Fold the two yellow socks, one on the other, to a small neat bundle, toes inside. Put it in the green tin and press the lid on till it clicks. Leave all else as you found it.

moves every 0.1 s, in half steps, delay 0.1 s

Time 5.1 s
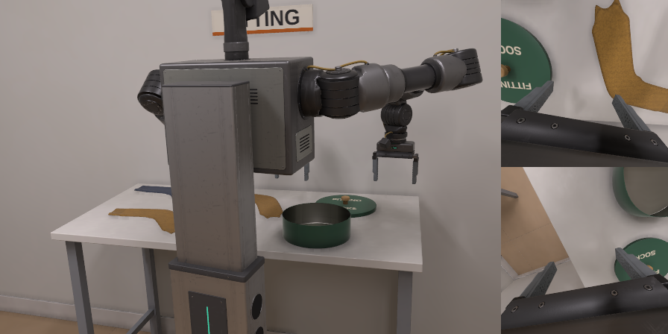C515 R609617639500600500410500543110e636526590 L532632715500600500410500543110e480597660

hold
R500496500 L500496500
R500484500e500486500 L500484500e500486500
R500468500e500468500 L500470500e500468500
R498454500e500454500 L500454500e500454500
R498444500e500448500 L498444498e500452502
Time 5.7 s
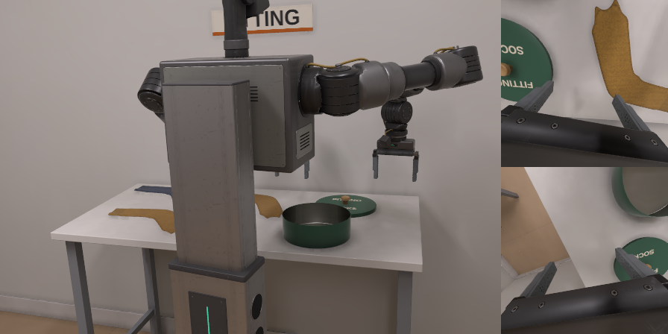C515 R609614640500600500410500543110e636523590 L532629715500600500410500543110e480594660

R498444500e500450500 L498444500e500454502
R500450500e500454500 L498450500e500454500
R500454498e500454500 L500454500e500454500
R500454500e500454500 L500454500e500454500
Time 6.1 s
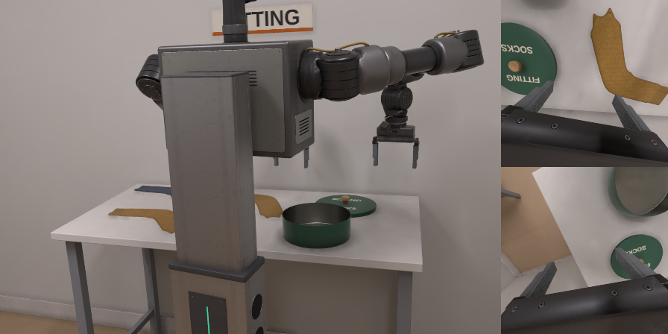C515 R609603640500600500410500543110e636513590 L532619715500600500410500543110e480585661

R500456500e500456500 L500456500e500454500
R500456500e500456500 L500456500e500454500
R500456500e500456500 L500454500e500454500
R500454500e500454500 L500454500e500456500
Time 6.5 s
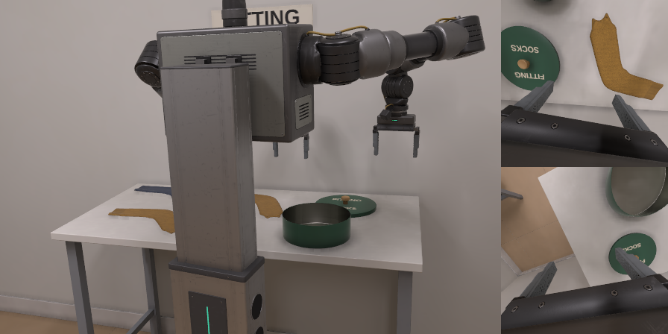C515 R609594640500600500410500543110e636504590 L532610715500600500410500543110e480575661

R500458500e500458500 L500458500e500458498
R500468500e500464502 L500468500e498460498
R498484498e500478502 Le498474498
hold
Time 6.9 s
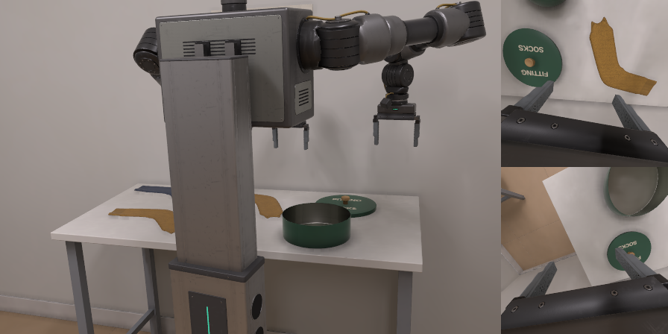C515 R609586640500600500410500543110e636496590 L532602715500600500410500543110e480567660

R500500500
L500498500
hold
hold
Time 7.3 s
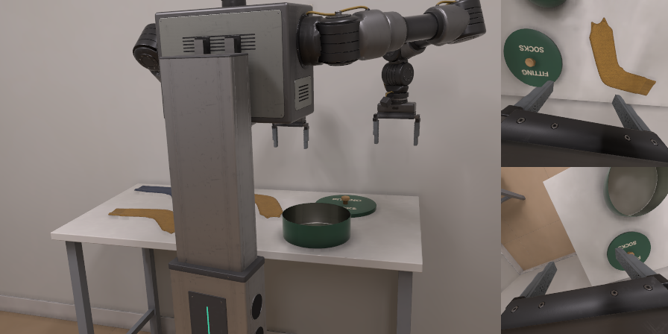C515 R609586639500600500410500543110e636495590 L532601715500600500410500543110e480566660

B500500501
B500500505
B500500511
B500500518
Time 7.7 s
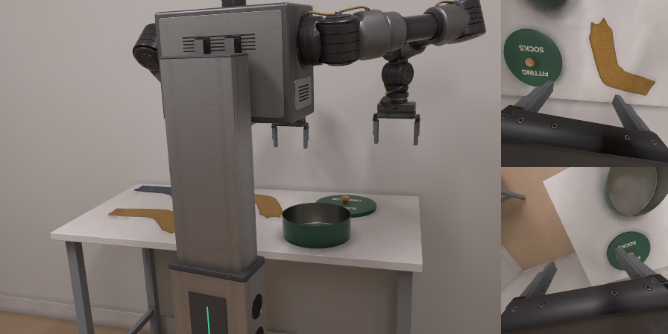C515 R609586640500600500410500543110e636495591 L531601715500600500409500543110e480566660

B500500525
R496498502 L496500502 B500500531
R496498502 B500500538
B500500543
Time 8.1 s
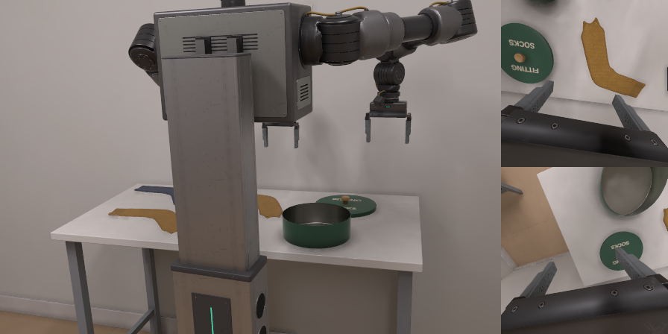C515 R604586648500600500407500536110e634495601 L521601718500600500407500536110e473566660

R498500502 L498500500 B500500549
B500500554
L496500500 B500500559
B500500563
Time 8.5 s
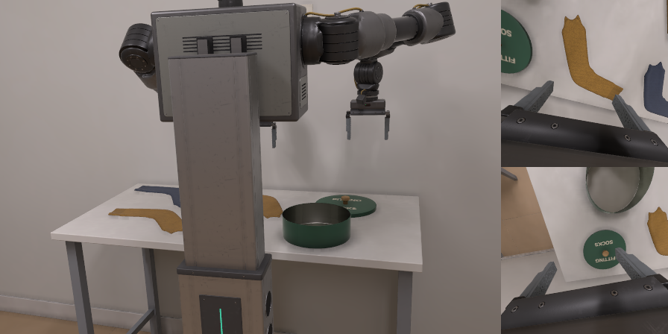C515 R590586665500600500403500523110e627495623 L498601722500600500403500522110e459566657

R498498500 B500500568
B500500572
B500500576
B500500579
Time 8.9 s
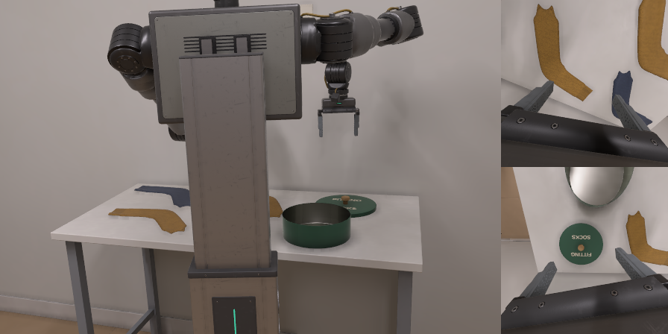C515 R568586685500600500400500503110e612495650 L466601722500600500400500503110e441566651

B500500581
L498498498 B500500583
R498500498 B500500586
B500500586
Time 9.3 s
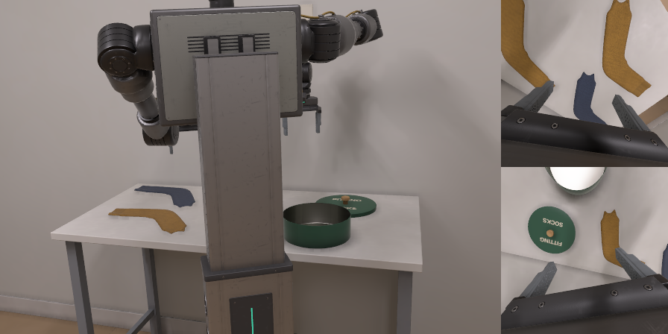C515 R532586703500600500403500476110e580495685 L424601712500600500403500476110e417566634

B500500586
B500500586
B500500586
B500500585
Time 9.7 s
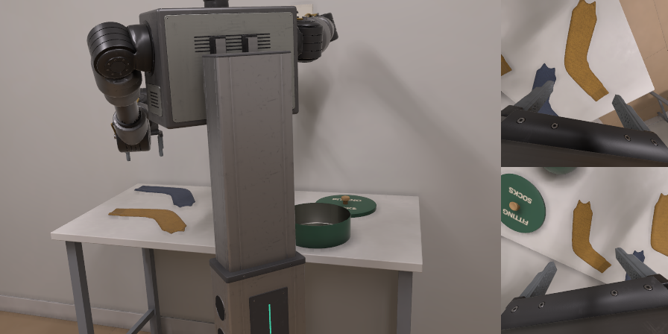C515 R500586710500600500411500455110e555495702 L393601694500600500411500454110e405566620

B500500585
B500500583
B500500579
B500500576
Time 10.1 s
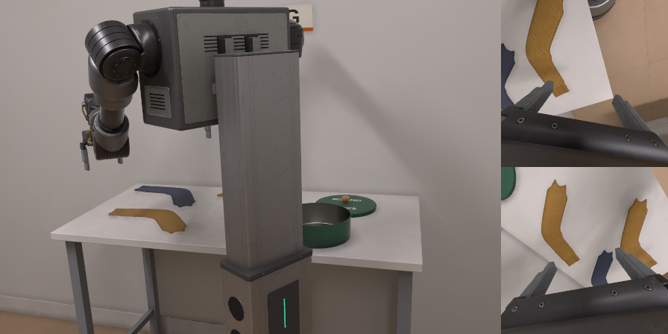C515 R463586710500600500425500434110e519495715 L363601668500600500425500434110e394566599

R502498500 B500500573
B500500567
B500500563
L502500502 B500500559
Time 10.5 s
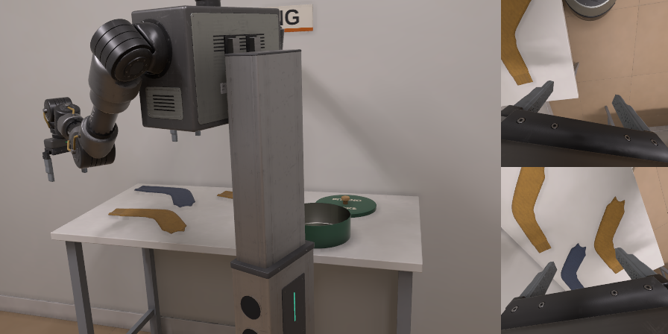C515 R432586702500600500441500419110e486495720 L344601639500600500441500419110e388566579

R502500500 B500500554
B500500548
B500500543
B500500537
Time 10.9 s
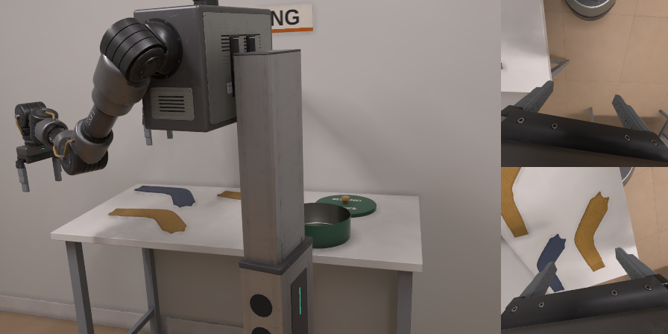C515 R411586692500600500455500411110e461495718 L333601616500600500455500411110e387566563

B500500530
R502500502 B500500524
B500500517
R504500502 L502498504 B500500511
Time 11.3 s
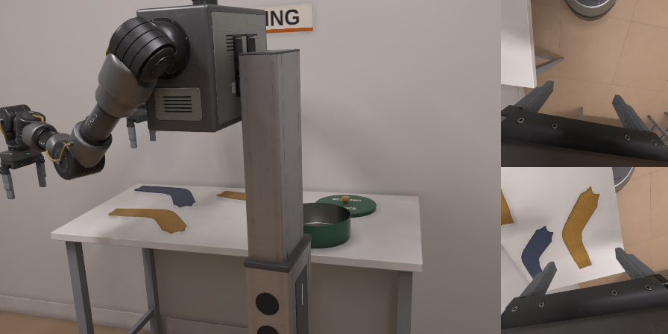C515 R399586684500600500464500407110e446495715 L329601601500600500464500407110e388566554

hold
B502500496
L500500500 B506500485
B511500474
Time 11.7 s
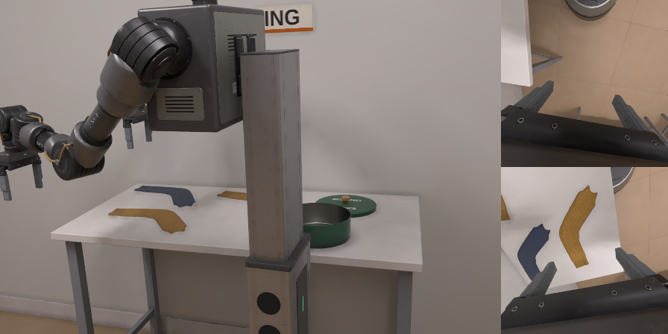C515 R397586683500600500465500406110e444495715 L329601599500600500465500406110e388566553

R498500504 L498502504 B516500464
R498502506 B520499456
R500502504 B523499447
L502500504 B527499439
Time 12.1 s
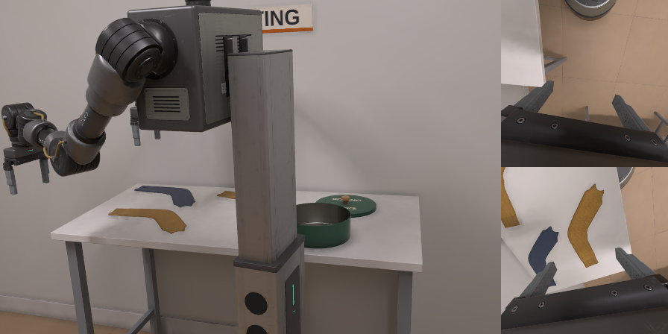C515 R403585694500600500456500410110e453495720 L327601617500600500456500410110e382566565

B530498433
R502500502 B532498427
B533498425
B535497422
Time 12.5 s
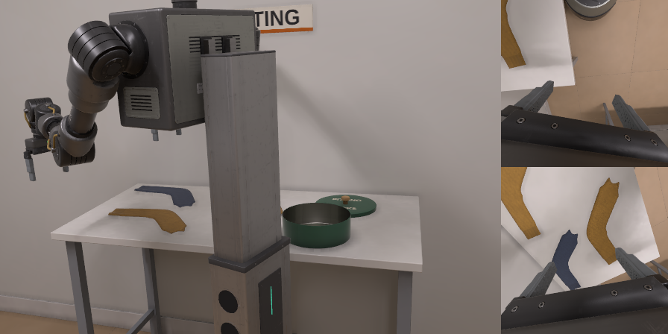C515 R419586712500600500439500420110e473495729 L329601652500600500439500420110e372566590

B537497417
B536497419
B536497421
B535497423
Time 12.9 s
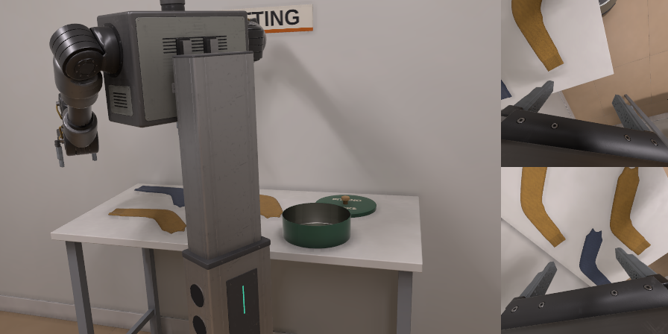C515 R443586730500600500422500437110e499495733 L341601693500600500422500437110e368566623

B534498426
B531498431
B528498437
B524498444
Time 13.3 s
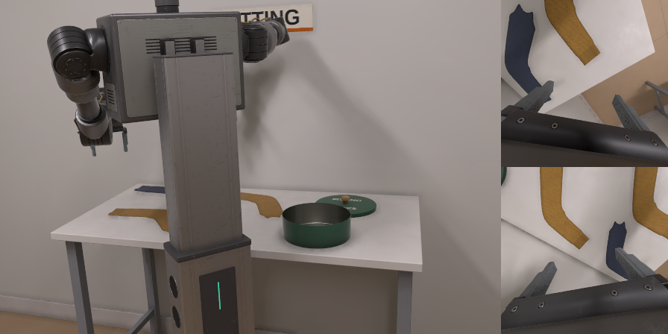C515 R468586742500600500410500456110e523495732 L360601728500600500410500456110e371566653

B521499454
B517499463
R496498498 L496498496 B513499471
B509499480
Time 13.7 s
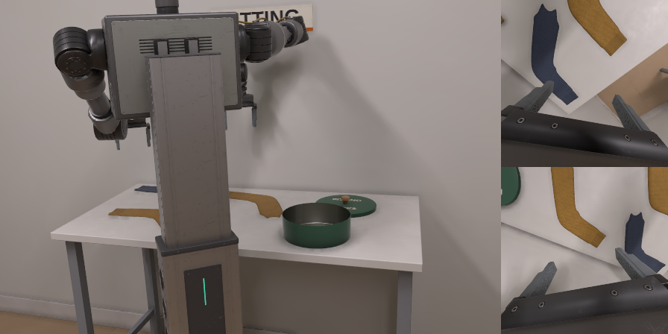C515 R485586746500600500405500469110e538495728 L377601748500600500405500469110e377566672

R496498498 B504499491
L496500496
L496498496
hold
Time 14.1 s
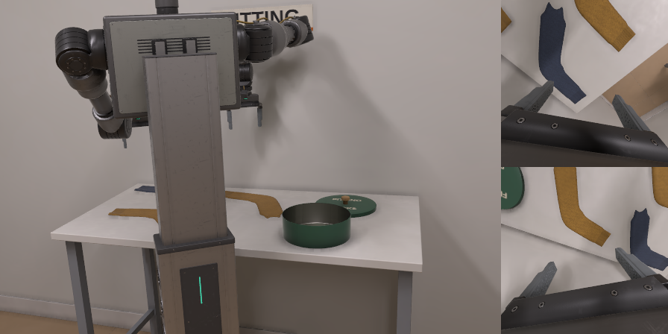C515 R489586747500600500404500473110e542495727 L381601752500600500404500473110e378566677

hold
hold
R500500502500500500460 L500500502500500500493 B500500500
R500500500500500500460
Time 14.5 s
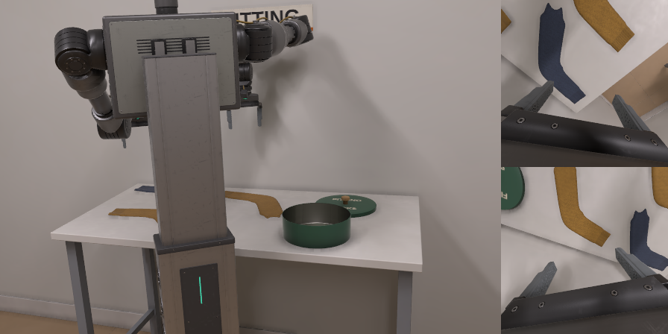C515 R489586747500600500404500473110e542495727 L381601752500600500404500473110e378566677

R500498498500500500460
hold
R500500500500500500460 L500500498
R500500500500500500461
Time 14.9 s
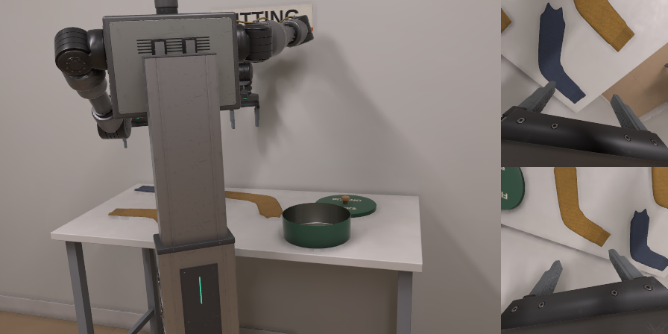C515 R489586746500600500404500473080e542495727 L380601752500600500404500473103e378566677

hold
hold
R497514486502506506500 L493512484512500503493
R495532470505512512500 L487526469522502507484
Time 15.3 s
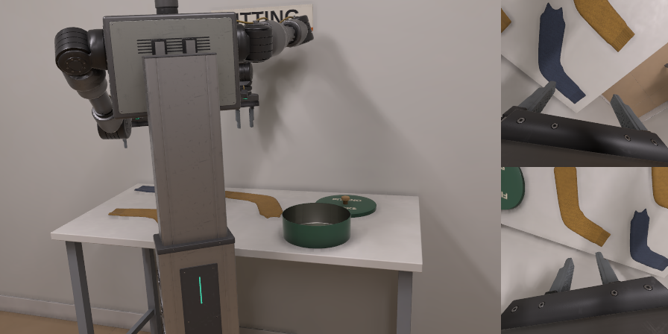C515 R489586746500600500404500473041e542495727 L381601752500600500404500473103e378566677

R494550452507516520500 L482542447528506509500
R491558440507520524500 L479544437526510509486
R491566430507526524500 L479550429522516509500
R489568428509528524500 L479552429518520509492
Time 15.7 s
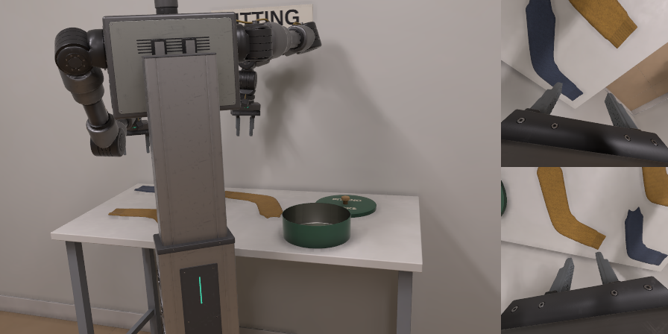C515 R488594739489599504402490483041e550503723 L377608743495598517403499476078e374580661

R485570425509530522500 L477554429516522507500
R480570423507532522500e529562469 L477554427512522505491
R476566419507532518500e515568475 L479552425506522504500
R474564419507534516500e507574478 L478554423502522504491
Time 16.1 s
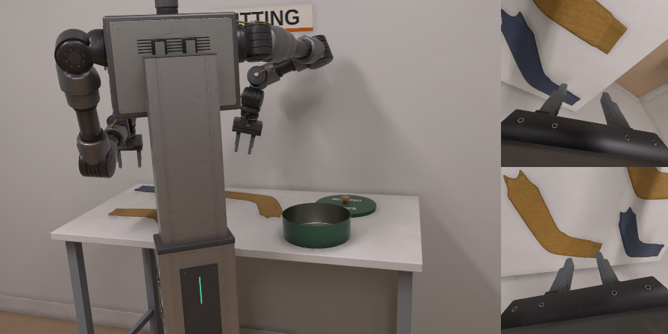C515 R485608724476596513403476502041e558516717 L373618729493595529401496490061e371591640

R470560417507534514500e497584478 L479554425498522502500
R468558419505534512500e491592474 L479554427496522502493
R465550426504532510500e477580487 L483544437496518502500
R467540435502528508500e464560500 L488534449498514502500
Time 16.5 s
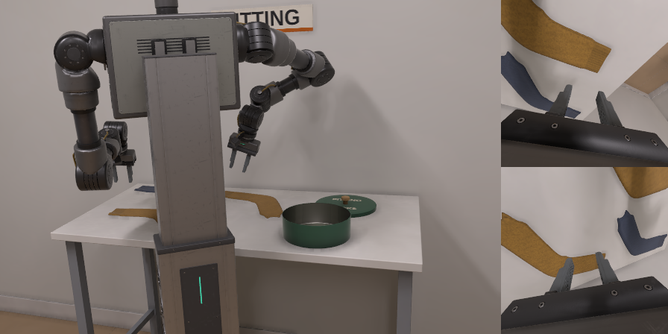C515 R479620708472593523409466523041e557532713 L369629714496595530400494505045e374596623

R467534439502526506500e460562496 L488528459498512500497
R459538434500530504500 L488526464498510500500
R453538430498532504500e456604464 L491520470498508502500
R457526444498526504500e468590455 L497512482
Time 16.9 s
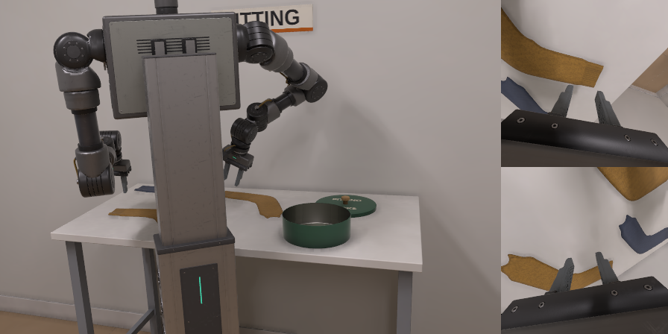C515 R471629693474592530418462543041e547551710 L367636704498596529401494515042e378597612

R462514460498518502500e501588428
R471508473498514500500e516576415 L500500500
R479510477498512500500e496552448
R481508481498512500500e468526495
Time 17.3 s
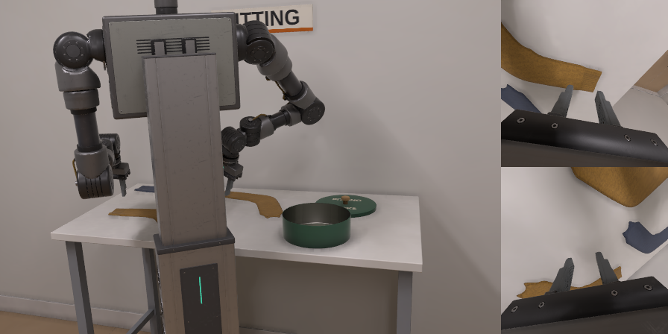C515 R465633685477592532424462553041e547564698 L366637703498596528402493516042e378597611

R459508478498516500500e453542484
R438516455492524498500e445578438
R417516442486530499500e428600405
R409510442482532497500e413596396
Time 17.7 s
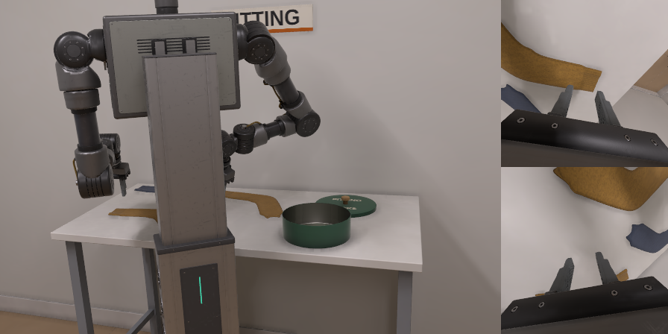C515 R456636678482593531433466565041e536579686 L366637703498596528402493516042e378597612

R404506450480530497500e403582392
R400502461476528497500e395568393
R399500471474526497500e389556395
R405500476472522495500e388540405
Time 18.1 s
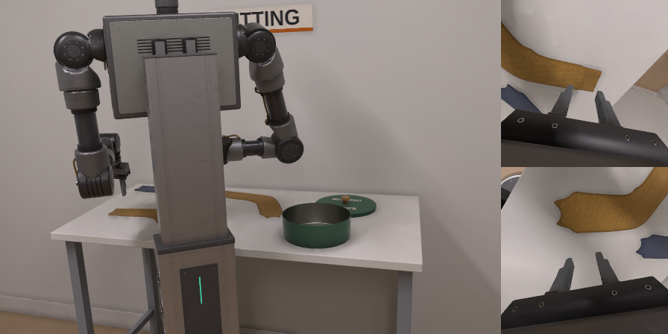C515 R440637668489597521445477580041e522591669 L366636703498596528402493516042e378597612

R413500478474520497500e392524421
R425498483478516497500e407510442
R441498489484514499500
R456500494488510499500
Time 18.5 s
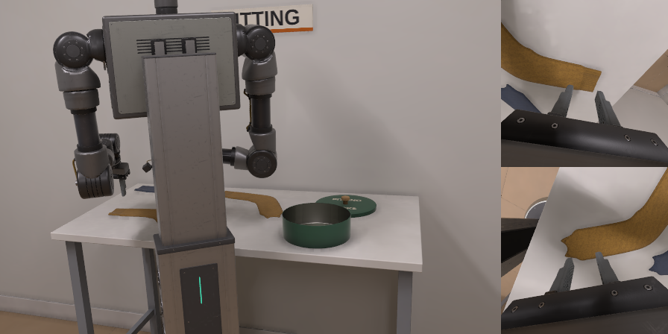C515 R423637664494600503457494590041e501597652 L366636703498596528402493516042e378597612

R472502495492506498500
R486500499
hold
R500498500
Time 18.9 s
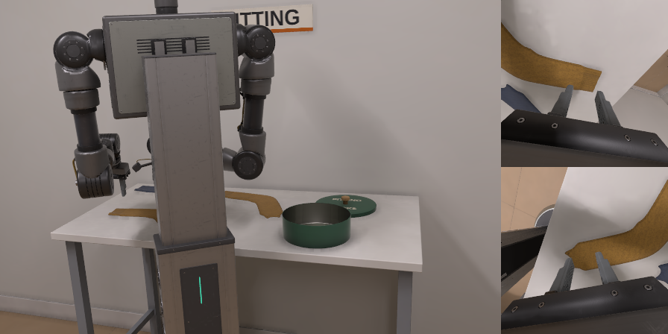C515 R416637663495600497462501592041e493597648 L366637703498596528402493516042e378597612

hold
hold
hold
R504512502500502498500 L500512504494500498500
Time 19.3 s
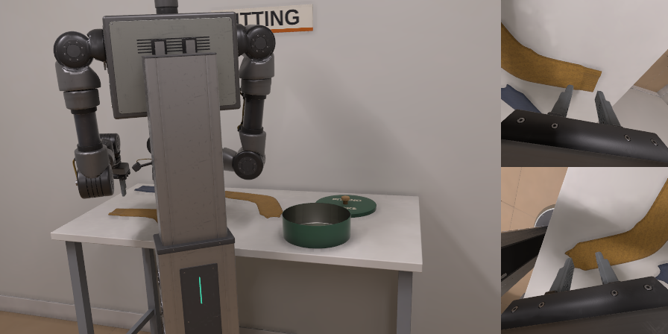C515 R416637663495600497461500592041e493597648 L366637703498596528402493516042e378597612

R510526504502502494500 L502526510488500497500
R516542507504500490500 L503542518480502497500
R518550509505500488500 L503550522478502497500
R518554507505500488500 L501556520476500497500
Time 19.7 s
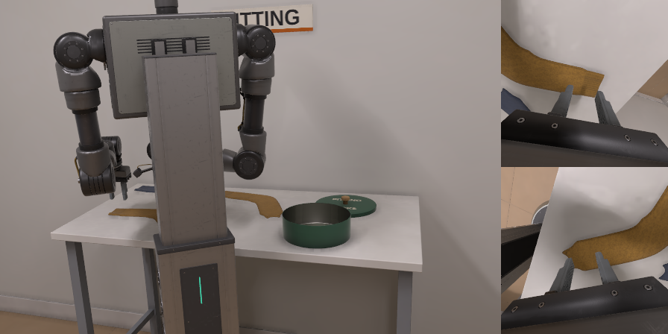C515 R419644664501600500462501593041e493597649 L366644706500599517402497518042e377596620

R514554505506500490500 L501554516480500497500
R510548504504500494500 L500548510488500499500
R504542502502500496500 L500540504494500498500
R502530500 L500530500
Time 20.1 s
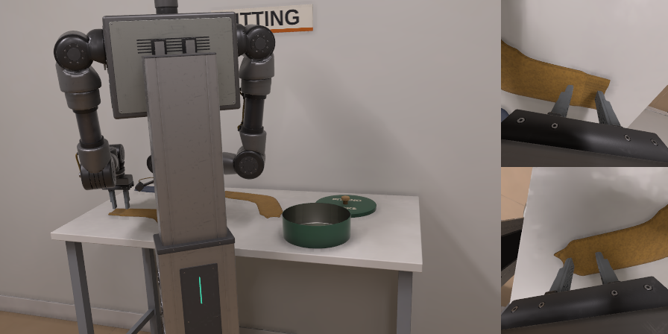C515 R421653665506600502462500593041e493597650 L367653708501600507402500518042e375595627

R500520498 L500520500
R500510498 L500512500
R500506500500500500486 L500506500500500500486
R498502506 L506502500
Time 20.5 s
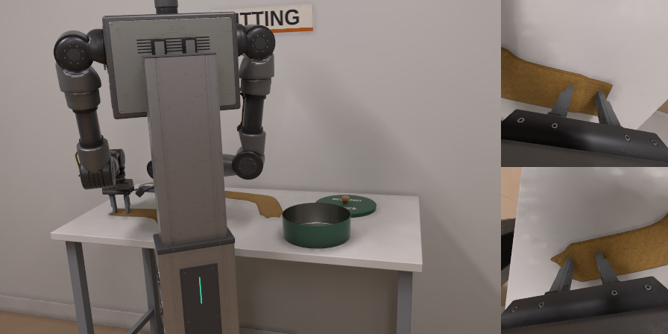C515 R421657665507600502462500593041e492597649 L367657708502600507402501518042e375595628

R494502510500500500490 L512502497500500500490
R493502514500500500490 L516502497500500500490
R495502516500500500490 L516502497500500500490
R495502516500500500490 L516502497
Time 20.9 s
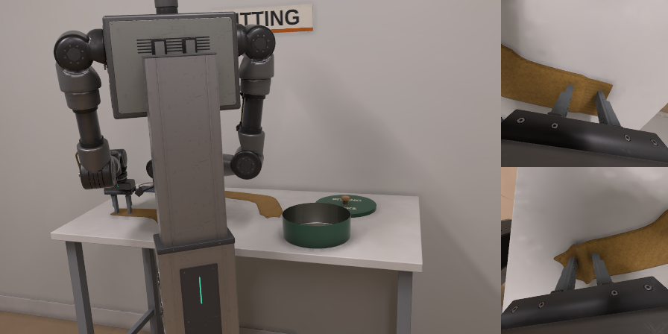C515 R420657667507600502462500593031e491597649 L369657708502600507402500518041e375595627

R495502514500500500490 L516500495500500500490
R496500510500500500491 L512500497500500500490
R500500506500500500490 L504500498500500500490
R500498502500500500491 L500498500500500500490
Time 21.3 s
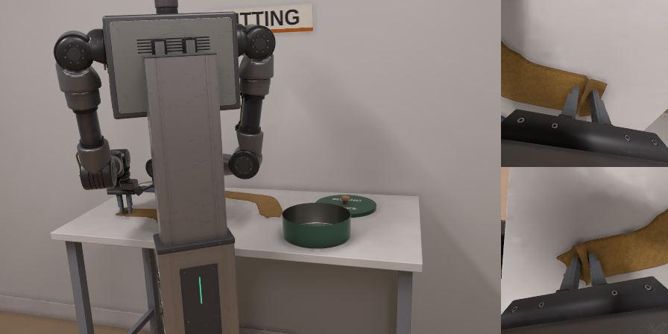C515 R419657669506600502462500593011e490596649 L371657707501600507402500518016e376595626

R500498500500500500495 L500498500500500500492
R500496500500500500495 L500496500500500500494
R502494502500500500495 L500494500
R504482506502498504500 L502480504504500500500
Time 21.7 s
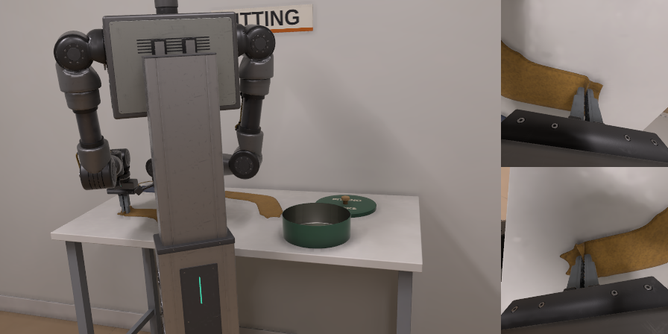C515 R419656669506600502462500593003e490596649 L371656707501600507402500518004e376595626

R506466510504496508500 L504464506508500502500
R509444514505492512500 L506442510514500503500
R513424517507490514490 L509424514518500503500
R517408525509488518500 L513406517522500503500
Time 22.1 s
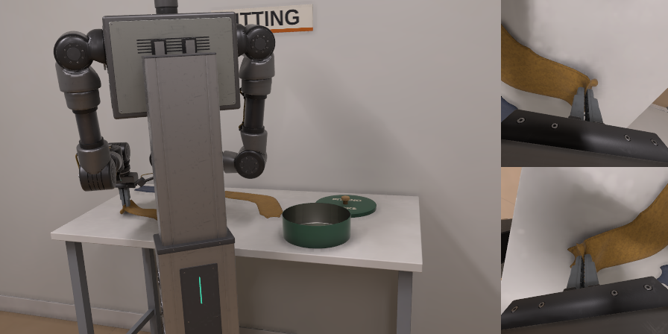C515 R421646672499600506458494591004e496597653 L372645709500599515402497518004e376596623

R524400535511486518500 L517398523524500505500
R534408552511482514500 L526406535522496503500
R547428570510478508500 L534426548518490499500
R558454585512476501500 L541450560514486495500
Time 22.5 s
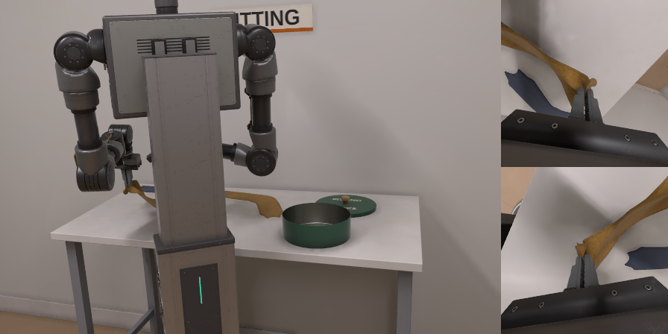C515 R426630679488599511450484585003e504596657 L376629714497596528401493515004e375596623

R564472595514476497500 L543470566512484495500
R567482599514478493500 L547482568508482494500
R565486599512478493500 L547484568508480494500
R560488591512480493500 L545484562508482494500
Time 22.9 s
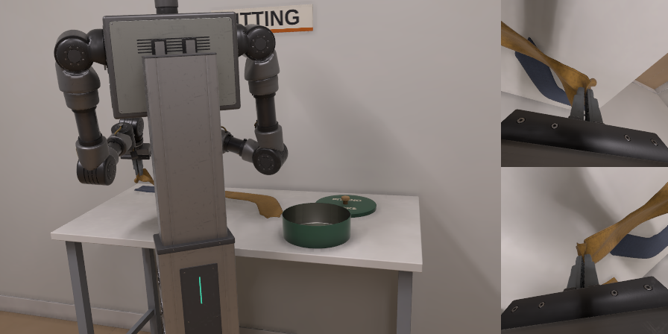C515 R438624698488598517437479575003e510596658 L385623727497594535400495503004e372593633

R556488582512482495500 L537486554506484494500
R545490568510484496500 L530488545506488494500
R537492554508488496500 L526488537506490496500
R521496531 L515494521
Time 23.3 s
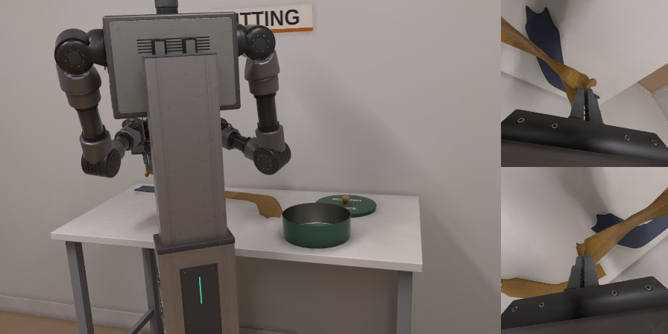C515 R448622713488597522428476565003e512595657 L392620738496592538400499492004e373590643

hold
hold
R498500498500498500500
hold
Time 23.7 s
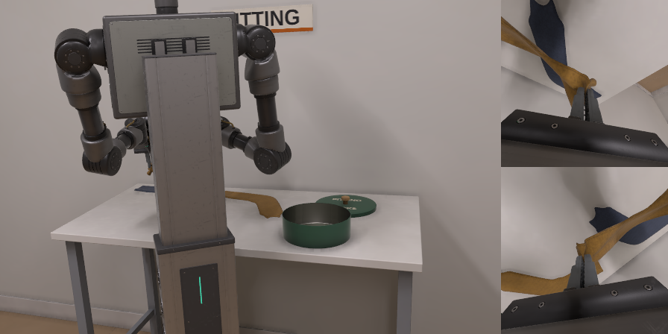C515 R450621716488597523427476564003e512595658 L393620740496592539400500491004e374589646

R500500500
hold
hold
B500500495
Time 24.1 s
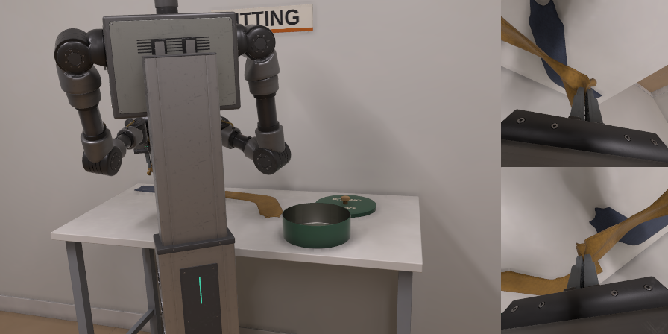C515 R450621716488597523426476563003e512595658 L393620740496592539400500491004e374589646

B500500483
B500500468
R504500500 L504498500 B500500455
L506498500 B500500445
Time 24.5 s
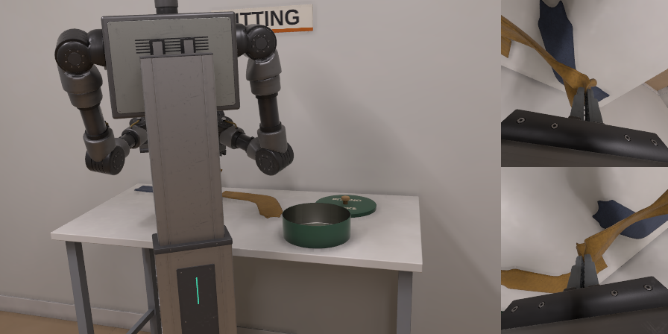C515 R457621716490597524430476568003e514595655 L401620743499592539400500497004e376589649

B500500435
L502500500 B500500429
B500500424
R502500500500502500500 L502500500 B500500425
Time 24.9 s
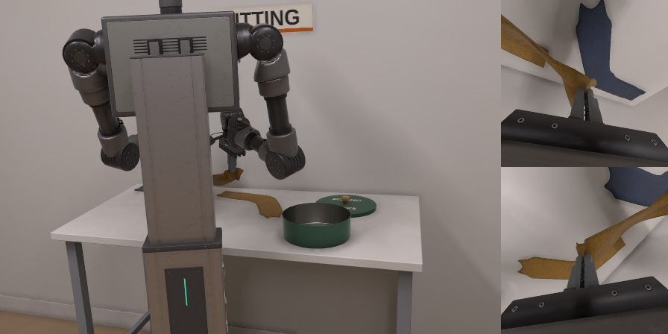C515 R478621711494597525445476580003e522595641 L429620748506592539401500517004e385589661

B500500427
B500500433
B500500439
B500500450
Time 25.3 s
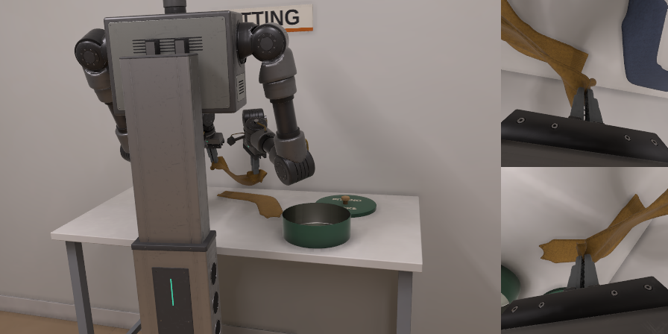C515 R499621701500597526464476590003e527595623 L459620748514592537407500537004e398588673

L496500500 B500500463
R496500500 B500500476
hold
R496498502 L496500500
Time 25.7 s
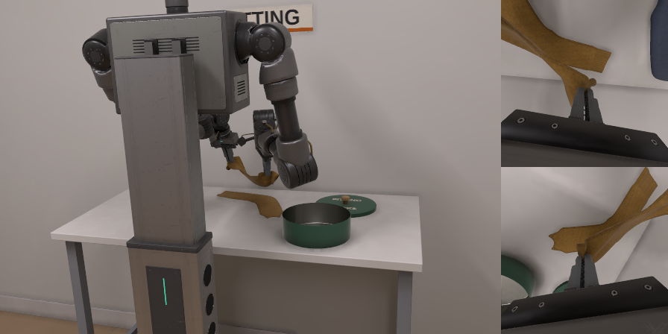C515 R508621695503597526473476593003e528595613 L473620746518592535411500546004e406589678

hold
hold
hold
hold
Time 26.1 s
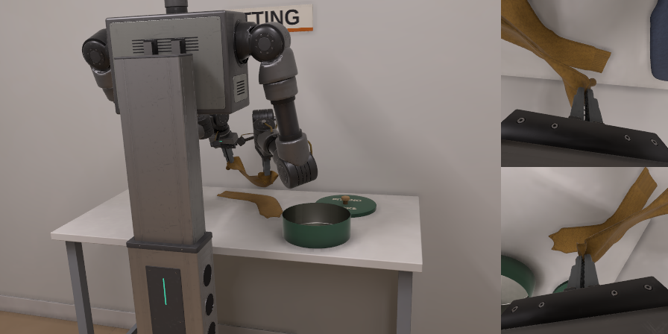C515 R508621696503597526473476593003e529595613 L472620746518592535411500546004e406589677

hold
hold
R519504515496500496500 L515504511506500502500
R543508530492500492500 L533508525512500503500
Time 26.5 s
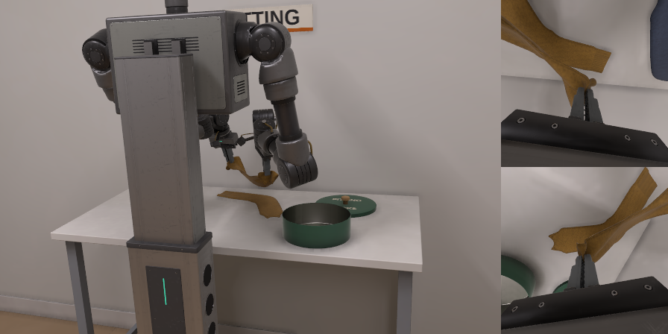C515 R508621696503597526472476593003e528595613 L473620746518592535411500546004e406589677

R566512547489500488500 L552514538518498507500
R572520553487502489500 L556522541518498507500
R550544538484506491500 L537544528
R514566509480510495500 L510566508498500500500
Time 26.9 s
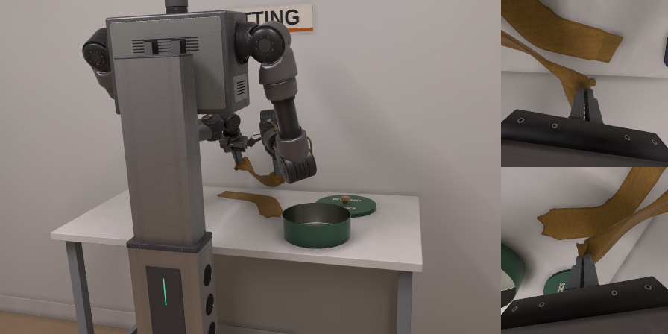C515 R520624705510598518472486595003e529594622 L482624753513588546411490545004e408584687

R475578481482514499500 L481580485486500499500
R450576466486516503500 L465578474478500497500
R442576461488518507500 L459578470474500499500
R446572466492518508500 L463574472474500501500
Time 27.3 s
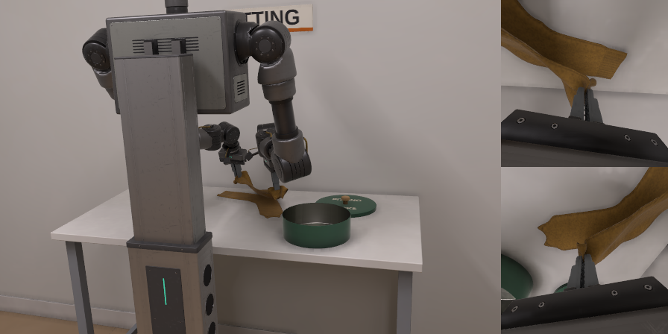C515 R514642700510599504483498598003e523595624 L477641750514593534411497545004e410586681

R461564482496514506500 L477566477480500503500
R476556493498510504500 L491558482488498503500
R488544503 L503544488
R494534506 L506532494498500500500
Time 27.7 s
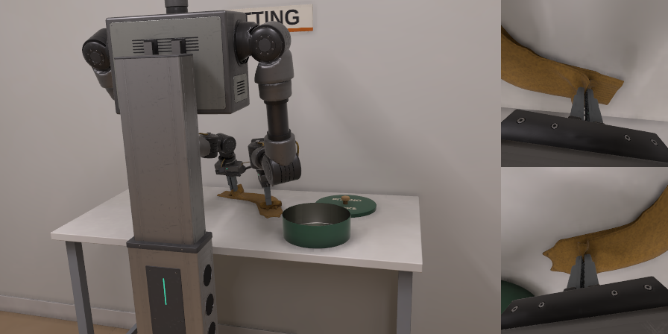C515 R508652698507600501490500599003e518596622 L475652747512596525411500545004e412586679

R498518508 L504516498
hold
hold
hold
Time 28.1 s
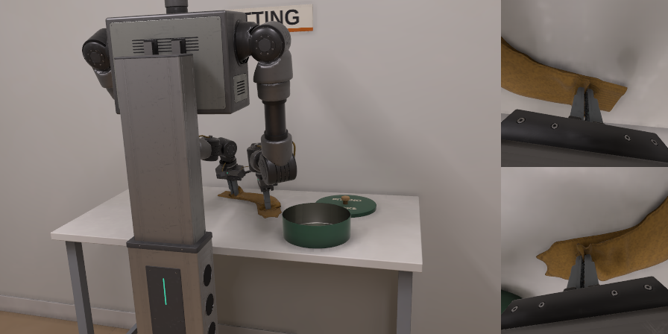C515 R508656699507600501490500600003e515596623 L475655746513596525411500545004e414585680

hold
R502500492500500500510 L494502502500500500508
R501500484500500500520 L486502507500500500520
R501502478 L482500509
R501500480500500500520 L482498509500500500520
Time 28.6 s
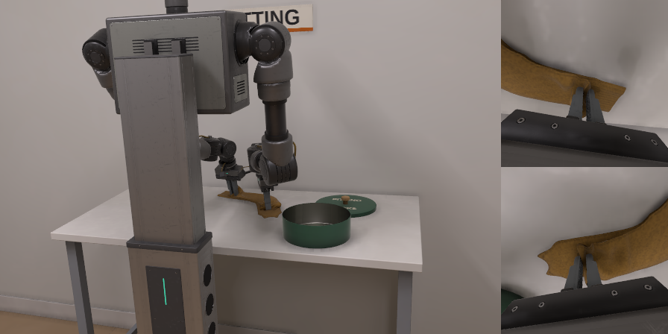C515 R508656698507600501490500600016e515596622 L474655747512596524411500545015e413586680

R503500480 L482500509
R503500480498500500512 L480500511500500500512
R503502480 L482500511
R501498482500500500500 L484498509
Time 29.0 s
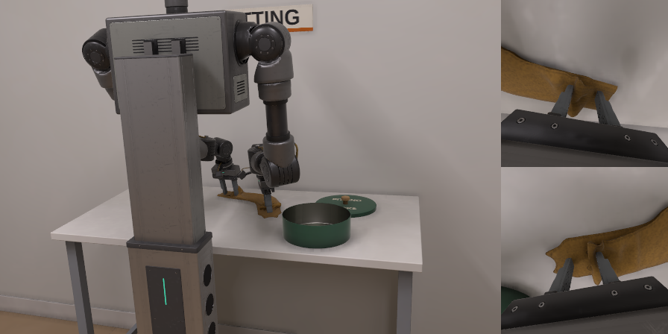C515 R508656694507600501490500600048e516596618 L470655748513596524411500545047e411586680

R499488486 L490488504502500504500
R498474494 L494472500504500506500
R492456510500498498500 L492454492506504508500
R485446527500494498505 L483444479508508508500
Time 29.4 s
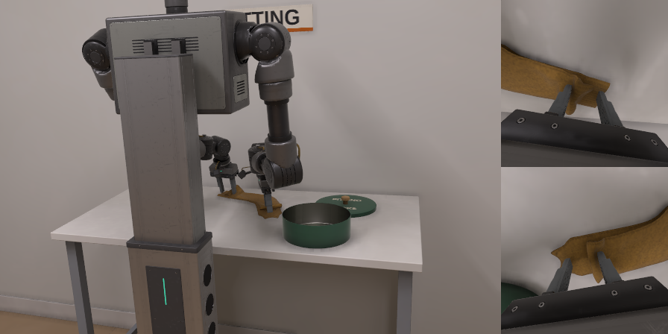C515 R508653691507600501490500600048e519596615 L468653749511596526411498545047e409587680

R472448553502484494500 L466444456512518503500
R460456578502476490507 L449448432516526499500
R452462592501474488500 L438454419516532497500
R454464590503474488503 L438456417516534497500
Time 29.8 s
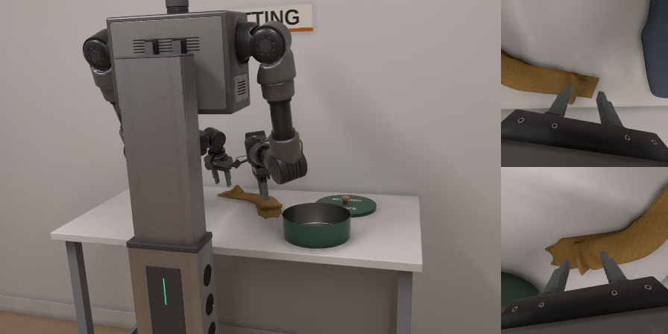C515 R502643703512599503478500598057e520593632 L461640739512593534418491556047e391593670

R462470580504476490500 L440456417516536497500
R469476565502480492500 L442454415518536497500
R476480551502486496500 L442454415518534495500
R482484537502490496500 L442456415516534495500
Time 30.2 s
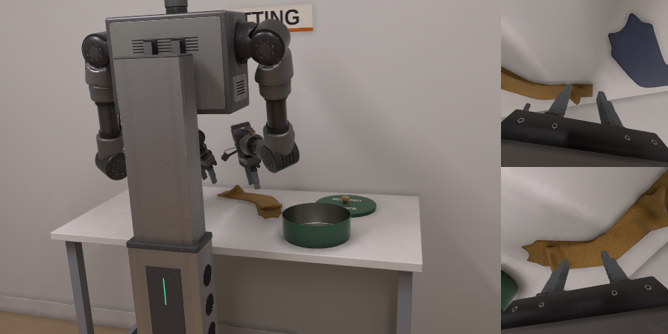C515 R495638716518598506465500594060e517589643 L451632725522589539431486571047e376595660

R489492521502494498500 L442458419516534497500
L446458422516532497500
R500500502 L451462430514528497500
L459470442512524497500e420468460
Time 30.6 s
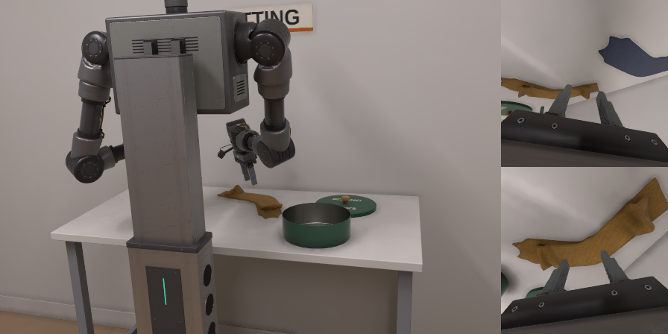C515 R493636721520598508460500592060e515587648 L439623709533584543448478583047e355592647

L470478455510518498500e442474461
L478484465506514498500e462480464
L487490483e483490477
L494496494e493496488
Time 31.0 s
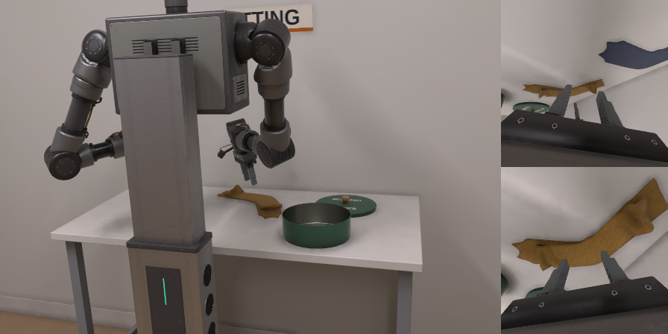C515 R492636722519598508460500592060e514587648 L433618699541581543459474587047e343587639

Le498500498
Le498500500
Le498500500
Le500500500
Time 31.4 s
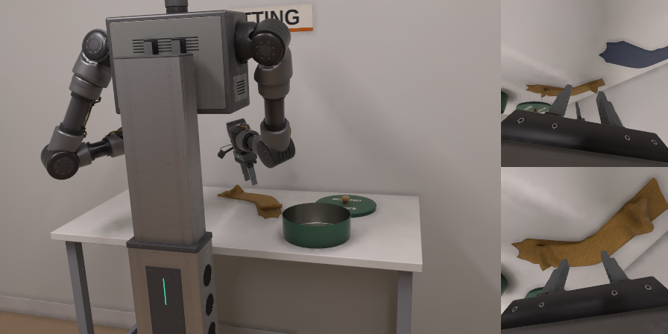C515 R493636722519598508460500592060e514587647 L432618698541580543460473588047e342586638

Le500500500
Le500502500
Le498502500
Le498500500
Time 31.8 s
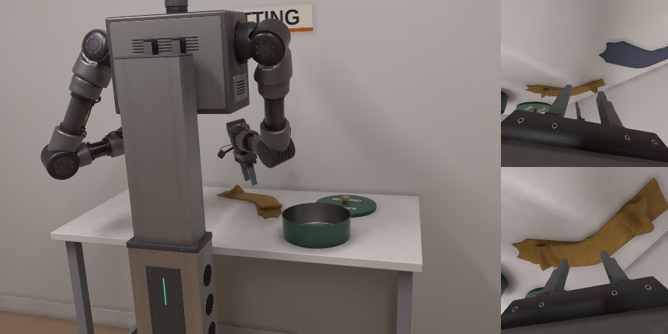C515 R493636722519598508460500592060e514587647 L432618698541580543460473588047e342586638

Le498500500
R506508502
R516520505
R528536509
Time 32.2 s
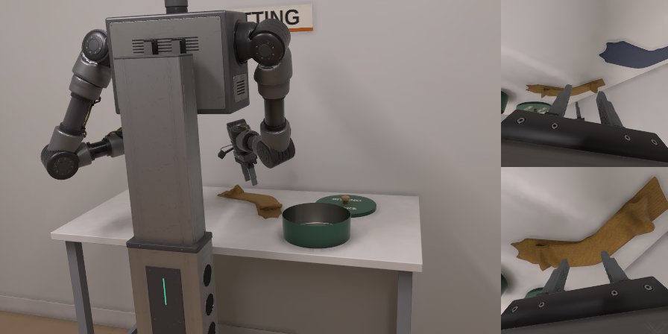C515 R493637722519598508461500592060e514587647 L432618698541580543460473588047e342586638

R539548514500502500500
R543554514
R539554512
R528552509500502500500
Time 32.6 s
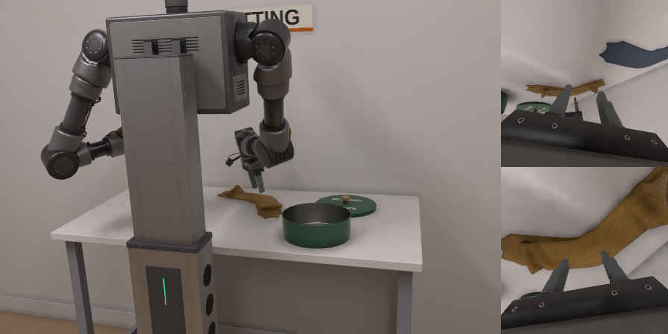C515 R501646725519598508461500592060e514587647 L432618698541581543460474588047e342586639

R514546505
R506536502
R500524500
R500514500
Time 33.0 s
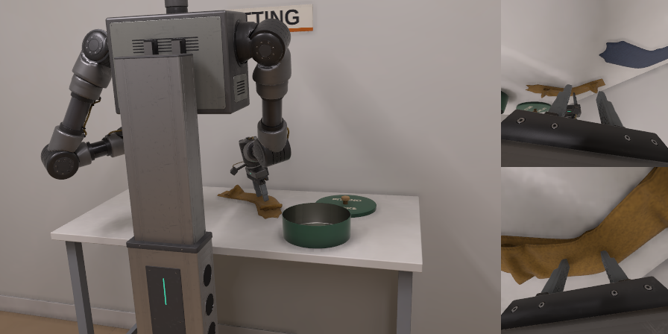C515 R504655726519598507462501593060e512587648 L432618698541581543460474588047e342586639

R500508500
R500502504502500500490
R496502508502500500490
R495500512500500500490
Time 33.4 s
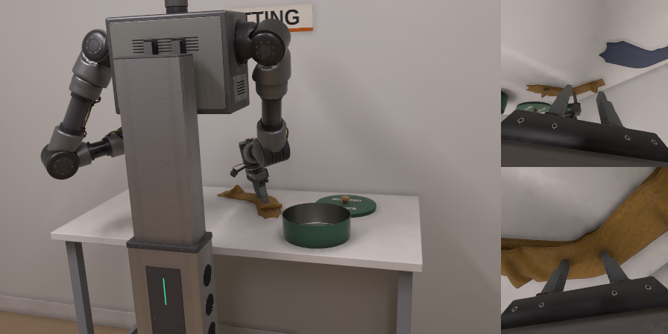C515 R503656726519598508462500593051e511587648 L432618698541580543460473588047e342586639

R495500514500500500490
R495500516500500500490
R495502516500500500490
R495502514500500500490
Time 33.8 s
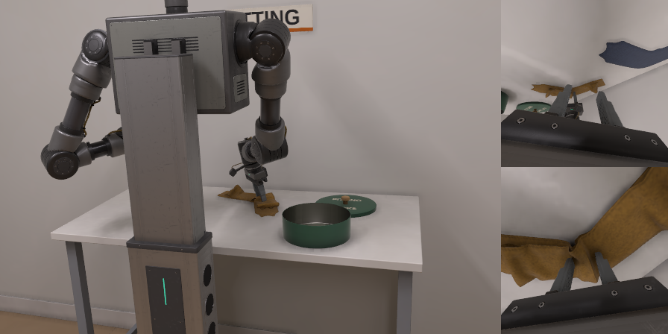C515 R502656729519598508462500593033e510586651 L432618698541581543460473588047e342586639

R495500514500500500490
R495500512500500502490
R498500506500500502490
R500498502500500500490
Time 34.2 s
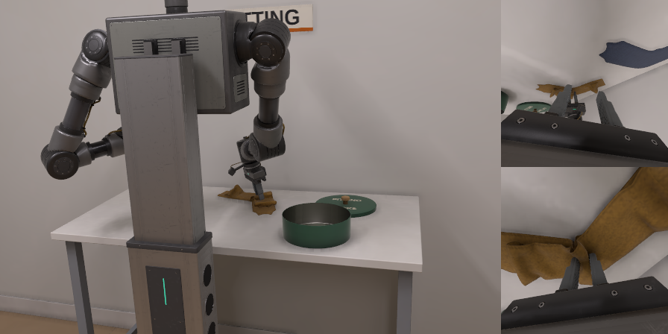C515 R501656731519598508462500593011e508584654 L432618698541581543460474588047e342586639

R500498500500500500494
R500498500500500500495
R500498500
R498492500502498500500
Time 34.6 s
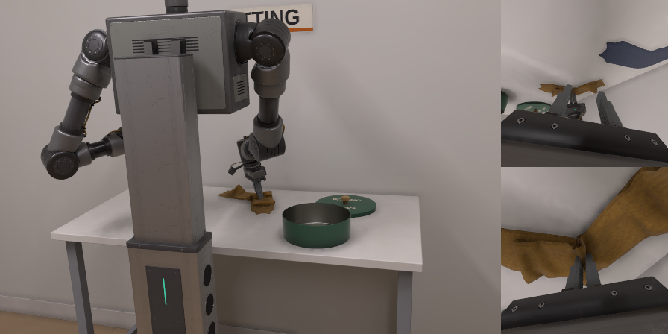C515 R501656731519598508462500593007e508584654 L432618698541581543460474588047e342586639

R494484500504494498500
R490472502508488498500
R486462505510484498500
R484454505512480497500
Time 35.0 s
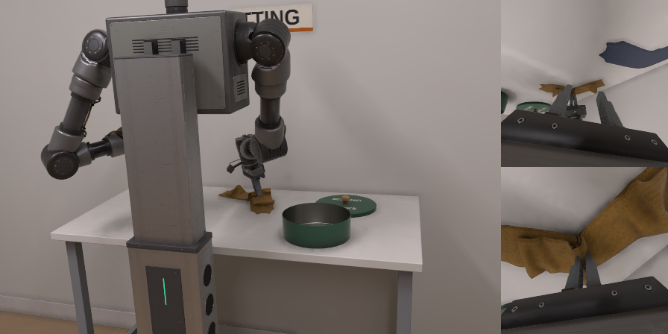C515 R500652732519597513457497590007e509585652 L432618698541581543460474588047e342586639

R480450505514478497500
R480452503512478497500
R484460503510482498500
R490472502508488498500
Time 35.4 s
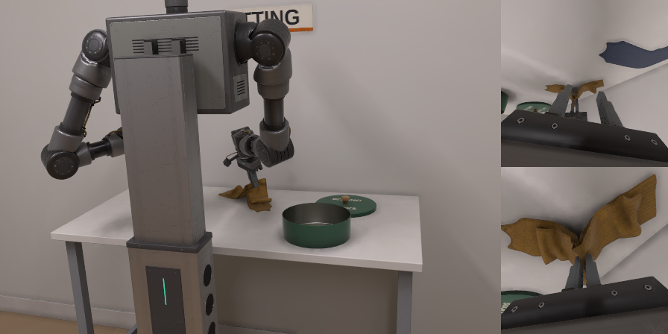C515 R496642733518595523444491583007e514587648 L432618698541581543460474588047e342586639

hold
R498496500
hold
hold
R488476509504492498500
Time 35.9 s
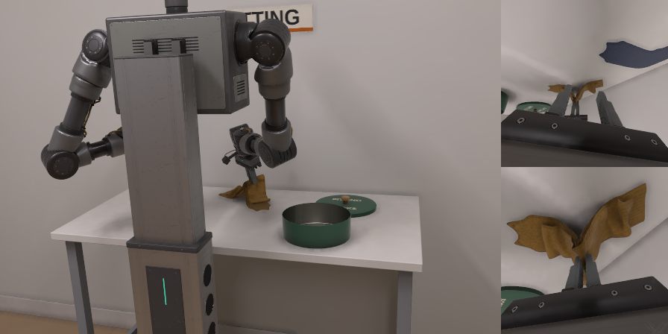C515 R495639733518595526441489580007e516587647 L432618698541581543460474588047e342586639

R475450515510486494500
R459424524516478491500
R451412526518476491500
R443406533520474491500
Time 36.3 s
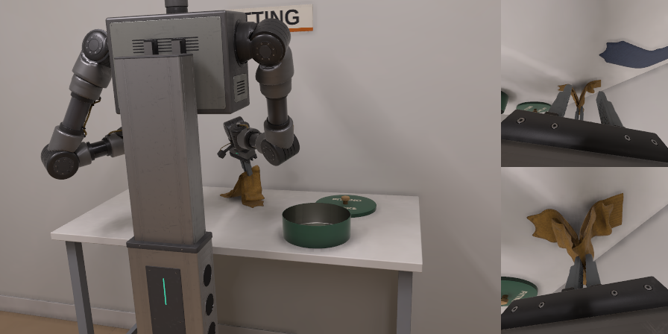C515 R489629736519592535433486573007e518586650 L432618698541581543460474588047e342586639

R438410535522476493500
R428418541526476497500
R424428542528478499500
R432444537526480501500
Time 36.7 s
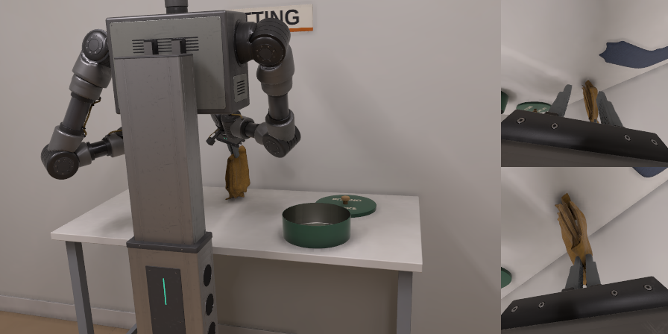C515 R476611743515584553421478558007e520581658 L432618698541581543460473588047e342586639

R453464524518482501500
R508502496500488500500
R561532467484496495500
R590550450476504493500
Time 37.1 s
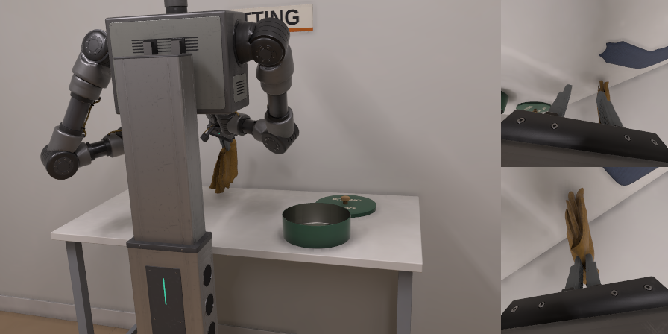C515 R473608745511581558416477548007e521580659 L432618698541580543460474588047e342586639

R594554448474506495500
R588560452476508499500
R584564454478510501500
R578570456482512505500
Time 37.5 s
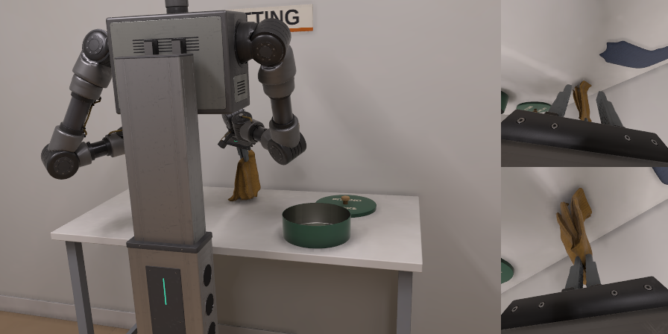C515 R489618736514588545418485555007e523585650 L432618698541581543460473588047e342586639

R576574456484514509500
R576576456486516511500
R572574459489518513500
R568574461489518513500
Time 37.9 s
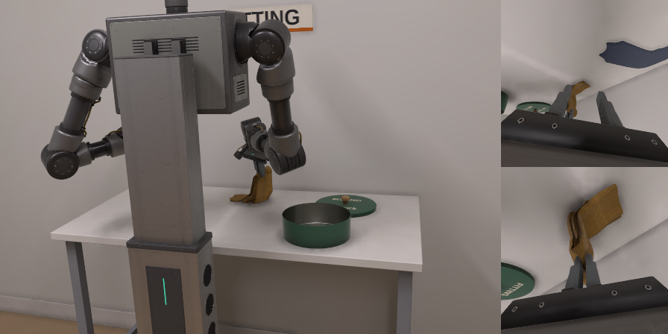C515 R507635727511594533425487565007e521592635 L432618698541581543460473588047e342586639

R564570463488516511500
R559562469490514508500
R551552474492512508500
R537538480494510506500
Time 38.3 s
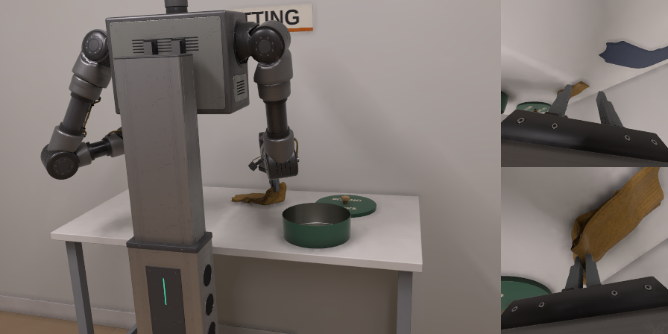C515 R517646721508596525432486572007e517594630 L432618698541581543460474588047e342586639

R529528483494506504512
R518508489
R512492493498502500529
R510482496
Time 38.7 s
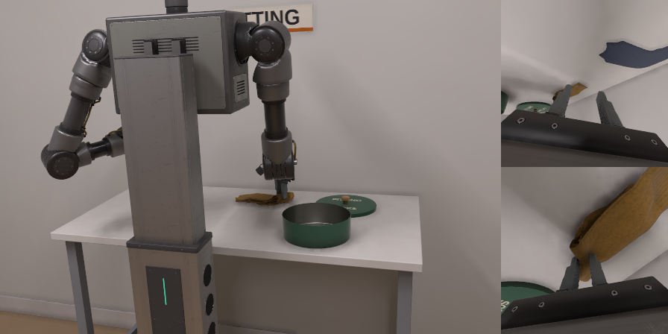C515 R522651718506597522435487575026e515594628 L432618698541581543460474588047e342586639

R508480496500500500513
R502470496498500502500
R492458498494498506515
R472448499492492504500
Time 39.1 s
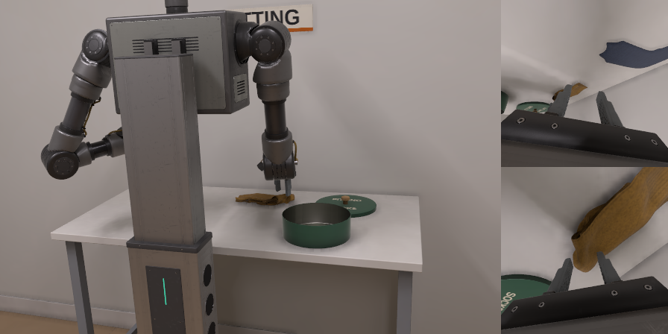C515 R523644717504598521436487575060e515594628 L432618698541581543460473588047e342586639

R454446498490484502511
R434456497492476496500
R424468495492470492508
R424480494494468490500
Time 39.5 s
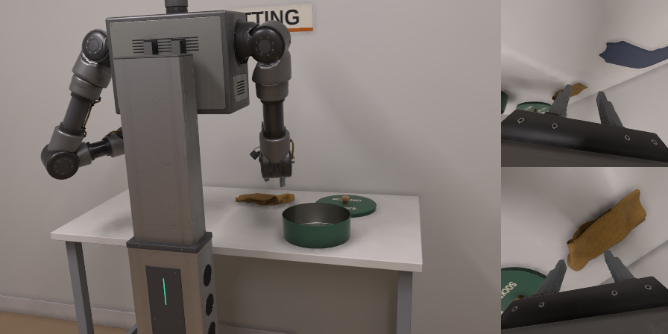C515 R513636717503599516427491568077e513594631 L432618698541581543460474588047e342586639

R432484495494470492505
R444488497496474494500
R454490498496480494500
R468492497496486496500
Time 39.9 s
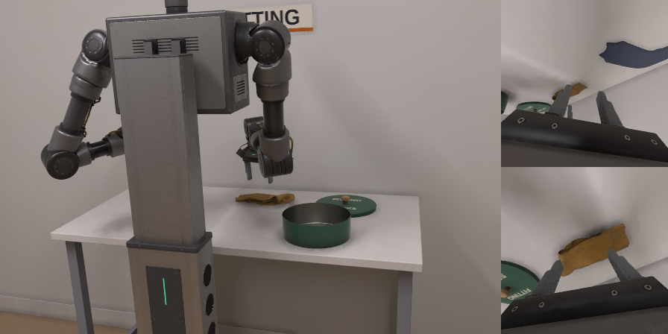C515 R499633716506599513414499551084e513593634 L432618698541581543460474588047e342586639

R478494499498490498500
R488496501
R494498500500498500503
hold
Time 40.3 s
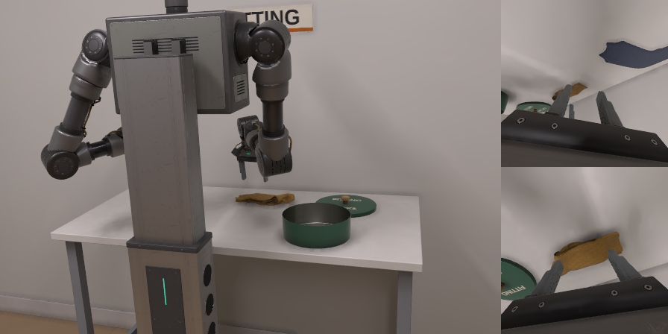C515 R496632715507599513412500547084e512593635 L432618698541581543460474588047e342586639

hold
hold
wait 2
R506516510500498500500
R513534519500496500500
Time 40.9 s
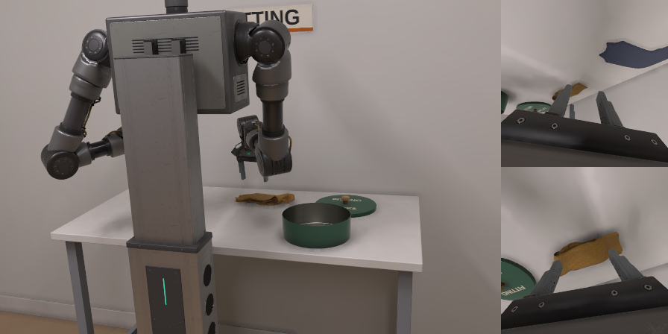C515 R496632715507599512412500547087e512593635 L432618698541581543460474588047e342586639

R519552531500494500500
R524562537500492502500
R524566537500490502500
R519562531500492500500
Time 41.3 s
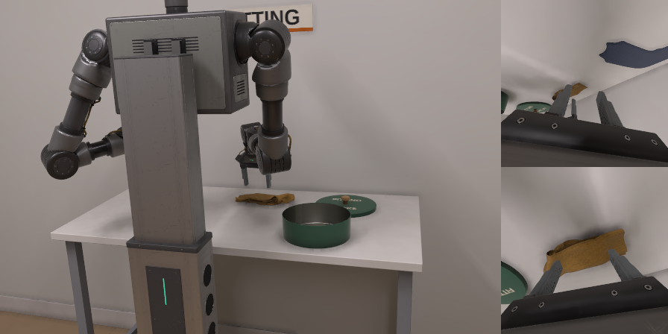C515 R499641721506599512410500544087e512591638 L432618698541581543460473588047e342586639

R513554521
R506546510502498500500
R502534502e508498506
R500524500502498500497
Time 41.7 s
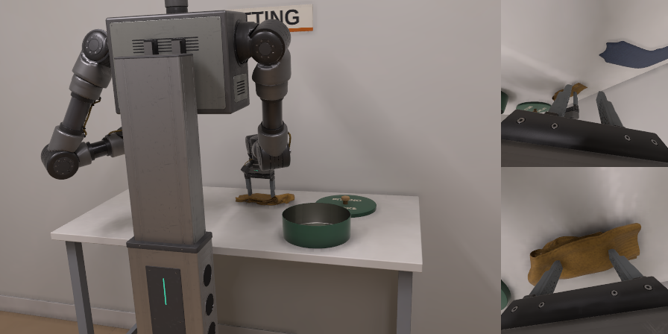C515 R502652726505599512408500540087e512590643 L432618698541581543460474588047e342586639

R500512500
R500506500500500500490
R502504498500500500490
R504504498500500500490
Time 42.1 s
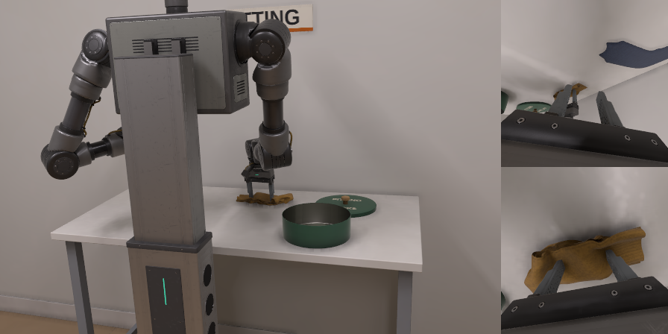C515 R502655726506599513408500540075e513589643 L432618698541580543460473588047e342586638

R506504498500500502490
R506504498500500502490
R506504496500500500490
R504504496500500500490
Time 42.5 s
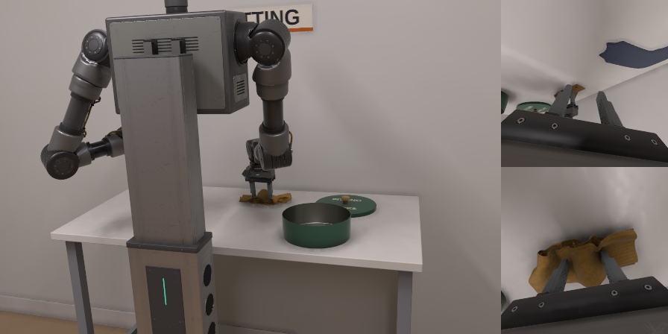C515 R503655725505599513408500539055e514590642 L432618698541580543460473588047e342586638

R506504496498500500490
R506504498498500502490
R504502498500500500490
R502502498500500500490
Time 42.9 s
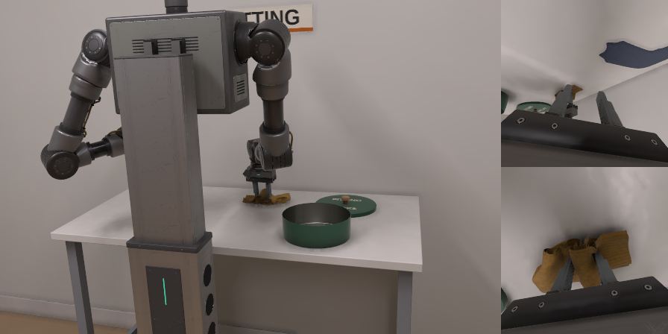C515 R504655725505599513408500539037e514590642 L432618698541580543460473588047e342586638

R500502498500500500490
R500500498500500500490
R500498498500500500490
R502496500500500500490
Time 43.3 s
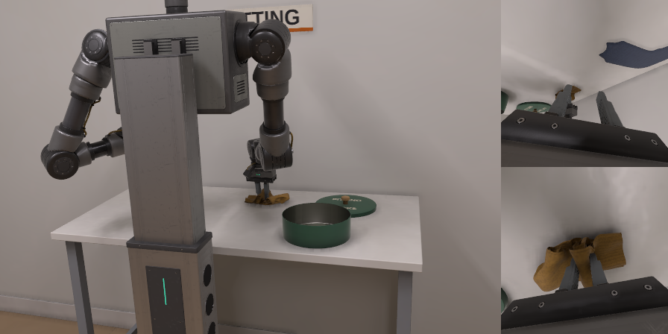C515 R504655725505599513408500539019e514590642 L432618698541580543460473588047e342586638

R502484500502500500491
R504466498504500498493
R508442496508500496493
R508422496510500496493
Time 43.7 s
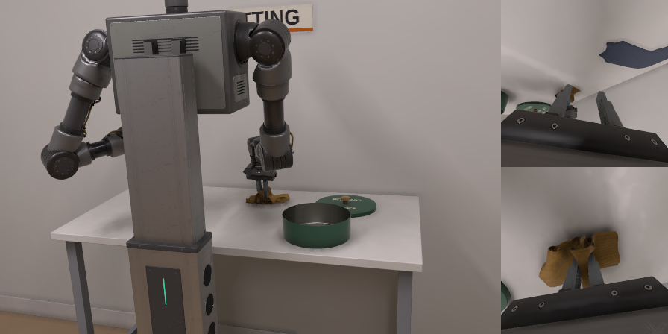C515 R504652725506599514408500540014e514590641 L432618698541581543460474588047e342586639

R508412496512500495500
R510412496512502495500
R510422498510502496500
R506438498508500496500
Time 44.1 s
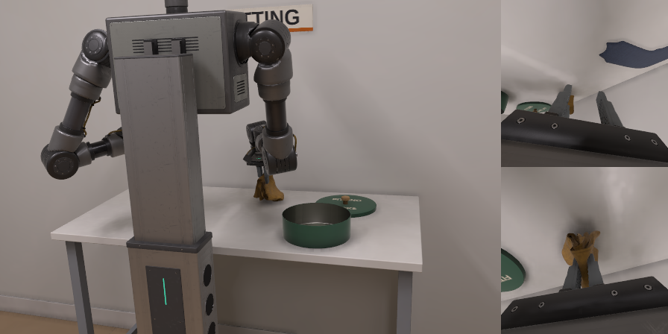C515 R506635724509597522408499540012e517592636 L432618698541580543460474588047e342586639

R504464500
R502486500
hold
hold
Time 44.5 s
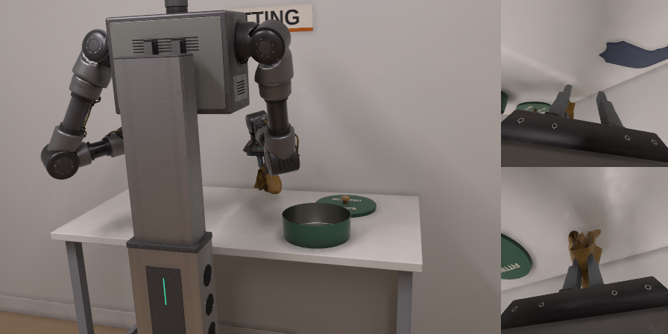C515 R507627724511596525408500540012e518592636 L432618698541581543460473588047e342586639

hold
R502498496
R511492475504502500500
R522484451508504502500
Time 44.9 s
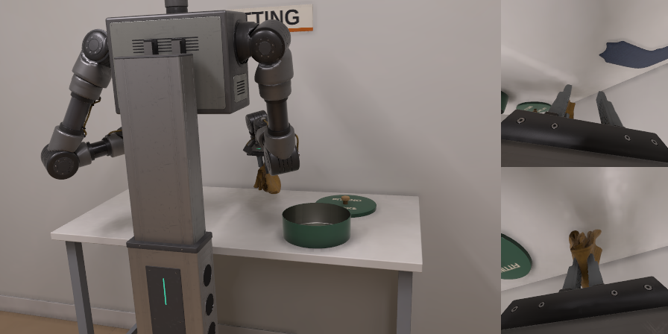C515 R507627723511596525408500540012e518592636 L432618698541581543460474588047e342586638

R532476422512506501500
R538472406516506501500
R541470398518506499500
R541468396516506501500
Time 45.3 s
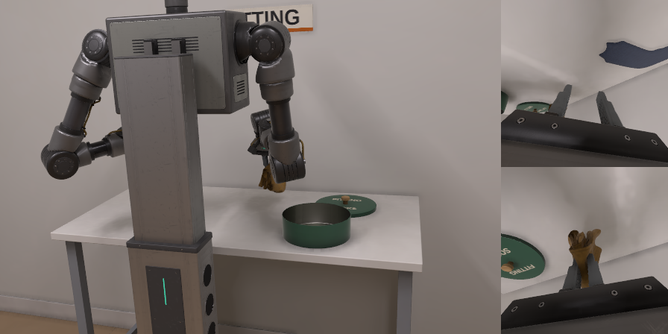C515 R513622710511594533410496542012e523595620 L432618698541581543460474588047e342586639

R541468398516508501500
R541470398516508501500e516490369
R541470398518506499500e516480363
R541472396518506501500e507468354
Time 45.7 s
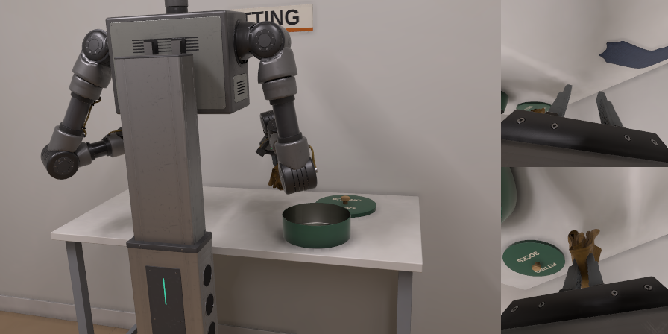C515 R521616690512590543412490546012e528595595 L432618698541581543460474588047e342586639

R539480394522508503500e527448343
R537486394524508503500e571416337
R535494394528506503500e599384337
R533498394530506507500e587362346
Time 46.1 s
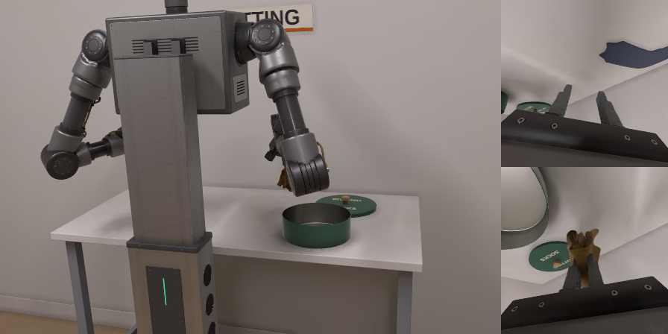C515 R529612669513583554414482548012e534585565 L432618698541580543460474588047e342586639

R533500392530508507500e558352359
R527502395526506507500
R518520411512506503500
R511542433492506502500
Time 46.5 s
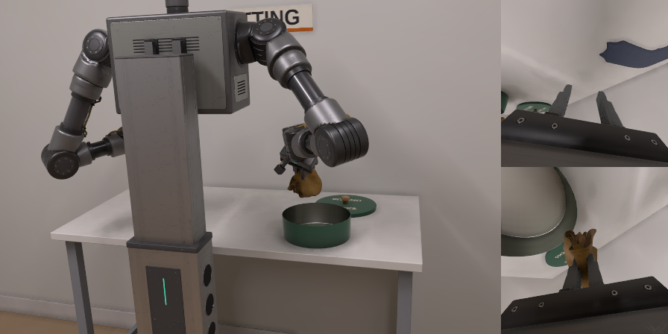C515 R535612648511572569417468546012e549557538 L432618698541580543460473588047e342586638

R505556468474506501500
R498560492464504500500
R492560506460502500500
R492558506460502500500
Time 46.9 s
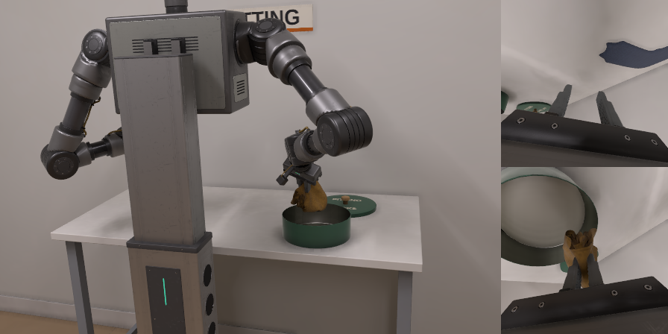C515 R537621640513579559419474552012e549555536 L432618698541580543460473588047e342586638

R496560500458502500500
R502562496460502500500
R519560485468502499500e647484611
R537556472476502501500
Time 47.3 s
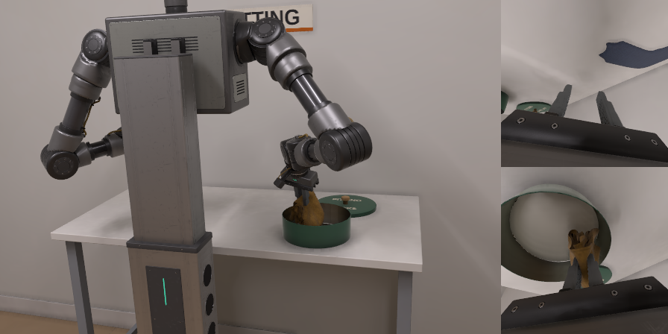C515 R535633640514592536419490558012e555566550 L432618698541580543460473588047e342586638

R542552462482500505500
R540548458488500511500
R536540458493498516500
R528530467497498516500
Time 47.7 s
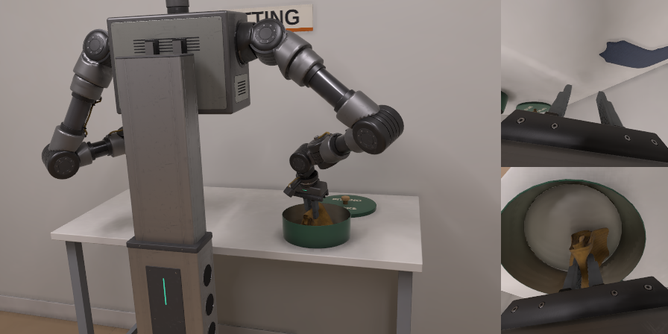C515 R544644635513596524420496559012e577558565 L433618698541581543460474588047e342586639

R523520479499498512500
R514512491500500508500
hold
hold
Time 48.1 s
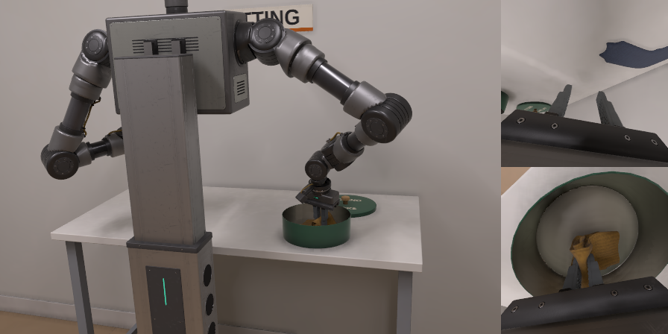C515 R549648630504597523420489559012e582551565 L432618698541581543460473588047e342586639

hold
hold
hold
R502494498500500500512
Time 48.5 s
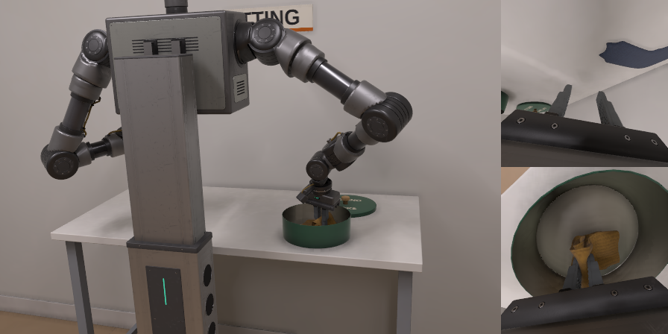C515 R548648630504597523420489559012e582551565 L432618698541580543460473588047e342586639

R502486498500500500537
R504482498
R504480498500500500535
R502474498498500498500
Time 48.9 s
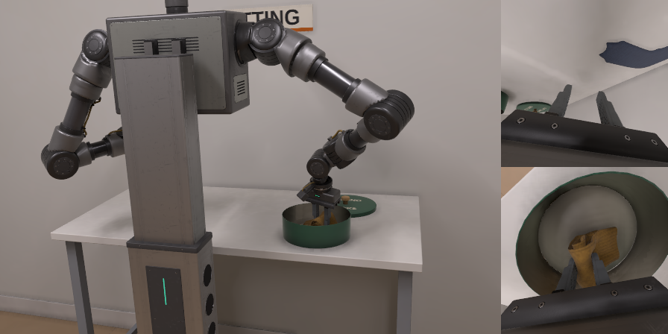C515 R549646630503597523420489558034e583550565 L432618698541581543460473588047e342586639

R496466500498500498515
R492450500498502498500
R486438497498502500503
R471436483500500506500
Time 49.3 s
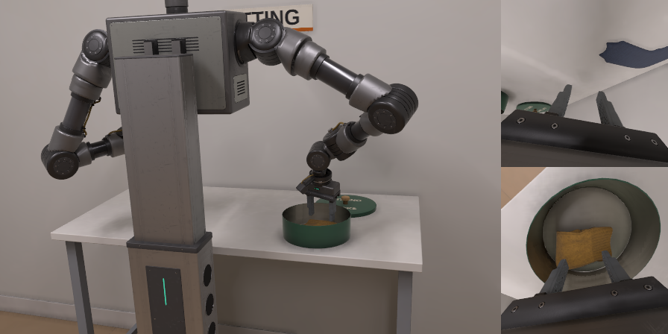C515 R548639630505597522420490559063e586546567 L432618698541581543460473588047e342586639

R459442470501498512500
R452454462501498516500
R458464464503500516500
R467476470503500512500
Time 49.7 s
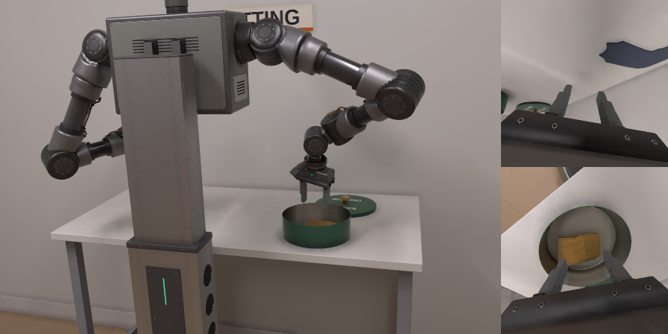C515 R541628625498598522420485559066e591537568 L432618698541581543460474588047e342586639

R475482477502500510500
R486490491
hold
hold
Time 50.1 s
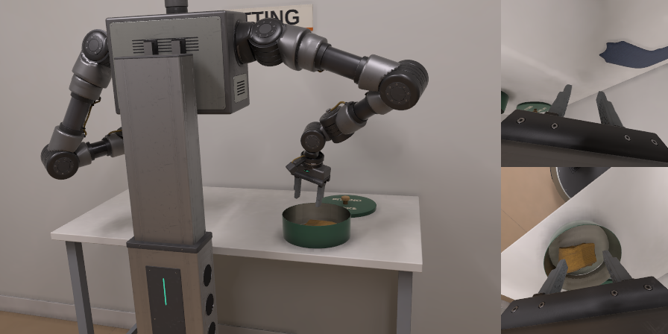C515 R536624620491597523422479559066e592531564 L432618698541580543460473588047e342586639

R500500500
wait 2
R511502518502500496500
R522504537502500494500
R533508561502502490500
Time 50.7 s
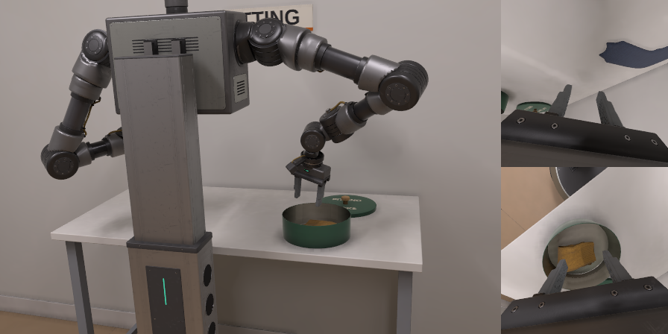C515 R538624623494597524421480558066e592533566 L432618698541580543460473588047e342586639

R539510574501504488500
R548512588503506484500
R554510594503506482500
R554512596503506482500
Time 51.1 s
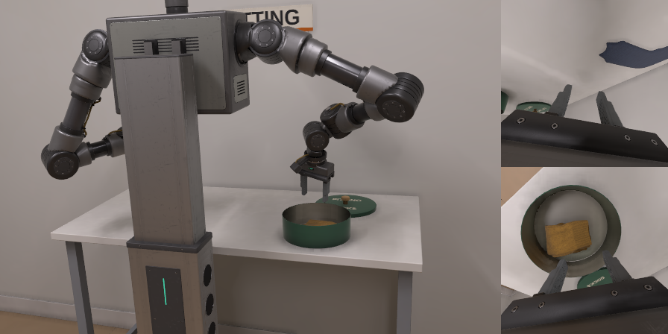C515 R545626638502596526422485560066e593541575 L432618698541581543460473588047e342586639

R555512598503504482500
R555512600503504482500
R555512598503506482500
R555512598503506482500
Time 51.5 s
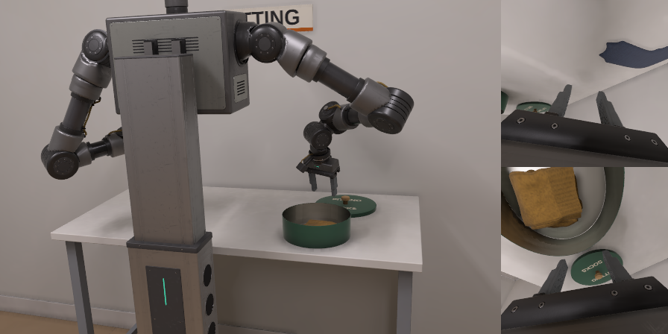C515 R556628657515595529422493562066e591551591 L432618698541581543460473588047e342586639

R554512596503506482500
R552510594503504482500
R548510590503504484500
R544508578503504486500
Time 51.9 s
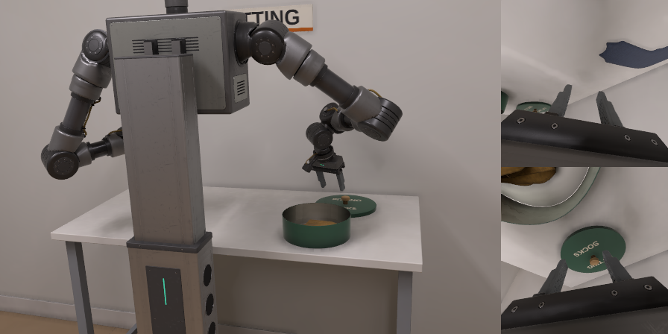C515 R566631676527592530424501565066e587559604 L432618698541581543460473588047e342586639

R537506566503504488500
R528504549502502490500
R520504535502502492500
R511502520
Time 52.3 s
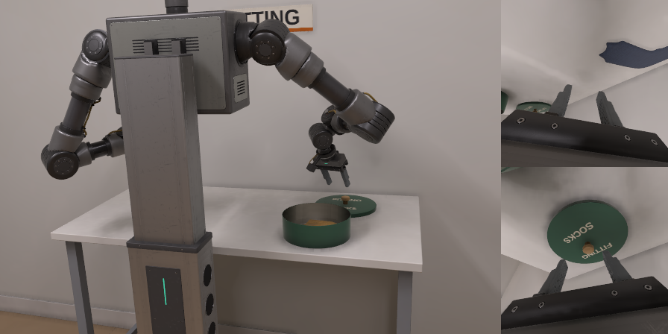C515 R573632689534589530426506567066e584563613 L432618698541581543460474588047e342586639

hold
hold
hold
hold
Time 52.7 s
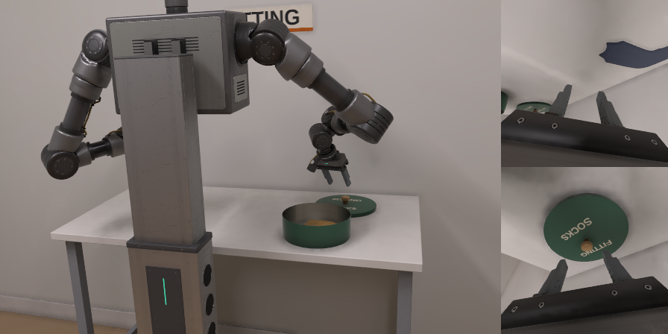C515 R574632691536588531426506567066e583563614 L432618698541581543460474588047e342586639

hold
R508510510496500506500
R517522519493500512500
R525536529491500518500
R530546533489500521500
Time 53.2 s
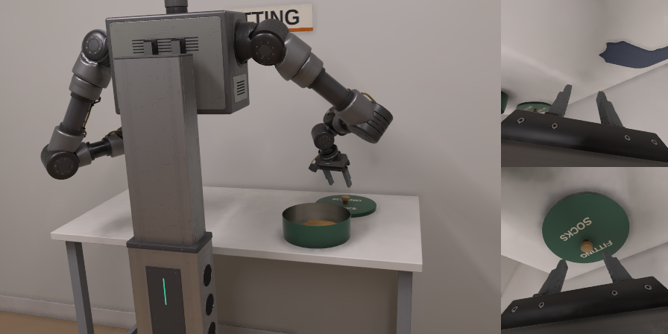C515 R575634692532590529426505567066e583563616 L432618698541580543460473588047e342586639

R528554533489500521500
R521558527491500516500e488504541
R513554513494500510500
R506548506
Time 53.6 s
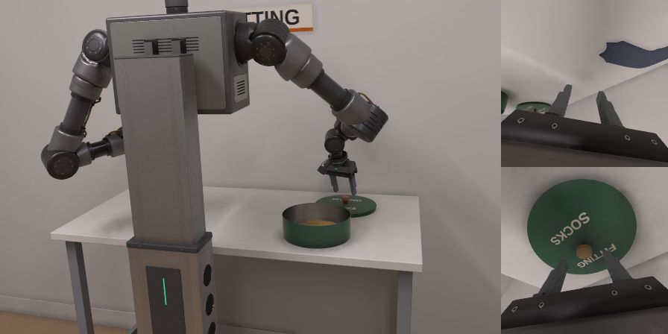C515 R581644698520596521426501567066e581563623 L432618698541581543460473588047e342586639

R500536498
R498524498
R500512500
R500506500
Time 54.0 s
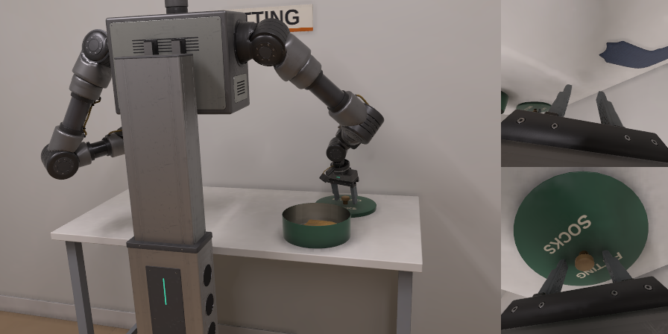C515 R581652699518596520426500567066e579566625 L432618698541581543460473588047e342586639

hold
hold
R500498500500500500460
R500500500500500500460
R500500500500500500460
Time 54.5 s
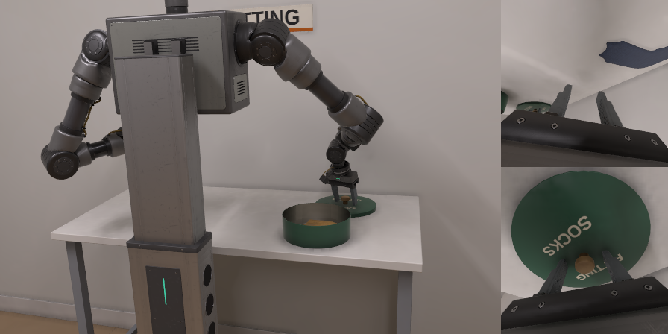C515 R581653699518596521426500567066e579566625 L432618698541581543460473588047e342586639

R500500500500500500460
R500500500500500500460
R500500500500500500468
hold
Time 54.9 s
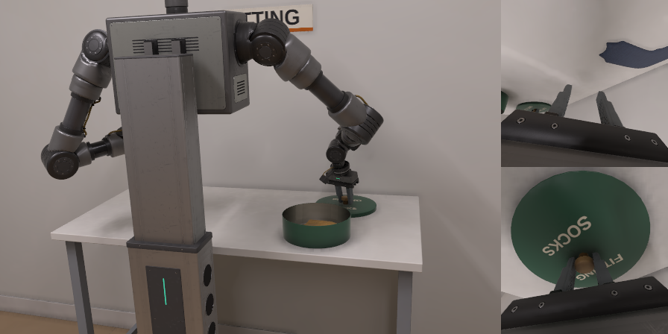C515 R581653699518596521426500567031e579566625 L432618698541581543460474588047e342586639

hold
R498484494
R493466488
R491444482
R485428477
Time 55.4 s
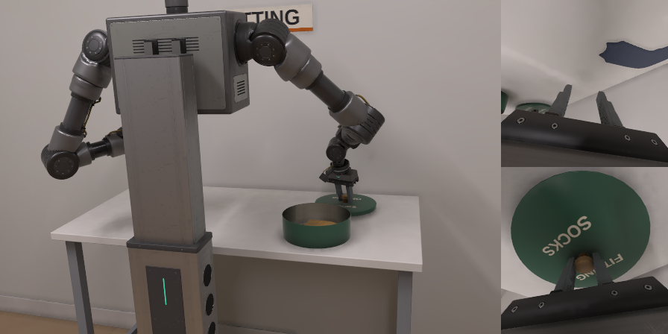C515 R581649698518596521426500567031e581564623 L432618698541581543460474588047e342586639

R480416465
R472414453e535460480
R463432434e543446478
R454458418e545440474
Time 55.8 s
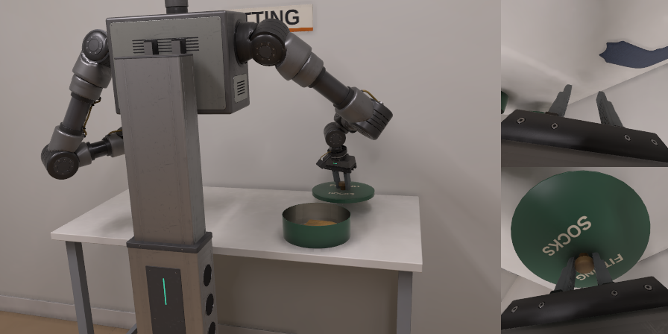C515 R576633690519596521426500567031e588557618 L432618698541581543460473588047e342586639

R446482404e534454464
R443496400e520474457
R443504398
R443506400
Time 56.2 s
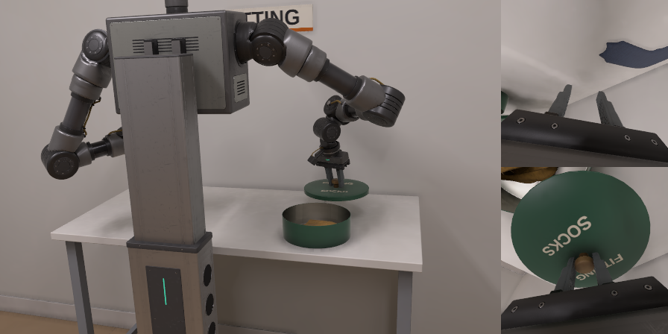C515 R567629674519596521426500567031e592551612 L432618698541581543460474588047e342586638

R443506402
R443506402
R446504406
R450504414
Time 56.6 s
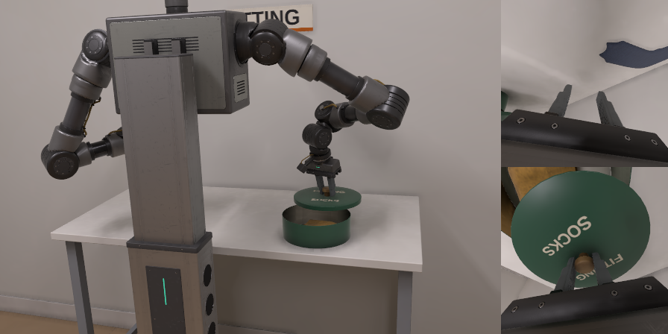C515 R556630654518596521426500567031e592551603 L432618698541581543460474588047e342586638

R459502426
R465502438
R474502453
R480502467
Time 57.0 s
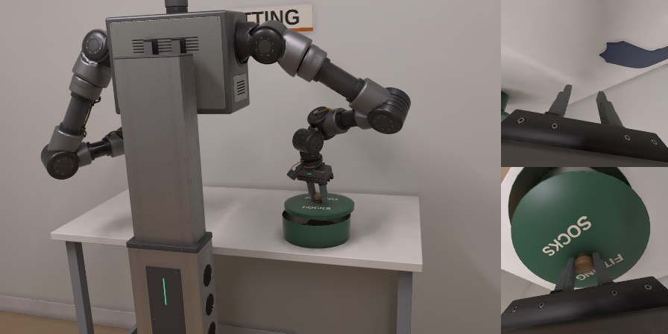C515 R547631637518596521426500567031e591552593 L432618698541581543460473588047e342586638

R489502482
R496500494
R500498500
hold
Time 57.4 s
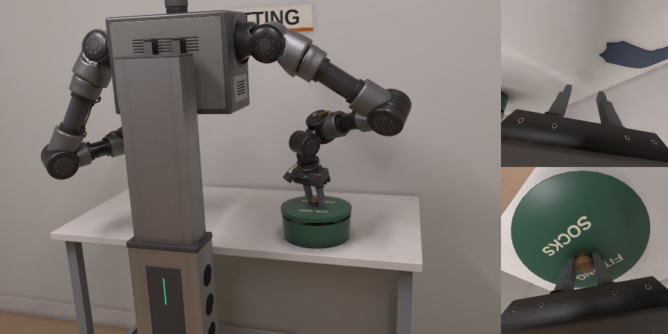C515 R545631634518596521426500567031e590553591 L432618698541581543460473588047e342586638

hold
hold
R496508500e495502484
R498514500e490502460
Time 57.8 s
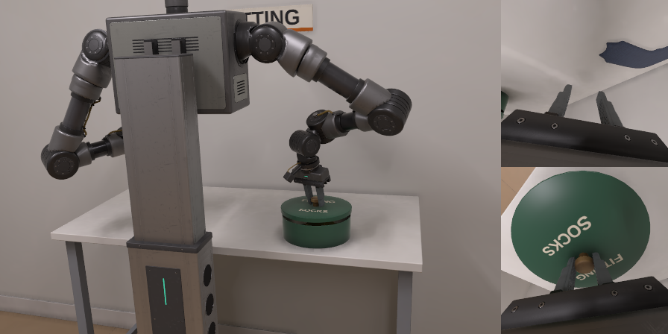C515 R545631634518596521426500567031e590552591 L432618698541581543460473588047e342586638

R500516500e488500453
R502510500e490498458
R500508502e491498468
R500510502e491500470
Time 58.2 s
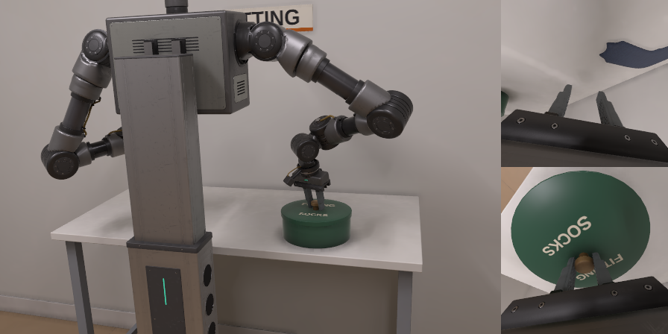C515 R545634634518596520426500567031e588553583 L432618698541581543460473588047e342586639

R500512502e491502474
R500510500e491502476
R498512500e489504476
R498516500
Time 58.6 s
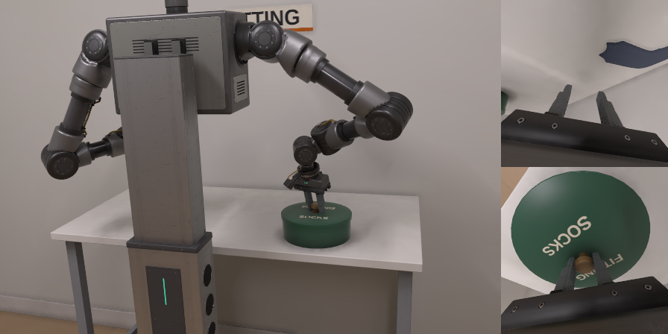C515 R546637634518596521426500567031e586553577 L432618698541581543460473588047e342586639

R498522500
R500530500
R500528500
hold
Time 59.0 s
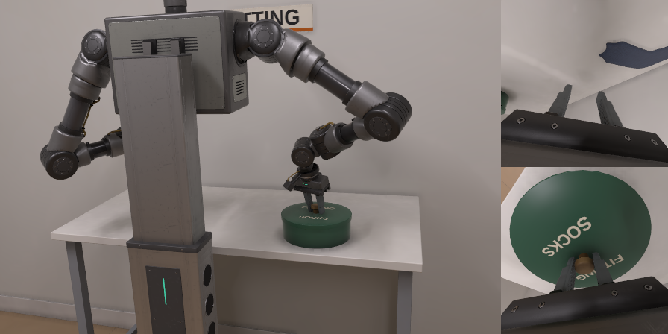C515 R545637634519596522426500567031e585553574 L432618698541580543460473588047e342586639

hold
hold
R500520500
R500512500
R500504500
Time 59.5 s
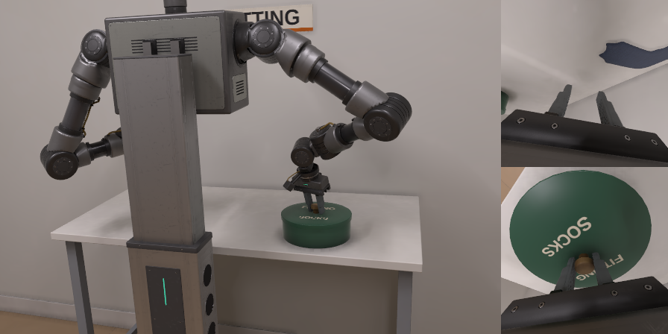C515 R545637634519596522426500567031e585553574 L432618698541580543460474588047e342586639

R500498500
R500492500
R500486500
R498488500
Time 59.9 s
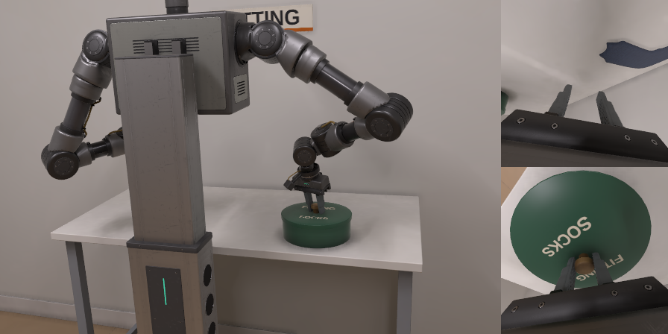C515 R546637634518596521426500567031e587553578 L432618698541581543460473588047e342586639

hold
hold
R500498500
hold
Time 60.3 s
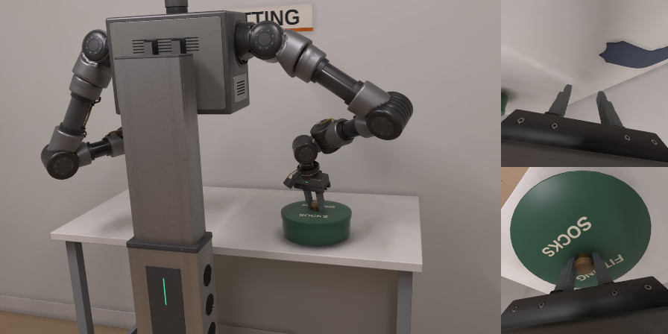C515 R545636634518596521426500567031e587553579 L432618698541581543460473588047e342586639

hold
hold
hold
R500502500
R500506500e491504484
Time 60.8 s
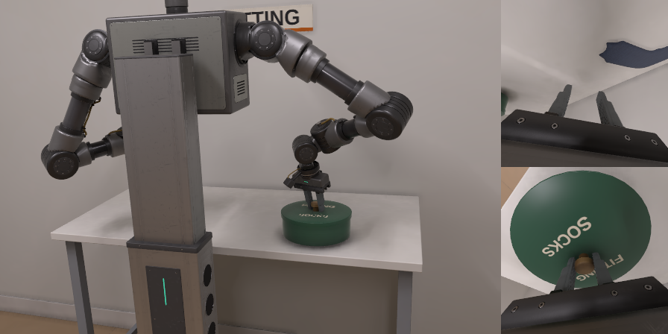C515 R545636634518596521426500567031e587553579 L432618698541581543460473588047e342586639

R500508498
R500506498
hold
R500498500500500498530
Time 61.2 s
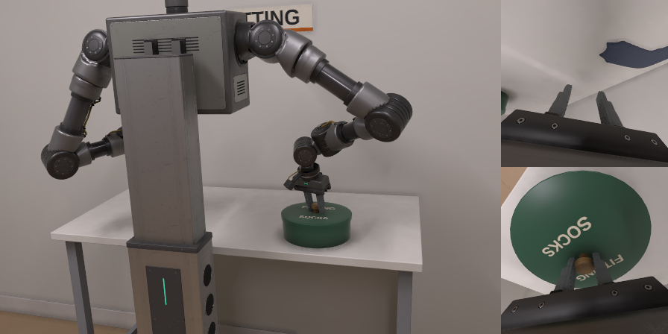C515 R546637634518596521426500567031e586554576 L432618698541581543460473588047e342586639

R500496500
R498492500500500500528
R498486498504500502500
R498474498508500504500
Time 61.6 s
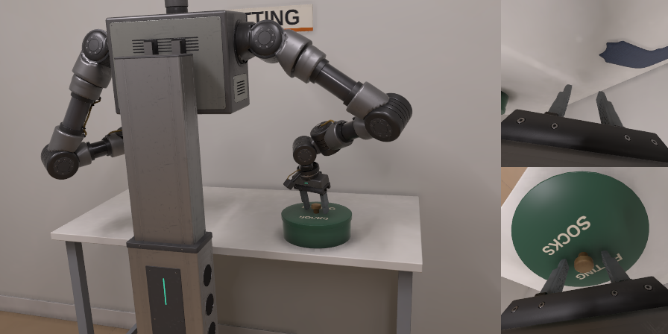C515 R545636635519596521426500567062e586554577 L432618698541581543460474588047e342586639

R500458498514500507500e493460426
R502442502522500509504e486450413
R506436506528500509500e480446411
R511434512530500509500e482444421
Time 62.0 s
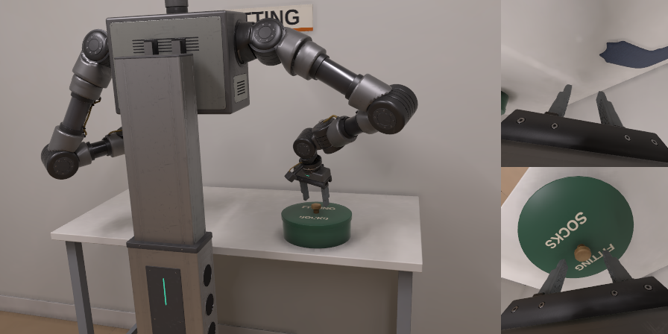C515 R545628634513594531426489566066e585546566 L432618698541580543460473588047e342586639

R515440515533500511500e487442437
R515450515533500511500e496444454
R513458513528500509500
R511464512524500507500
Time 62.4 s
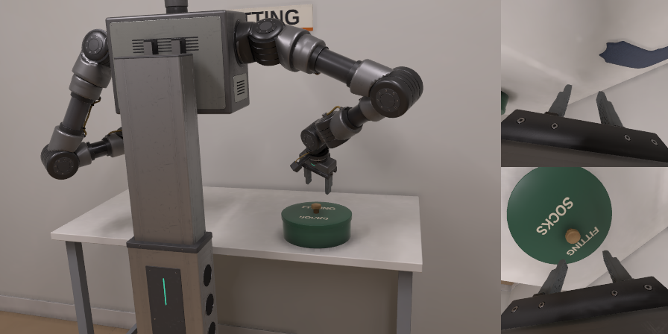C515 R547617636506587550428470562066e584535554 L432618698541580543460474588047e342586638

R506472508518500505500
R504482506512500503500
R502490504508500502500
R502496502
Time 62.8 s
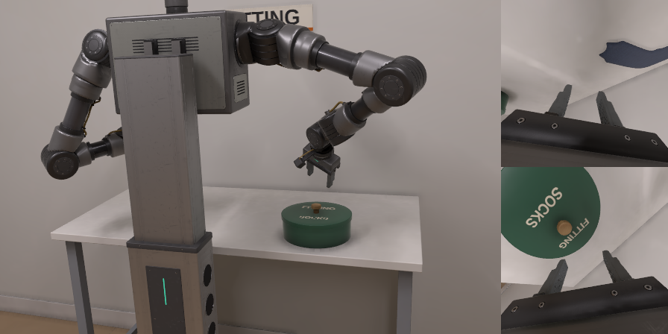C515 R549611638503581559429460558066e585528552 L432618698541580543460473588047e342586639

hold
hold
hold
hold
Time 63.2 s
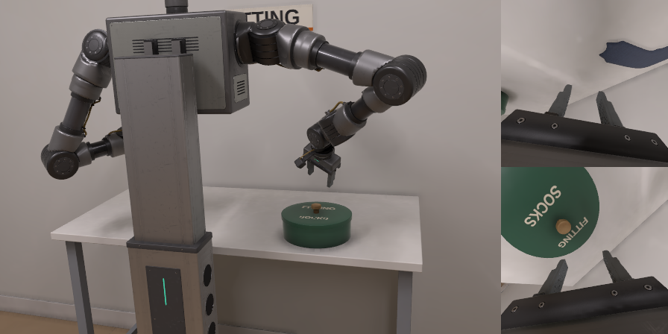C515 R549611638503580560429460558066e585527551 L432618698541581543460473588047e342586639

hold
hold
hold
hold
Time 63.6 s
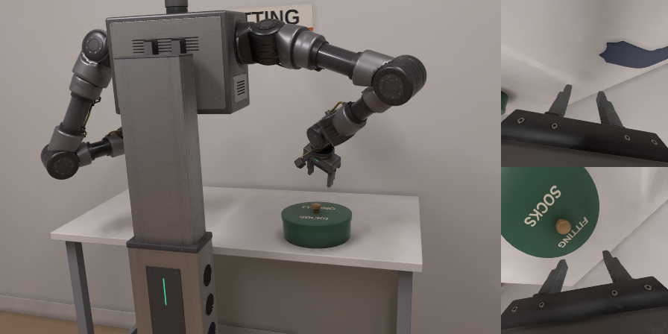C515 R549611638503580560429460558066e585527551 L432618698541581543460473588047e342586639

done
